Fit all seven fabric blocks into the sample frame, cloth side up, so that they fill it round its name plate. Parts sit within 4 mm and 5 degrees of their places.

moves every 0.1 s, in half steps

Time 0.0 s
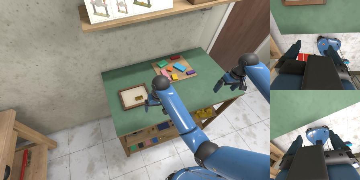C555 R626674368500600500600500509094e662632298 L521675339500600500600500509094e560642273

hold
R500504500 L500504500
R500514500e500514500 L500514500e500514500
R500528500e500530500 L501528498e500530500
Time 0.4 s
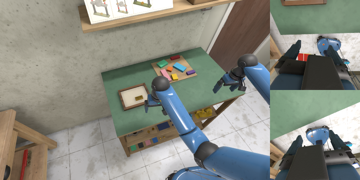C555 R626677367500600500600500509094e662633298 L521677339500600501600500509094e560643273

R500540500e500540500 L501540498e500540500
R500548500e501542498 L500550500e501542498
R500548500e501542498 L500550500e501542498
R500542500e500540500 L500540500e500540500
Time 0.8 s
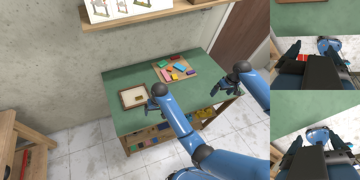C555 R626687368500600500600500509094e662643298 L521688339500600500600500509094e561652273

R500538500e500540500 L500536500e500540500
R501540498e500540500 L500540500e500540500
R501540498e500540500 L500540500e500540500
R500536500e500540500 L500536500e500540500
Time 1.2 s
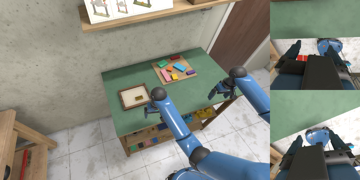C555 R626696367500600500600500509094e662652298 L521697339500600500600500509094e561661273

R500538500e500540500 L500538500e500540500
R500538500e500540500 L501538498e500540500
R500536500e500540500 L501536498e500540500
R500530500e499540502 L500532500e499540502
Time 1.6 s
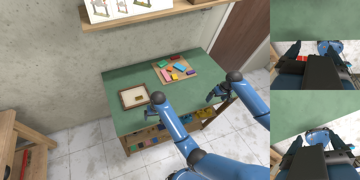C555 R626704368500600500600500509094e662660298 L521704339500600500600500509094e561670273

R500520500e499532502 L500520500e498532503
hold
L500500500
hold
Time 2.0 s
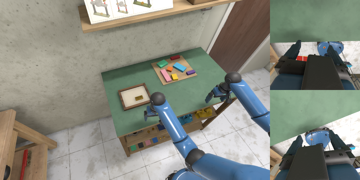C555 R626706368500600500600500509094e662664299 L521707339500600500600500509094e560674274

hold
hold
hold
B503501504
B506502510
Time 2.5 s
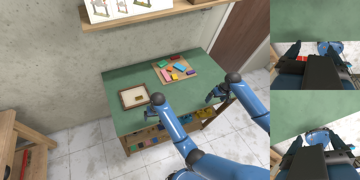C555 R625706368500600500600500510094e662664299 L521707338500600501600500509094e560674274

B510503516
B514504521
B518506526
B521507531
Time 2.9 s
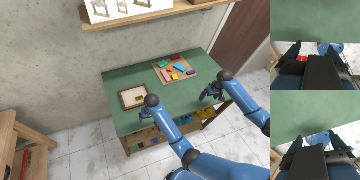C555 R614706373500600500599500516094e655664306 L512707337500600501599500516094e555674274

B524508536
B527509541
B529510545
B531510548
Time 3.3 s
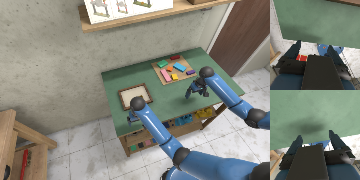C555 R590706380500600500596500528094e639664319 L494707332500600501596500528094e544674275

B532511550
B533512551
B534512552
B535512554
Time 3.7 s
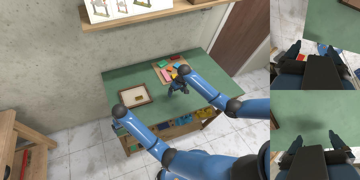C555 R560706385500600500590500543094e618664333 L472707322500600501591500542094e531674274

B535512553
B534512552
B533511551
B531511549
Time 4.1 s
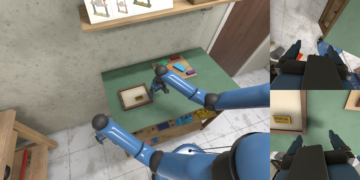C555 R528707385500600500582500557094e594664343 L451707309500600500582500557094e517674271

B529510545
B527509542
B525508538
B522507533
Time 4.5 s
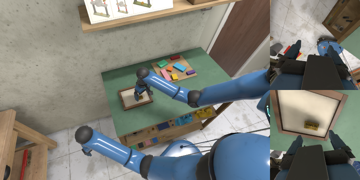C555 R502706381500600500574500567094e573664348 L437707296500600501574500567094e507674267

B519506529
B516505524
B512504518
B508502512
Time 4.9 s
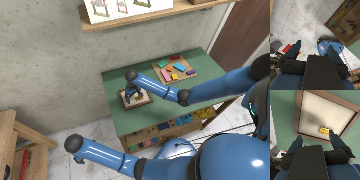C555 R488707378500600500569500573094e561664350 L429707287500600501569500572094e501674264

R504498499 B503501506
hold
R504498499
hold
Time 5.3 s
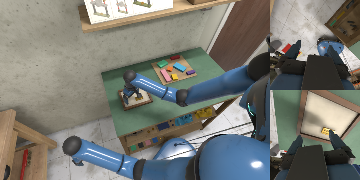C555 R487706377500600500568500573094e560664350 L428707286500600501568500573094e501674263

hold
hold
E497500
E482501
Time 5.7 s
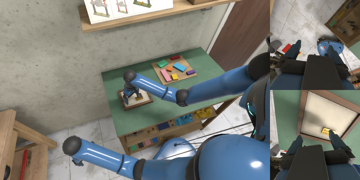C555 R486707377500600500568500573094e560665350 L428707286500600501568500573094e501674263

E454503
E420506
E390508
E369510
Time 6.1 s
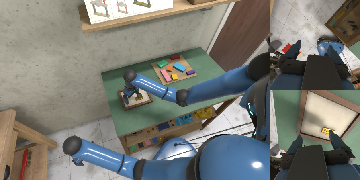C555 R487706377500600500568500573094e560664350 L428707286500600501568500573094e501674263

E359511
E362510
E378509
E406507
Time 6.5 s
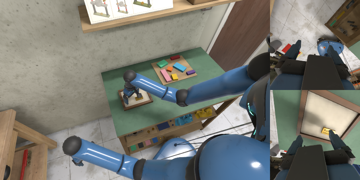C555 R486706377500600500568500573094e560664350 L428707286500600501568500573094e501674263

E441504
hold
hold
hold
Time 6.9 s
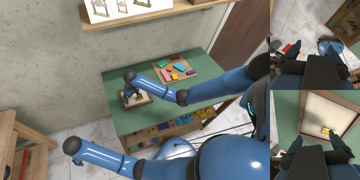C555 R486706377500600500568500573094e560664350 L428707286500600501568500573094e501674263

hold
hold
hold
R512494513500502500500
R523492526500504500500
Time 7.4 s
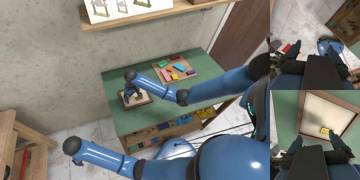C555 R488706379500600500569500573094e560665350 L428707286500600501568500573094e501674263

R538494543500508500500
R551496558500510500500
R560496570500510500500
R567492578500510500500
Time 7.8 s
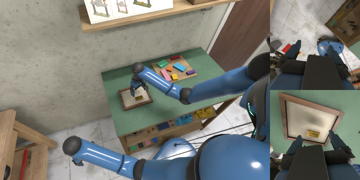C555 R500705392499600500574500567094e566667354 L428707286500600501568500573094e501674263

R569492578500510500500
R566492580500510498500
R566496580500510498500
R568498580500510500500
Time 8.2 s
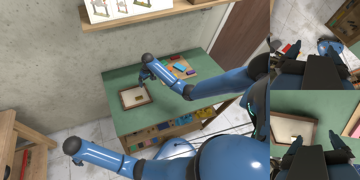C555 R515703410500600500579501561094e573669361 L428707286500600501568500573094e501674263

R569500578500510500500
R569496578500510498500
R569492578502510498500
R567490578502510500500
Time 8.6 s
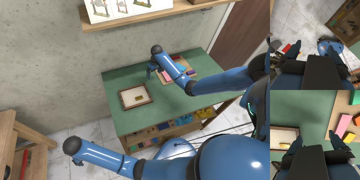C555 R531702428500600500583500555094e578668368 L428707286500600501568500573094e501674263

R567486578500510500500
R566482580500510498500
R566482580500510498500
R568480580500510500500
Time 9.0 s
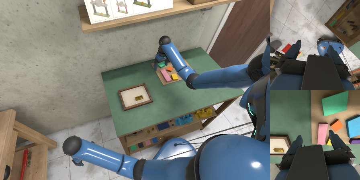C555 R545699445500600499587500549094e582664378 L428707286500600501568500573094e501674263

R569484578502510500500
R569488578502510500500
R567490578500510500500
R566488580500510498500
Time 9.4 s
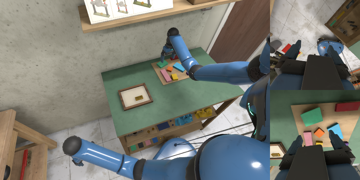C555 R561696463500600499591501542094e587658389 L428707286500600501568500573094e501674263

R566488580502510498500
R569490578502510500500
R566490574500510500500
R560490570500508500500
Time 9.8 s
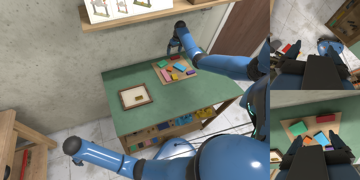C555 R576694480500600499594501535094e593646401 L428707286500600501568500573094e501674263

R550490560502508500500
R541492548502508498500
R528494533502506498500
R516496520502504500500
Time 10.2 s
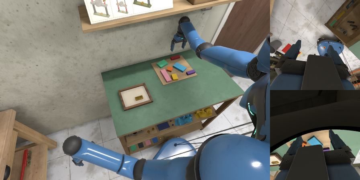C555 R584693489500600500595500530094e597635410 L428707286500600501568500573094e501674263

R506498510
R502498502500502500500
hold
hold
L500500500
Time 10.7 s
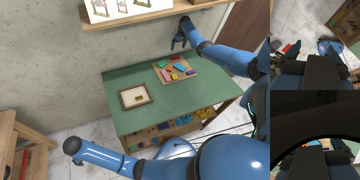C555 R584693490500600500596500529094e597633411 L428707286500600501568500573094e501674263

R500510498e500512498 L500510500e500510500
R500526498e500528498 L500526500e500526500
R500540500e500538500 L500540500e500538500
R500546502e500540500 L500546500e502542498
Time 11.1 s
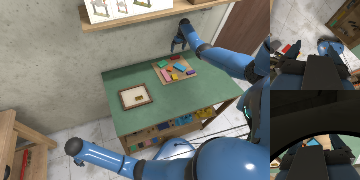C555 R585698490500600500596500529094e597638411 L428712286500600501568500573094e501678263

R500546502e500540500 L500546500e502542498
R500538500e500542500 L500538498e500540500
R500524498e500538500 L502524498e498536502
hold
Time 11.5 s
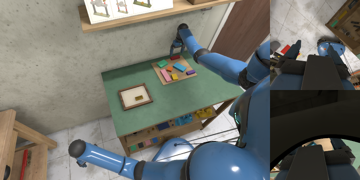C555 R584707490500600500596500529094e597647411 L428721286500600500568500573094e501687263

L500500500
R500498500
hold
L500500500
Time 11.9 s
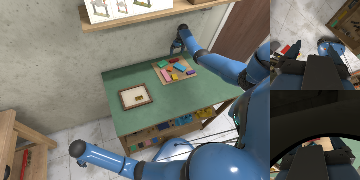C555 R584707490500600500596500529094e597647411 L428721286500600501568500573094e501688263

hold
R500496500 L500496500
R500486500e500488500 L500486500e500486500
R500470500e500470500 L500470500e500470500
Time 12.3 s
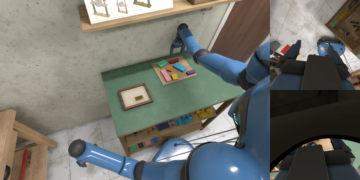C555 R584706490500600500596500529094e597646411 L428719286500600500568500573094e500687263

R500456498e500462500 L500456500e500460500
R500450498e500462498 L500450498e498458500
R500452498e500460500 L500452498e498460500
R500458500e500460500 L500458500e500460500
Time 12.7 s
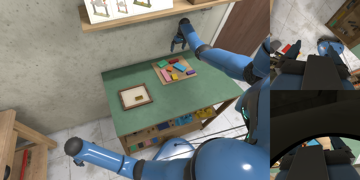C555 R584695490500600500596500529094e597637411 L428709286500600501568500573094e500677264

R500462500e500460500 L500462500e500460500
R500470500e500460500 L500470500e502462498
R502484500e500470500 L500484500e504472499
hold
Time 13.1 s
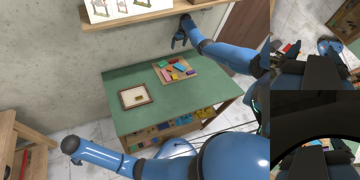C555 R584689490500600500596500529094e597629411 L428703286500600501568500573094e500669263

hold
hold
hold
R507504487500500500490
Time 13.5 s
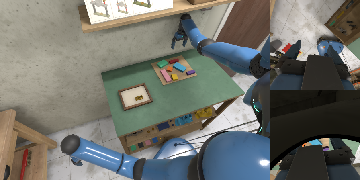C555 R584689490500600500596500529094e597629411 L428703286500600500568500573094e501670263

R515510470500498500500
R525518450
R534524436
R542530421500498500500
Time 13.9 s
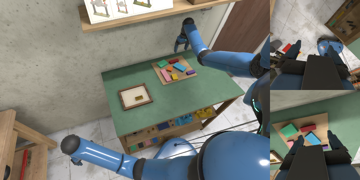C555 R589693480500600500595500530084e600644401 L428703286500600501568500573094e501669263

R545532414
R546534412
R545534414498498500500
R545534416
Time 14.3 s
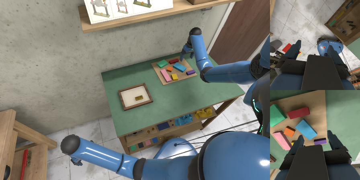C555 R599700461500600501595500531084e605661384 L428703286500600501568500573094e501669263

R542530421498498500500
R535524432
R528516447
R518512463
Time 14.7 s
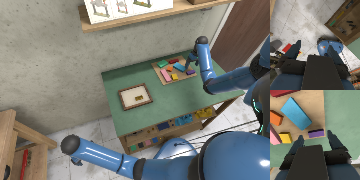C555 R606705447500600500595500532084e609669369 L428703286500600501568500573094e501669263

R511512478500498500500
R506508491
R502502498
hold
hold
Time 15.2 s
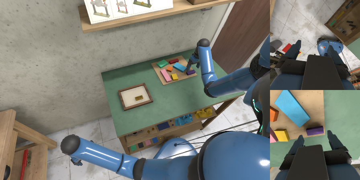C555 R608707443500600500594500533084e609671366 L428703286500600501568500573094e501669263

R500526498
R500550498
R500546498
R500530500
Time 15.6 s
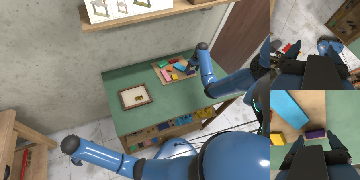C555 R608714443500600500594500533084e609671364 L428703286500600501568500573094e501669263

R500516500
R500504500
hold
R500498500500500498460
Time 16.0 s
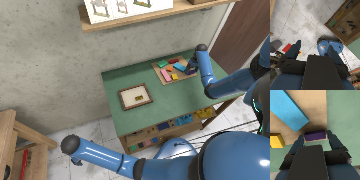C555 R608717443500600500594500533084e609672364 L428703286500600501568500573094e501669263

R500498500500500498460
R500500500500500500460
R502500500500500500460
R502500500500500500490
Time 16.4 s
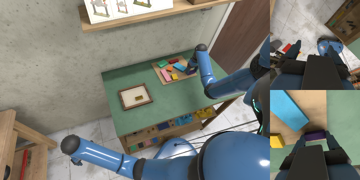C555 R608716443501600500594499533071e609672364 L428703286500600501568500573094e501669263

R500500500500500500490
R500498500500500500490
R500486500
R500470500
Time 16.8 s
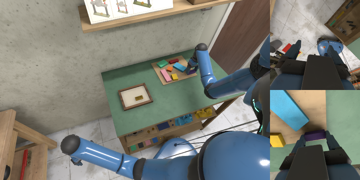C555 R608714443501600500594499533071e609671364 L428703286500600501568500573094e501669263

R500464500
R500466500
R500478500
hold
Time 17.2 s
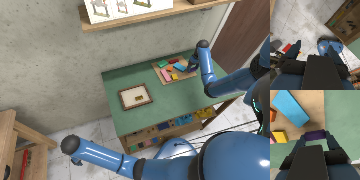C555 R608709443501600500594499533071e609671366 L428703286500600501568500573094e501669263

hold
hold
R487488493500506500500
R470480485500514500500
R450488475500524500500
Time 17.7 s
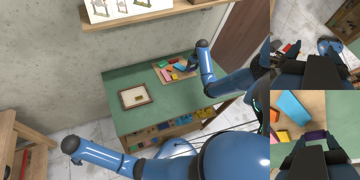C555 R605706441501600500596499528071e608671365 L428703286500600500568500573094e501669263

R432502467500530502500
R419508460500532502500
R411510456498532500500
R409508458500532500500
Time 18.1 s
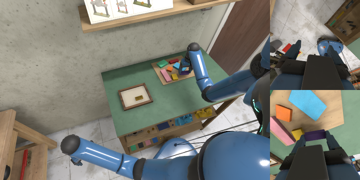C555 R588708433501600500600499504071e604673359 L428703286500600500568500573094e501669263

R409506456500532502500
R409502456500532502500
R409500456500532502500
R407500455500532502500
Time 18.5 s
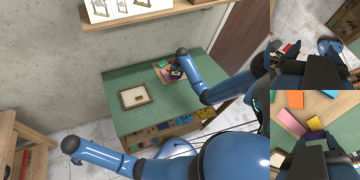C555 R568708424501600500598499479071e599674354 L428703286500600500568500573094e501669263

R407498455500532502500
R409496458500532500500
R409494458500532500500
R407492455500532502500
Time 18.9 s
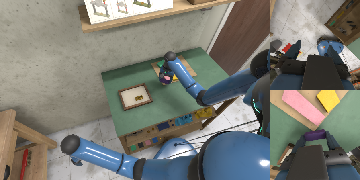C555 R547708414501600500590499456071e593673353 L428703286500600500568500573094e501669263

R407490455500534502500
R409488456500534502500
R409484458500532502500
R409486458500532502500
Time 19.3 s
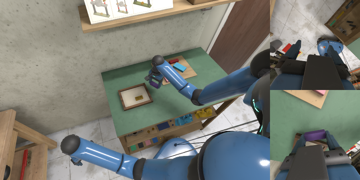C555 R527705404500600500576500435071e584671354 L428703286500600500568500573094e501669263

R407490457500532500500
R407494455500532500500
R409498456500532502500
R413504458500532502500
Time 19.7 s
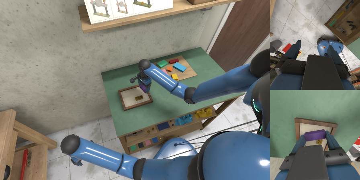C555 R506704395501600500557500418071e572666355 L428703286500600500568500573094e501669263

R418508462500532502500
R432510467500530502500
R446512474500528502500
R463514482500520502500
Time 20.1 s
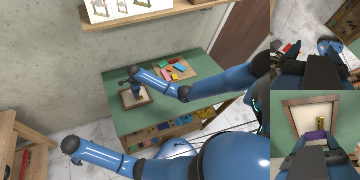C555 R491707387501600500537499407071e562661354 L428703286500600501568500573094e501669263

R478512489500514502500
R491506496
hold
hold
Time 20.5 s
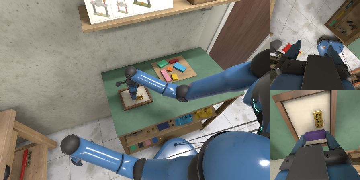C555 R487709386500600499531500405071e560659354 L428703286500600501568500573094e501669263

hold
R500500500
R500502500
R500504500
R500510500502500498500
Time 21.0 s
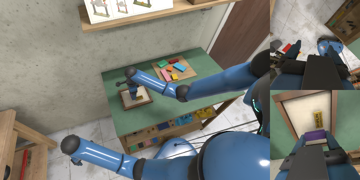C555 R487709386500600499531500405071e560659354 L428703286500600501568500573094e501669263

R500518500
R500520500500500500500
R500520500
R500518500
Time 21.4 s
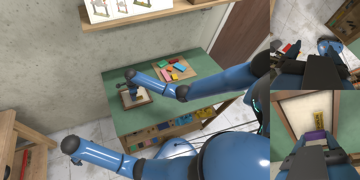C555 R487714386500600500531500405071e560659354 L428703286500600501568500573094e501669263

R500514500
R500508500
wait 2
R502502500500500500510
R500502500500500500506
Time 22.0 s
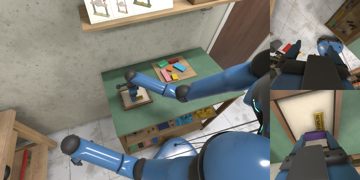C555 R487715386500600500531500405071e560660354 L428703286500600501568500573094e501669263

hold
hold
hold
hold
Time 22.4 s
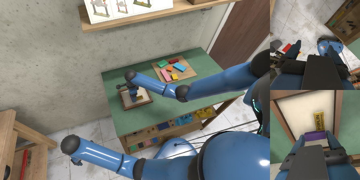C555 R487716386500600500531500405077e560660354 L428703286500600501568500573094e501670263

R502494498
R502484498
R503476503
R507468506500496500500
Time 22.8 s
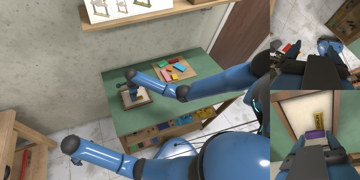C555 R488712386500600500532500405077e560660354 L428703286500600501568500573094e501669263

R517464514500492500500
R531462527500488500500
R546472541500484500478
R558486552500480500500
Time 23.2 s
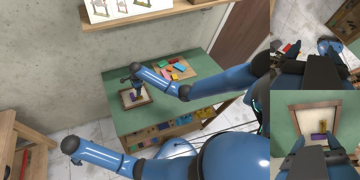C555 R496705393500600500542500409076e564661355 L428703286500600501568500573094e501669263

R569498560500480500500
R574500565500482498500
R576500566500480498500
R576500566500480500500
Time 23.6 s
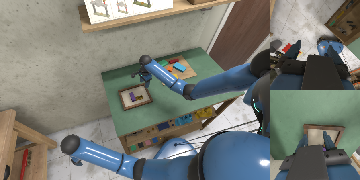C555 R512705408500600500555500417055e572665359 L428703286500600501568500573094e501669263

R576500566500482500500
R576498566500482498500
R578500566500480498500
R578500566500480500500
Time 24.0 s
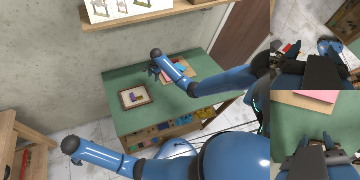C555 R529705422500600500567500426055e580666364 L428703286500600501568500573094e501669263

R576500566500480500500
R576500566500480498500
R576498566500482498500
R576498566500482500500
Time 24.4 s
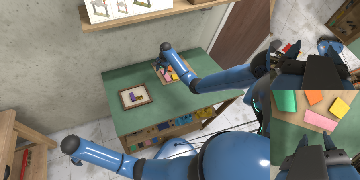C555 R547705437500600499577500436055e586666370 L428703286500600501568500573094e501669263

R574500565502480500500
R570500562502480500500
R564498555500482500500
R554498544500484498500
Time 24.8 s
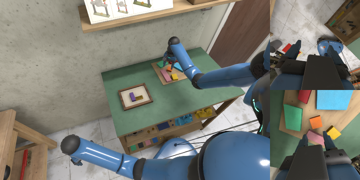C555 R560705448499600500585500447055e591663377 L428703286500600501568500573094e501669263

R540502533500486498500
R524508522500490500500
R512508513502494500500
R505504503
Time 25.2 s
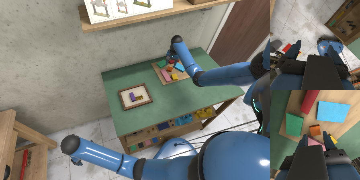C555 R566707454500600500589500454055e592662380 L428703286500600501568500573094e501669263

hold
hold
hold
R500526500
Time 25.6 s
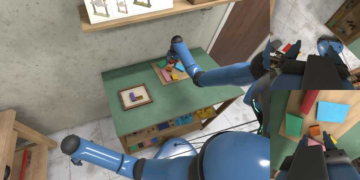C555 R566707454500600500589500454055e593662380 L428703286500600501568500573094e501669263

R500550500500498500500
R500546498
R500528498500500500500
R500514498
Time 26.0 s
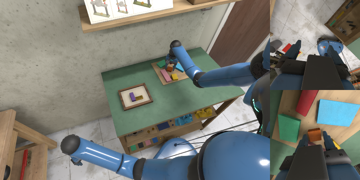C555 R567716454500600500589500455055e593663379 L428703286500600501568500573094e501669263

R500504500
hold
R500498500500500500460
R500500500500500500460
R500500500500500500460
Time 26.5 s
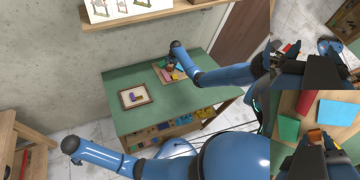C555 R566716454500600500589500455049e593663379 L428703286500600501568500573094e501669263

R500498500500500500460
R500498500500500500490
R500500500500500500490
R500498500500500500490
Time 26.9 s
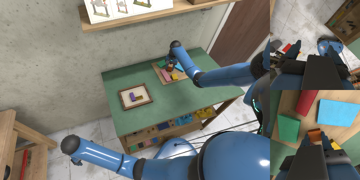C555 R566716454500600500589500455042e593662379 L428703286500600501568500573094e501669263

R500484500
R500470500
R500464500
R500466500
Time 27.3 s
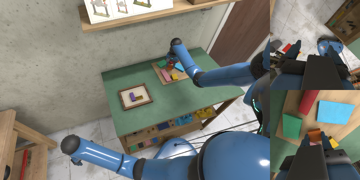C555 R566710454500600500589500455042e593662379 L428703286500600501568500573094e501669263

R500480498
hold
R500500500
hold
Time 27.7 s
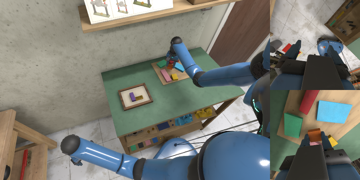C555 R566709454500600500589500455042e593662379 L428703286500600501568500573094e501669263

R498496498
R488482489500506500500
R475470476500510500500
R455476462500516500500
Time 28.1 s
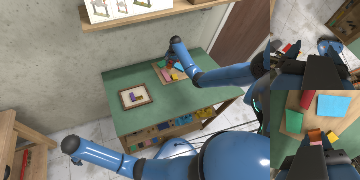C555 R562704450500600500587500450042e592662378 L428703286500600500568500573094e501669263

R440490448500522500500
R428500435500524500500
R421500432500524500500
R419500429500522500500
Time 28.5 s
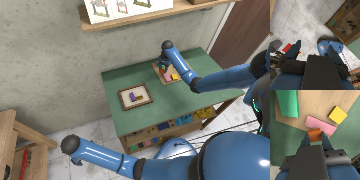C555 R546704436501600501576500435042e587665371 L428703286500600500568500573094e501669263

R419500429500522500500
R419500429500524502500
R419500429498524502500
R420500427498524502500
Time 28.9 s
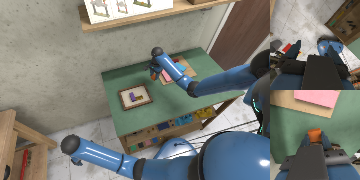C555 R528704421501600500563500422042e580666365 L428703286500600500568500573094e501669263

R419498429500524500500
R417498429500522500500
R417500429500522502500
R423504432500524502500
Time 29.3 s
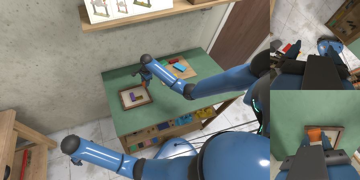C555 R509704405500600500548500413042e573665360 L428703286500600500568500573094e501669263

R428508437500524500500
R438512446500522500500
R450514456500520502500
R468514470500514502500
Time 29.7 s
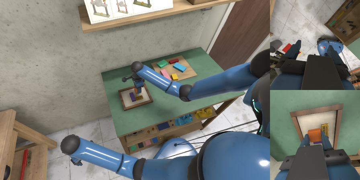C555 R496707394501600500534500406042e566662356 L428703286500600501568500573094e501669263

R481512484500510502500
R492506492
hold
hold
hold
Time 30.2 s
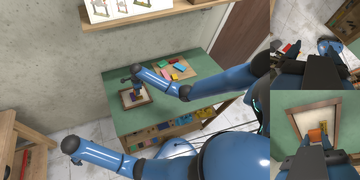C555 R495709392500600500531500405042e565662355 L428703286500600501568500573094e501669263

R500504500
R500508500
R500514500
R500520500
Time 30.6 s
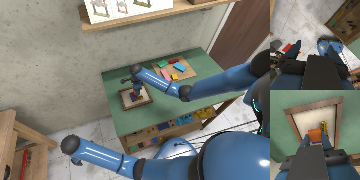C555 R495711392500600500531500405042e565662355 L428703286500600501568500573094e501669263

R500520500
R500518498
R500516500
R500512500
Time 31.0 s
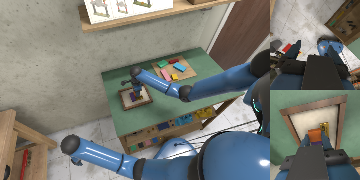C555 R495715392500600500531500405042e565662355 L428703286500600501568500573094e501669263

hold
hold
R500502500500500500510
R500502500500500500506
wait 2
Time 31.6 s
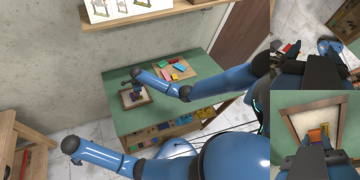C555 R495715392500600500531500405042e565662355 L428703286500600501568500573094e501669263

hold
hold
R502496500
R502488498
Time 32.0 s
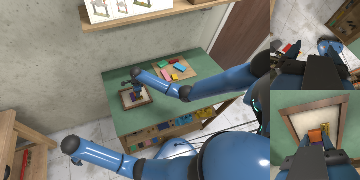C555 R495716392500600500531500405048e565662355 L428703286500600501568500573094e501669263

R502482500
R503472505
R508464512500498498500
R517462524500496498500
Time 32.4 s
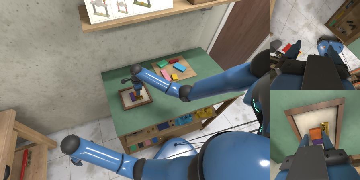C555 R496710394500600500531500405048e565662356 L428703286500600501568500573094e501669263

R528466539500494500522
R543480554500494500500
R553494567500494500500
R556500574500492500500
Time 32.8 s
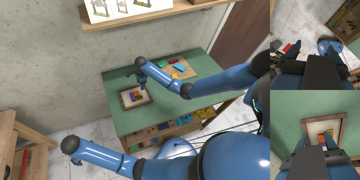C555 R504705405500600500535500406068e569663360 L428703286500600501568500573094e501669263

R557500578500492500500
R559500578500494500500
R561498579500494500500
R561498579500494500500
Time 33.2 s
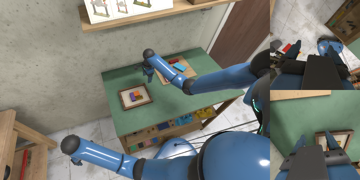C555 R518705422500600500541500409070e573662367 L428703286500600501568500573094e501669263

R561498579500494498500
R559500578500492498500
R559500578502492500500
R561498579502494500500
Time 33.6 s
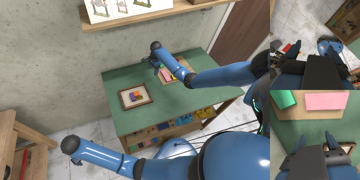C555 R531705440500600500546500411070e577659376 L428703286500600501568500573094e501669263

R561498579500494500500
R559498578500494500500
R559498578502494500500
R558498574502492498500
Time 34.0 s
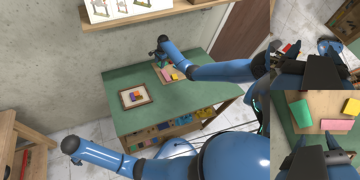C555 R544705457500600500550500413070e581653387 L428703286500600501568500573094e501669263

R555500569500492498500
R544500559500494500500
R536498549502496500500
R526502532502496500500
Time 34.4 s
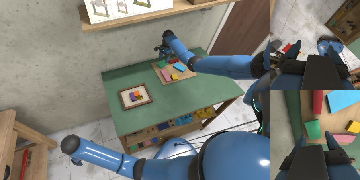C555 R555705471500600500554500416070e584645396 L428703286500600501568500573094e501669263

R515508518
R507506508500498500500
R502502502
hold
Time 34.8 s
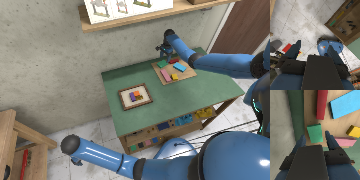C555 R557707473500600500556500417070e585643399 L428703286500600501568500573094e501669263

hold
R500524500
R500550500
R500548500
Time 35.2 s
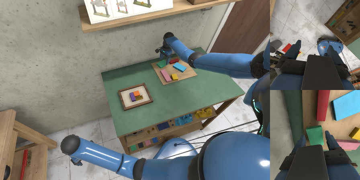C555 R557712473500600500556500417070e584642399 L428703286500600501568500573094e501669263

R500530500
R500514500
hold
hold
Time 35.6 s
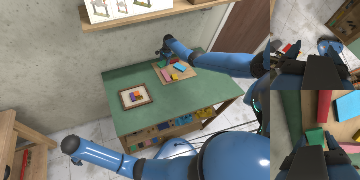C555 R557716473500600500556500417070e584641400 L428703286500600501568500573094e501669263

R500498500500500500460
R500500500500500500460
R500500500500500500460
hold
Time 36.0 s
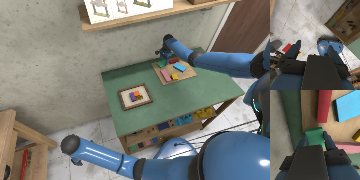C555 R557717473500600500556500417057e584641400 L428703286500600501568500573094e501669263

R500498500500500500460
R500498500500500500490
R500496500500500500490
R500484500500500500490
R500472500
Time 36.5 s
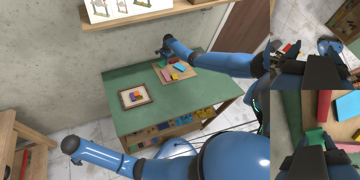C555 R556715473500600500556500417056e584641400 L428703286500600501568500573094e501669263

R500464498
R502466498
R502480498
R500492500
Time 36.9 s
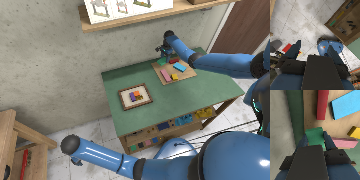C555 R557709473500600500556500417056e584643399 L428703286500600501568500573094e501669263

hold
hold
R492484488500494500500
R483468476500484500500
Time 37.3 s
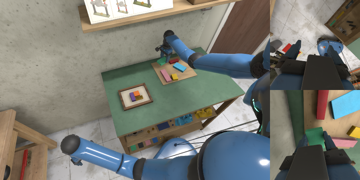C555 R556707472500600500557500418056e584643398 L428703286500600500568500573094e501669263

R472476461500474500500
R462492449500468500500
R452500438500466500500
R447500433500466500500
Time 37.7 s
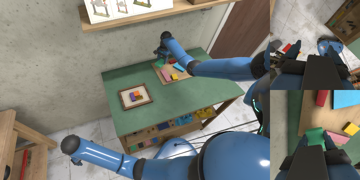C555 R549704464500600500572500430056e582651390 L428703286500600501568500573094e501669263

R447500431498466500500
R447500431498466500500
R447500431500466500500
R448500429500466500500
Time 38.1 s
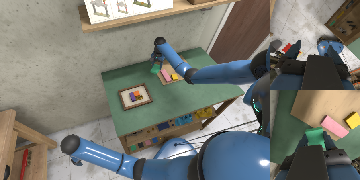C555 R536704447501600501589500455056e578657380 L428703286500600500568500573094e501669263

R448500429498466502500
R447500431498466502500
R447500433500466500500
R447500431500466500500
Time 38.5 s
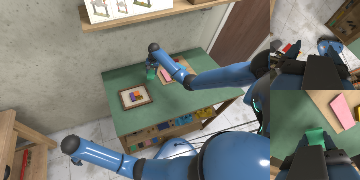C555 R524704431500600500598500480056e575660372 L428703286500600500568500573094e501669263

R448498429500466500500
R447498431500466500500
R449504434498466500500
R452510438498466500500
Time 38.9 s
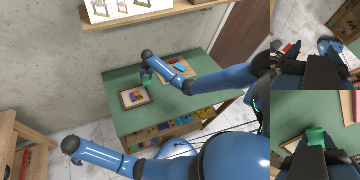C555 R512705416501600500600499506056e571662365 L428703286500600501568500573094e501669263

R458514448500468502500
R468514458500470502500
R480512471500478500500
R487512483500486500500
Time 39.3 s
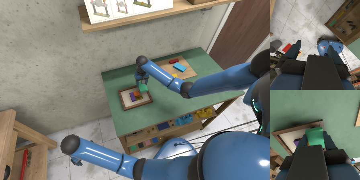C555 R504708407500600501596500528056e568662361 L428703286500600501568500573094e501669263

hold
R498500498
hold
hold
R500502500
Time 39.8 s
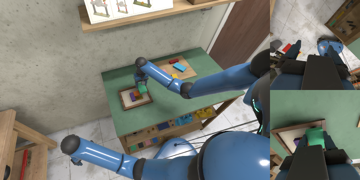C555 R504709406500600500595500530056e568662360 L428703286500600501568500573094e501669263

R500508500
R500514500
R500520500
R500522500
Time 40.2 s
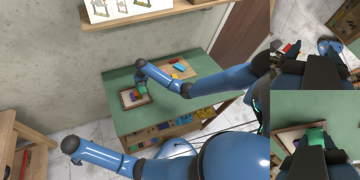C555 R503712406500600500595500530056e568662360 L428703286500600501568500573094e501669263

R502518498
R502514498
R500512500
hold
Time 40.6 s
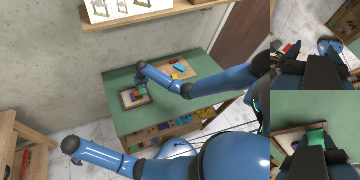C555 R504715406500600500595500530056e569663360 L428703286500600501568500573094e501669263

R500502500
hold
hold
R500502500500500500510
R500502500500500500506
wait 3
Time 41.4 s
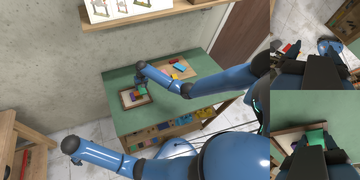C555 R504716406500600500595500530062e569663360 L428703286500600501568500573094e501670263

hold
R502494500
R502486500
R504476501
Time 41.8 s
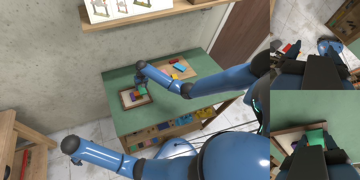C555 R504715406500600500595500530062e569663360 L428703286500600501568500573094e501669263

R507466506
R519462514
R533462526
R551474538500500500493
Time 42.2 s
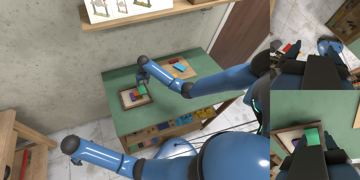C555 R508707409500600500595500530062e570663361 L428703286500600501568500573094e501669263

R567488549
R577498558
R583500561
R585500561
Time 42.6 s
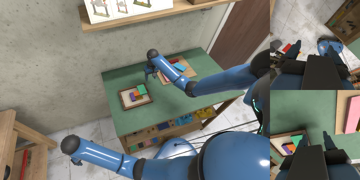C555 R524705421500600500595500530055e578665365 L428703286500600501568500573094e501669263

R582498563
R582498563
R579500558
R570500552
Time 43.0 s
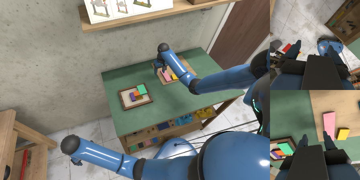C555 R543705435500600500595500530055e585666369 L428703286500600501568500573094e501669263

R558500543
R544502532
R528508520
R514508511500500500500
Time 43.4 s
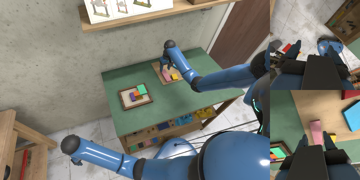C555 R552706442500600500595500530055e588665373 L428703286500600501568500573094e501669263

R505504505
R502500500
hold
hold
R500526500
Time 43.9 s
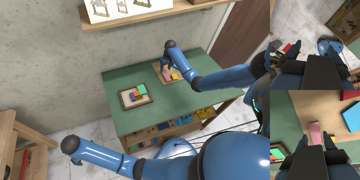C555 R554707443500600500595500530055e589665373 L428703286500600501568500573094e501669263

R500550500
R500546500
R500530500
R500514498
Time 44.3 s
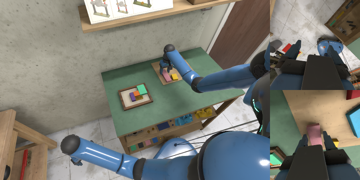C555 R554716443500600500595500530055e589666372 L428703286500600501568500573094e501669263

hold
hold
R500500500500500500460
R500500500500500500460
R500500500500500500460
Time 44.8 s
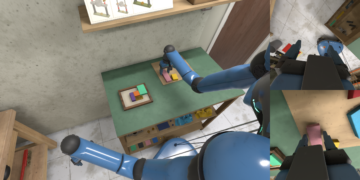C555 R554716443500600500595500530055e589666372 L428703286500600501568500573094e501669263

hold
hold
R500498500500500500460
R500498500500500500490
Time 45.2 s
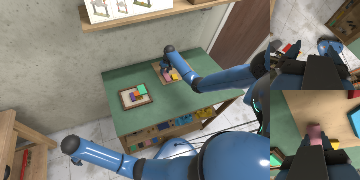C555 R553716443500600500595500530042e589666372 L428703286500600501568500573094e501669263

R500500500500500500490
R500498500500500500490
R500484500
R500470500
R500464500
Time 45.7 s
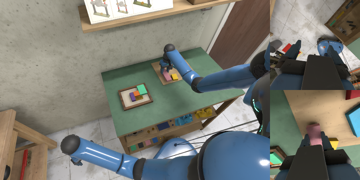C555 R553713443500600500595500530042e589666372 L428703286500600501568500573094e501669263

R500466500
R500478500
hold
hold
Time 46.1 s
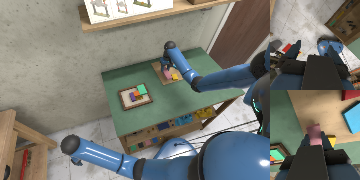C555 R553709443500600500595500530042e589665373 L428703286500600501568500573094e501669263

hold
R491482494500492500500
R477468485500482500500
R460476475500472500500
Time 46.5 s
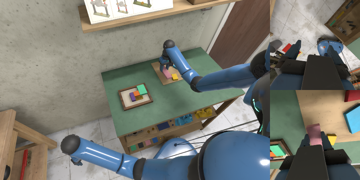C555 R550705441500600500592500539042e588665372 L428703286500600500568500573094e501669263

R448490468500466500500
R437498462500462500500
R431500458498462500500
R429500458498462500500
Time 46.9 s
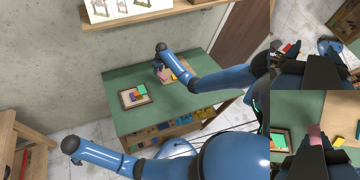C555 R536704432501600500577500564042e582664370 L428703286500600500568500573094e501669263

R429498458500462500500
R429498458500462502500
R429498458500462502500
R427498458500462500500
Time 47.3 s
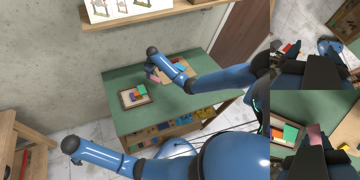C555 R522704424500600500558500581042e575663368 L428703286500600500568500573094e501669263

R427500458500462500500
R429498458500462502500
R429500458500464502500
R429498458500464500500
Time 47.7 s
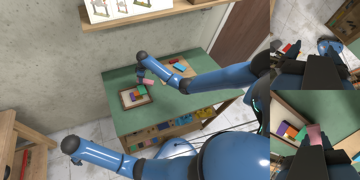C555 R503704414500600500529500596042e567659366 L428703286500600500568500573094e501669263

R429498458500462500500
R429498458500462500500
R429500458500462500500
R433502459500462502500
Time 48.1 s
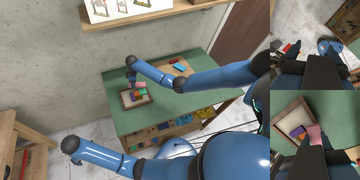C555 R489705406501600500503500600042e557653364 L428703286500600500568500573094e501669263

R437508462500462502500
R446512468500464502500
R457512474500468500500
R471512483500476500500
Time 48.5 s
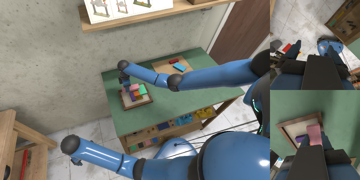C555 R476707398501600500474500596042e548646362 L428703286500600501568500573094e501669263

R484510490500486502500
R493506494500494502500
R498500498500498500500
hold
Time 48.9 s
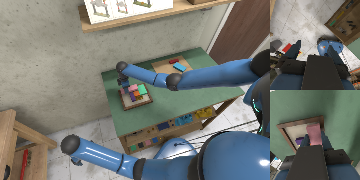C555 R475709397500600500469500595042e546644362 L428703286500600501568500573094e501669263

R502500500
hold
R502504500
R502508500
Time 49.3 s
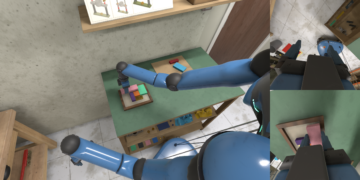C555 R475710397500600500469500595042e546644362 L428703286500600501568500573094e501669263

R500514502
R500518502
R502520500
R500520498
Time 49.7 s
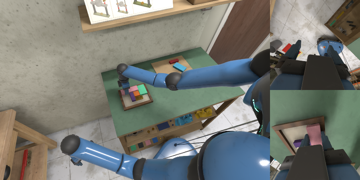C555 R475714397500600500469500595042e546644363 L428703286500600501568500573094e501669263

R500514498
R500510500
hold
hold
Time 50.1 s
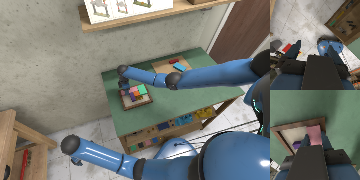C555 R475716397500600500469500595042e546643363 L428703286500600501568500573094e501669263

hold
R500502500500502500510
R500502500500502500506
hold
hold
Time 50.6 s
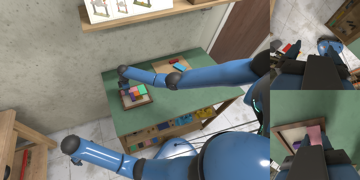C555 R475716397500600500470500595042e546643363 L428703286500600501568500573094e501669263

hold
hold
R500498500
R500490500
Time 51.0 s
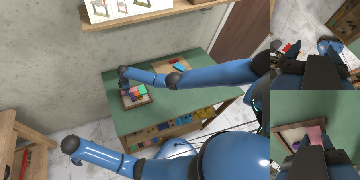C555 R475716397500600500470500595048e546643363 L428703286500600501568500573094e501669263

R502480500
R508470502500502500500
R515464505500506500500
R530464515500512500500
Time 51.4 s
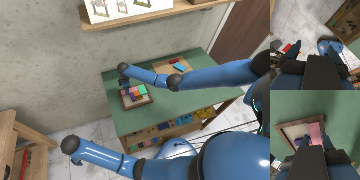C555 R476710398500600500472500596048e548646362 L428703286500600501568500573094e501669263

R548466523500516500521
R569480531500520500500
R582494538500522500500
R591500540498522498500
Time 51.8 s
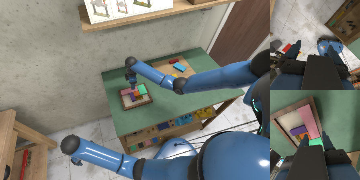C555 R490705404499600500486499599048e559655363 L428703286500600501568500573094e501669263

R595502543498522498500
R597502544500524500500
R597500544500524500500
R595500543500522498500
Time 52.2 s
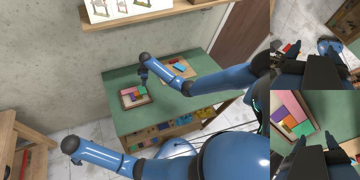C555 R512705414499600500504500600069e572663363 L428703286500600501568500573094e501669263

R597500546500522498500
R597500546500522498500
R595500545500522498500
R597500544500522498500
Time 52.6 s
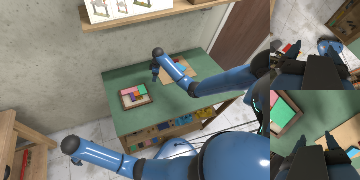C555 R533705424500600500521500598069e582667364 L428703286500600501568500573094e501669263

R595500543500522500500
R595500543500522500500
R597500546500522498500
R597500544500522498500
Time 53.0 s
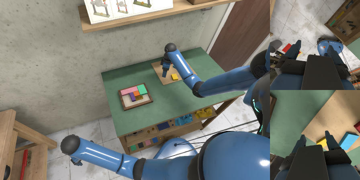C555 R555705433500600500538500593069e591669366 L428703286500600501568500573094e501669263

R595500543500522500500
R595500543500522500500
R595498543500522498500
R591498542500522498500
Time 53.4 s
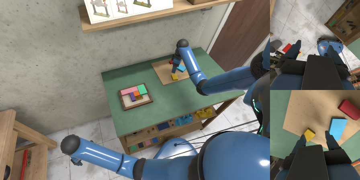C555 R576705443500600500553500585069e598668370 L428703286500600501568500573094e501669263

R586500539500522498500
R572500534500522500500
R560500527500520500500
R541504519500514498500
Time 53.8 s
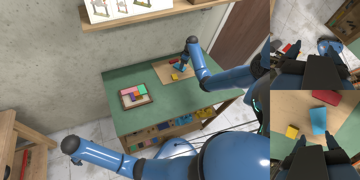C555 R592705450499600499566501575069e604667374 L428703286500600501568500573094e501669263

R524508511502508498500
R509506504502504500500
R502502500500502500500
hold
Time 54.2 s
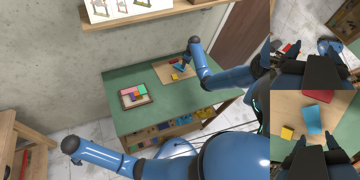C555 R596707452500600500569500572069e605666375 L428703286500600501568500573094e501669263

hold
R500526500
R500550500
R500546498
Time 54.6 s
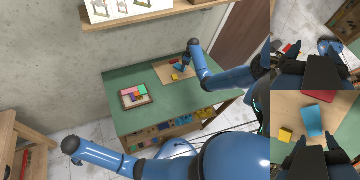C555 R596712452500600500569500572069e605667374 L428703286500600501568500573094e501669263

R500530498
R500514498
R500504500
hold
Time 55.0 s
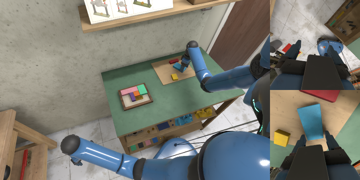C555 R596716452500600500569500572069e605667373 L428703286500600501568500573094e501669263

R500500500500500500460
R500500498500500500460
R500498498500500500460
R500498500
hold
R500500500500500500460
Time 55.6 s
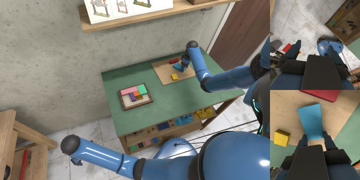C555 R595716452500600500569500572056e605667373 L428703286500600501568500573094e501669263

R500500500500500500490
R500500500500500500490
R500492500500500500490
R500478500
R502468500
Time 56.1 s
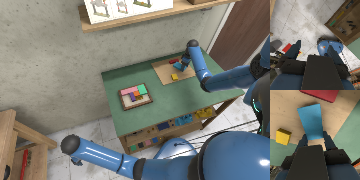C555 R595714452500600500569500572056e605667373 L428703286500600501568500573094e501669263

R502464500
R500470500
hold
hold
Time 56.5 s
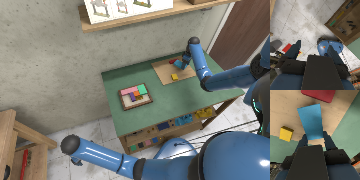C555 R596709452500600500569500572056e605667374 L428703286500600501568500573094e501669263

hold
R488482491500502500500
R472468478500504500500
R453476463500506500500
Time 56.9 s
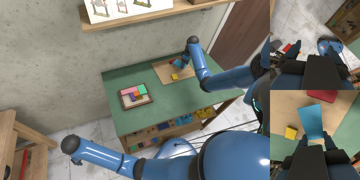C555 R591705449500600500571500571056e604667373 L428703286500600500568500573094e501669263

R437492451500508500500 L500500498
R422502444500510500500
R415506439500510500500
R415508439500510502500
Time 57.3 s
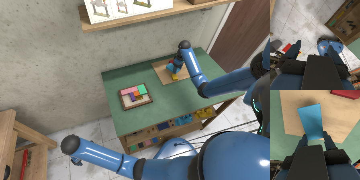C555 R574705436501600501576499565056e599670365 L428703286500600500568500573094e501670263

R416510437500510502500
R414508436498510500500
R414504436500510500500
R414504436500510502500
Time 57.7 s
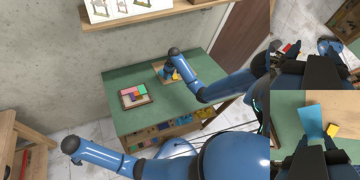C555 R555707422501600501581499559056e594672358 L428703286500600500568500573094e501670263

R414502436500510502500
R413498438500510502500
R415496439500510502500
R415494439500510502500
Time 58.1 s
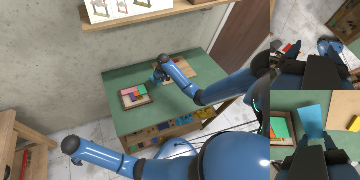C555 R535707408500600501585499553056e589672354 L428703286500600500568500573094e501670263

R413492438500510502500
R414488436498510500500
R414486436498510500500
R414490436500510502500
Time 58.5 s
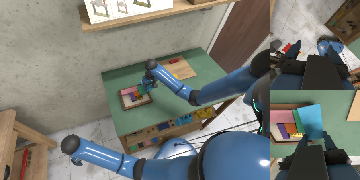C555 R516705394501600500589499546056e580670352 L428703286500600500568500573094e501670263

R413496438500510502500
R413498438500510502500
R413498438500510502500
R417504439500510500500
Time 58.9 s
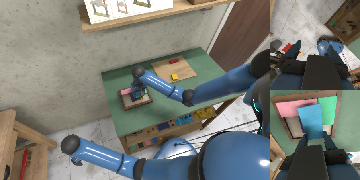C555 R496705381501600500592499538056e569666350 L428703286500600500568500573094e501670263

R423508442500510502500
R435510451500508502500
R449512462500508502500
R464514476500506502500
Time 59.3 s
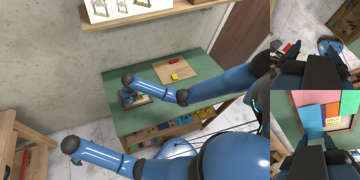C555 R483707371500600500595500532056e559660348 L428703286500600501568500573094e501670263

R479512485500504502500
R491506494
hold
hold
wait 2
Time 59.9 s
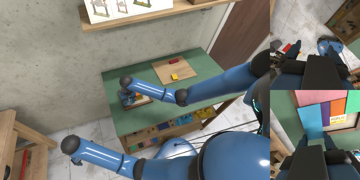C555 R481709370500600500595500531056e557659347 L428703286500600501568500573094e501670263

R500502500
R500508500
R500514500
R502520500
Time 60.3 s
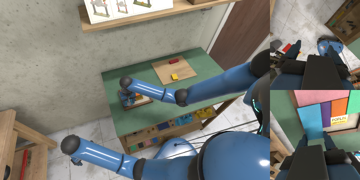C555 R481711370500600500595500531056e557659347 L428703286500600501568500573094e501670263

R502520500
R500518500
R500516500
R500512500
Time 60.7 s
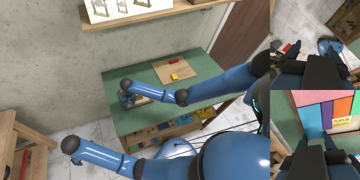C555 R481715370500600500595500531056e558660347 L428703286500600501568500573094e501670263

R500506500502500500500
hold
hold
R502504498498500498510
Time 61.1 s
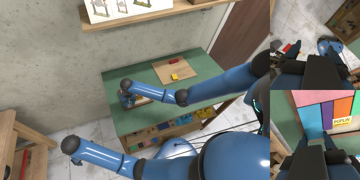C555 R481715370500600500595500531056e558660347 L428703286500600501568500573094e501670263

R502504498500500498506
hold
hold
R500500500
hold
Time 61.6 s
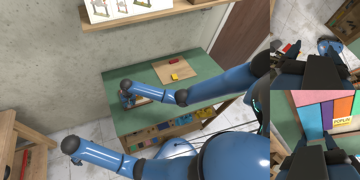C555 R481716370500600501595500531062e558660347 L428703286500600501568500573094e501670263

R500494500
R500486500
R503476503
R509466506500502500500
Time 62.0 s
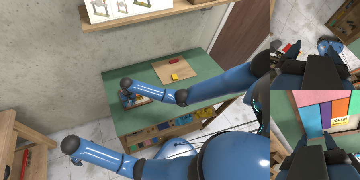C555 R482712370500600501595500531062e558660347 L428703286500600501568500573094e501670263

R520462512
R536462524498502500500
R554472536498504500492
R569488548500504500500
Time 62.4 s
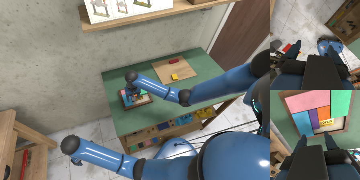C555 R491705376500600500596500528062e563663348 L428703286500600501568500573094e501670263

R580498554500504500500
R588500558500504500500
R589500560500504498500
R589500560500504498500
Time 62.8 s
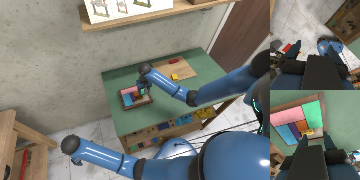C555 R510705389500600500597500525054e575669351 L428703286500600501568500573094e501670263

R589502560500504498500
R587508560500504498500
R587510562500504498500
R589510560500506500500
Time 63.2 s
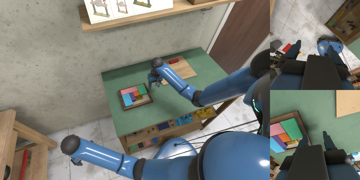C555 R530707403500600500597500522054e585672352 L428703286500600501568500573094e501670263

R589506560
R589504560502504498500
R589504560502504498500
R589502560500504498500
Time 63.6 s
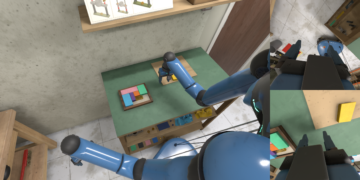C555 R550708416500600500598500519054e593673353 L428703286500600501568500573094e501670263

R585498560500504498500
R581496559500504500500
R573496551500504500500
R562496542502504498500
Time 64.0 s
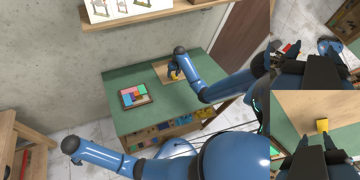C555 R567707427499600500599501516054e598673358 L428703286500600501568500573094e501670263

R547498531502504498500
R528498520
R514498511
hold
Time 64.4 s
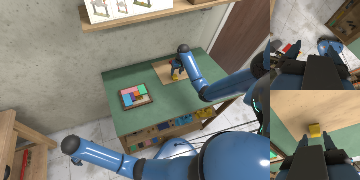C555 R573707431500600500599500515054e599672360 L428703286500600501568500573094e501670263

hold
R500500500
hold
R500512500
R500536500
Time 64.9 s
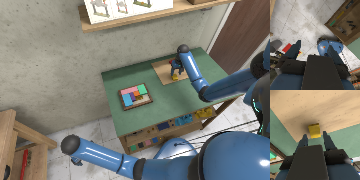C555 R573709432500600501599500515054e599672360 L428703286500600501568500573094e501670263

R500546500498502500500
R500538500
R500522500
hold
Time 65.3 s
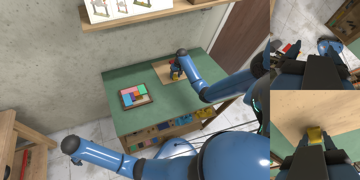C555 R573716432500600499599500514054e600673358 L428703286500600501568500573094e501670263

R500500498
R500500498502500500460
R500500500502500500460
R500498500500500500460
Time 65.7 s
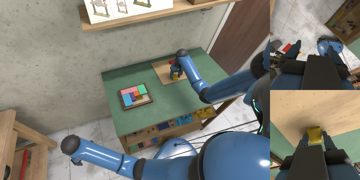C555 R573716431500600500599500514049e600673358 L428703286500600501568500573094e501670263

hold
R500500500500500500460
R500500500500500500490
R502498500500500500490
R502484500500500500490
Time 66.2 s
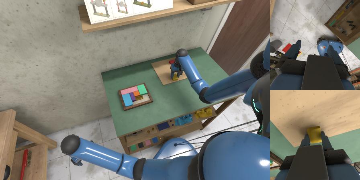C555 R573716431500600500599500514042e600673358 L428703286500600501568500573094e501670263

R500470500
R500466500
R500468500
R500480500
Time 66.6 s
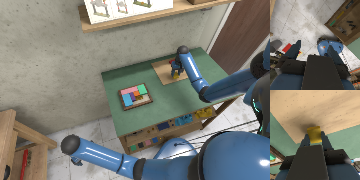C555 R573710431500600500599500514042e599673359 L428703286500600501568500573094e501670263

R500492500
hold
hold
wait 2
R488494491500498500500
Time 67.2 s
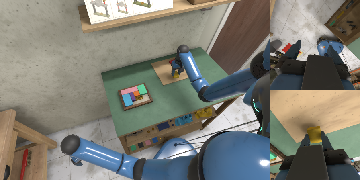C555 R573709431500600500599500514042e599672360 L428703286500600501568500573094e501670263

R474490480500496500500
R457494464500496500500
R441502452500496500500
R430504444500494500500
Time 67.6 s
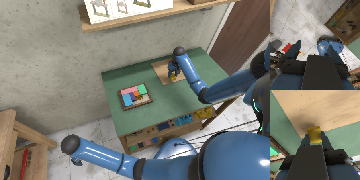C555 R564708424501600500599499517042e597673356 L428703286500600500568500573094e501670263

R425504441500494500500
R421502438500494502500
R421502438498494502500
R421500438498494502500
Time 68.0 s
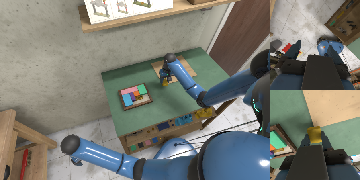C555 R546708411501600500598499521042e594674351 L428703286500600500568500573094e501670263

R421496438500494500500
R422494436500494500500
R421494438500494502500
R425492441500496502500
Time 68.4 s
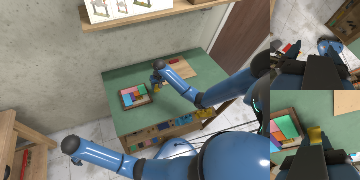C555 R529708397501600501597499526042e588673349 L428703286500600500568500573094e501670263

R428492443498496502500
R441496452498494502500
R453502463500494500500
R467508474500496500500
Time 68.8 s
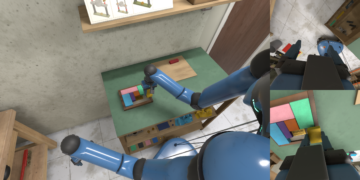C555 R516707387500600500596500529042e581671348 L428703286500600500568500573094e501670263

R479510485
R492506492
hold
R502500500
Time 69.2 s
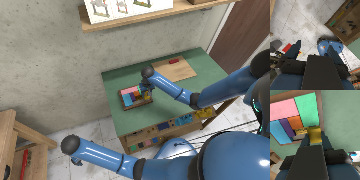C555 R512709384500600500595500530042e580671348 L428703286500600501568500573094e501670263

hold
hold
hold
R500502498500498500500
R500506498
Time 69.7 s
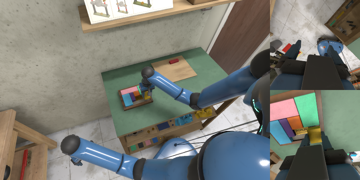C555 R512709384500600500595500531042e580671348 L428703286500600501568500573094e501670263

R500512500
R500518500
R500522500
R500520500
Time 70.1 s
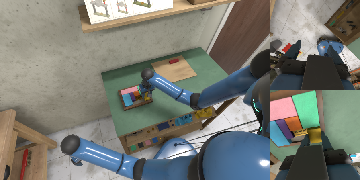C555 R512713384501600500595500531042e581671347 L428703286500600501568500573094e501670263

R500514500
R500512498
hold
hold
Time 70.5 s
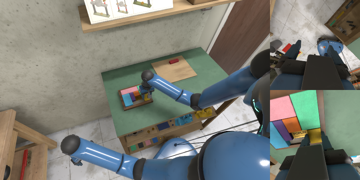C555 R512715384500600500595500531042e581672347 L428703286500600501568500573094e501670263

R502502500500500500510
R502500500500500500506
hold
hold
R500500500
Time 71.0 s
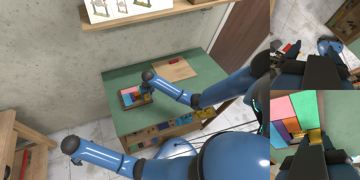C555 R512715384500600500595500531047e581672347 L428703286500600501568500573094e501670263

hold
hold
R500492500
R500482500
R503472505500496500500
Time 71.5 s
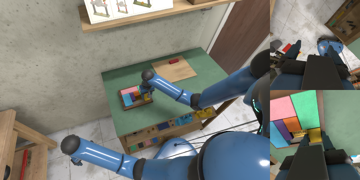C555 R512714384500600500595500531048e581672347 L428703286500600501568500573094e501670263

R510464512500490500500
R519464527500480500500
R530470541500472500493
R541482558500468500500
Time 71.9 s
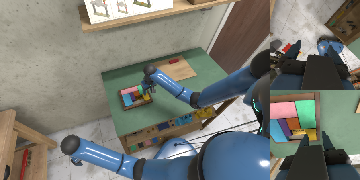C555 R517706390500600500590500544048e581671349 L428703286500600501568500573094e501670263

R550494570500464500500
R557498578500462500500
R558498580500464500500
R558498580500464498500
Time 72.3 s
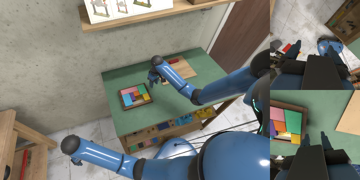C555 R528705407499600500574501567041e585671355 L428703286500600501568500573094e501670263

R560498583500462498500
R560498583500462500500
R560498583502464500500
R558500582502464498500
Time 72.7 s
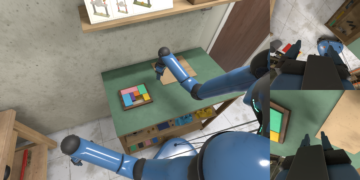C555 R540705422500600499555501584041e587669363 L428703286500600501568500573094e501670263

R558498582502464498500
R558498580500464500500
R558500582500462500500
R560500583502462500500
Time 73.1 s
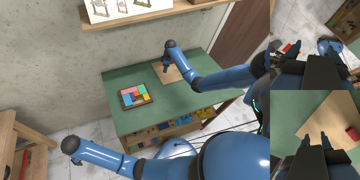C555 R555705443500600499526501597041e589665374 L428703286500600501568500573094e501670263

R560498581502464500500
R560498583502464500500
R558498582502462498500
R555498577500462498500
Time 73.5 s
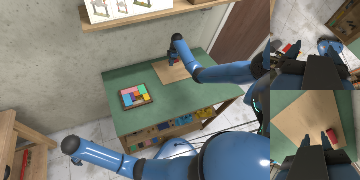C555 R568705461500600500498500600041e592657386 L428703286500600501568500573094e501670263

R552498573500464500500
R544498561502466500500
R534500548502470500500
R523504534502476500500
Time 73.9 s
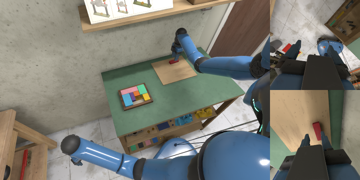C555 R578705475500600499472500596041e595648397 L428703286500600501568500573094e501670263

R514508519502484500500
R508506510
R502502502500498498500
hold
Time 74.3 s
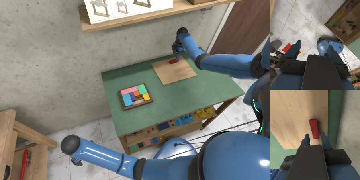C555 R581707478500600500465500594041e596646400 L428703286500600501568500573094e501670263

hold
R500524500
R500548500
R500546500
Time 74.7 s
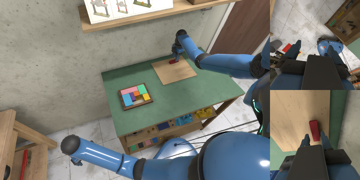C555 R580712478500600500465500594041e596645400 L428703286500600501568500573094e501670263

R500530500
R500514500
hold
hold
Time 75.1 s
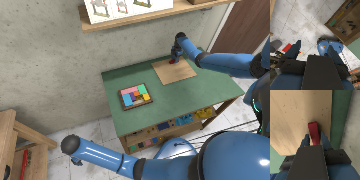C555 R580716478500600500465500594041e596644401 L428703286500600501568500573094e501670263

R500500498500502500460
hold
hold
hold
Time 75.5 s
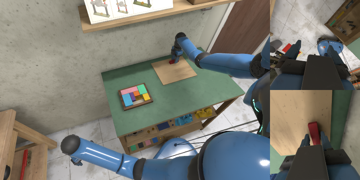C555 R580716478500600500466500594040e596644401 L428703286500600501568500573094e501670263

hold
hold
R500496500
R500484500
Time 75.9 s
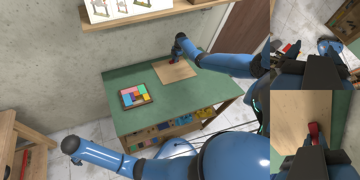C555 R580716478500600500466500594027e596644401 L428703286500600501568500573094e501670263

R500472500
R502466500
R502466500
R500478500
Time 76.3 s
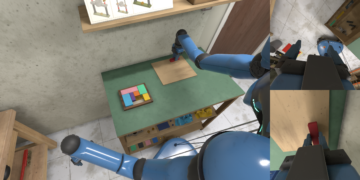C555 R581709478500600500466500594027e596645400 L428703286500600501568500573094e501670263

hold
hold
hold
R490482488
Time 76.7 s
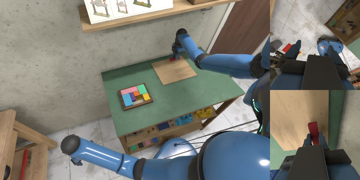C555 R580708478500600500466500594027e596645400 L428703286500600500568500573094e501670263

R478468471
R464476451
R450490436
R441498424
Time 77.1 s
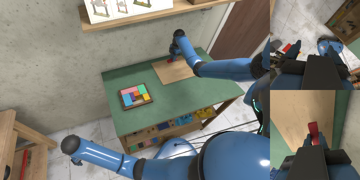C555 R571704466500600500466500594027e593653391 L428703286500600500568500573094e501670263

R436502418
R432502416500502502500
R433500414
R435500414
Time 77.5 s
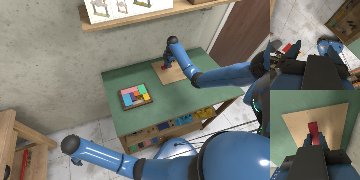C555 R556704447500600501467499594027e589662378 L428703286500600500568500573094e501670263

R434500416
R432500416
R433500414498502500500
R433500414
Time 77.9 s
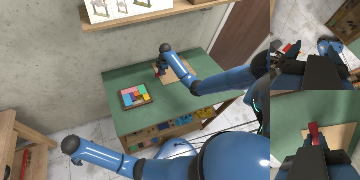C555 R541704429500600501467499595027e586667367 L428703286500600500568500573094e501670263

R432500416
R434500416
R434500416
R432500416500502502500
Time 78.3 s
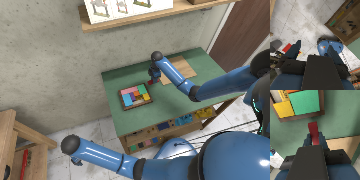C555 R526704410500600501468500595027e582669359 L428703286500600500568500573094e501670263

R432500416
R434500416
R434500416
R435504420
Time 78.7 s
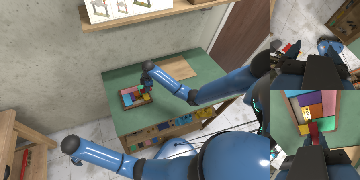C555 R511704391500600501468499595027e577669352 L428703286500600500568500573094e501670263

R440508426498502500500
R449512436
R460514448
R473514465
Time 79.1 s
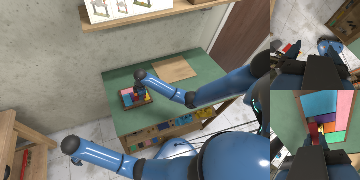C555 R500707378500600500469500595027e572668348 L428703286500600501568500573094e501670263

R484512478
R492506490
R498500498
hold
R502500500
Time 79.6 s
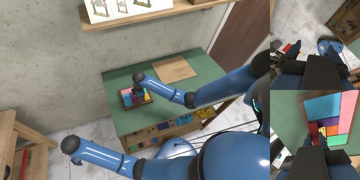C555 R499709376500600500469500595027e571667347 L428703286500600501568500573094e501670263

hold
R500504500
R500508500502502500500
R500514500
R500518500500500500500
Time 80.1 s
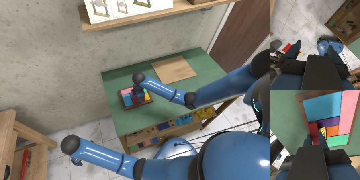C555 R499710376500600501470499595027e571668347 L428703286500600501568500573094e501670263

R500520500
R500520500
R500516500
R500510500
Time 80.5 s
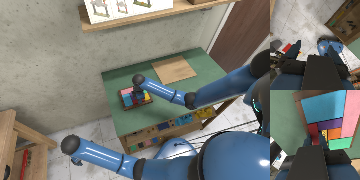C555 R499715377500600500470500595027e572668347 L428703286500600501568500573094e501670263

hold
R500502500
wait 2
R500502500500500500510
R500502500500500500506
hold
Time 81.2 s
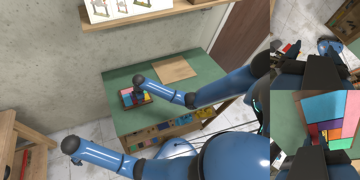C555 R499715377500600500470500595027e572668347 L428703286500600501568500573094e501670263

hold
R500500500
hold
R500490500
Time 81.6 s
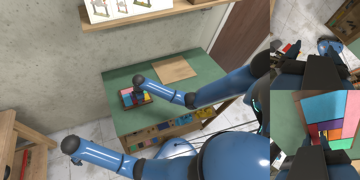C555 R499716377500600500470500595033e572668347 L428703286500600501568500573094e501670263

R500476500
R504462499503500507500
R509452496505500515500
R520446492508500520500
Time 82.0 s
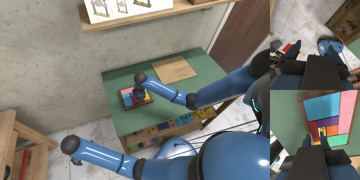C555 R499708376494600502470496595033e575669346 L428703286500600501568500573094e501670263

R529444488509500523500
R536444485511500525540
R540446484509500524540
R540452484508500520540
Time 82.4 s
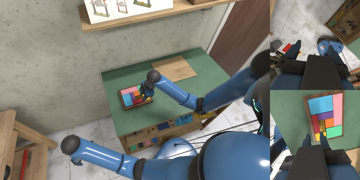C555 R507695373476597510472483594035e587674341 L428703286500600501568500573094e501670263

R536460485507500516540
R529468488505500513540
R524478491504500509530
R516488493503500505500
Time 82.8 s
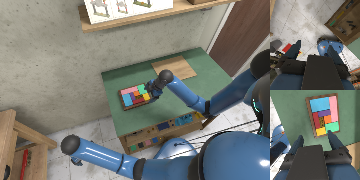C555 R514688370466593514474476594093e596676337 L428703286500600501568500573094e501670263

hold
hold
R500500500
hold
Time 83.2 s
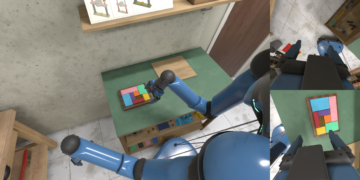C555 R515688370465593515474475593094e597677336 L428703286500600501568500573094e501670263

hold
hold
hold
hold
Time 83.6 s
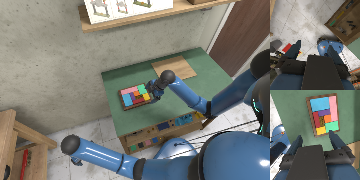C555 R515688370465593515474475593094e597677336 L428703286500600501568500573094e501670263

hold
hold
hold
hold
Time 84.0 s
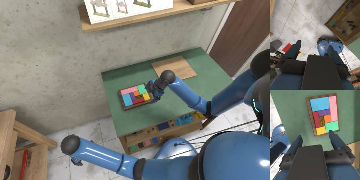C555 R515688370465593515474475593094e597677336 L428703286500600501568500573094e501670263

done
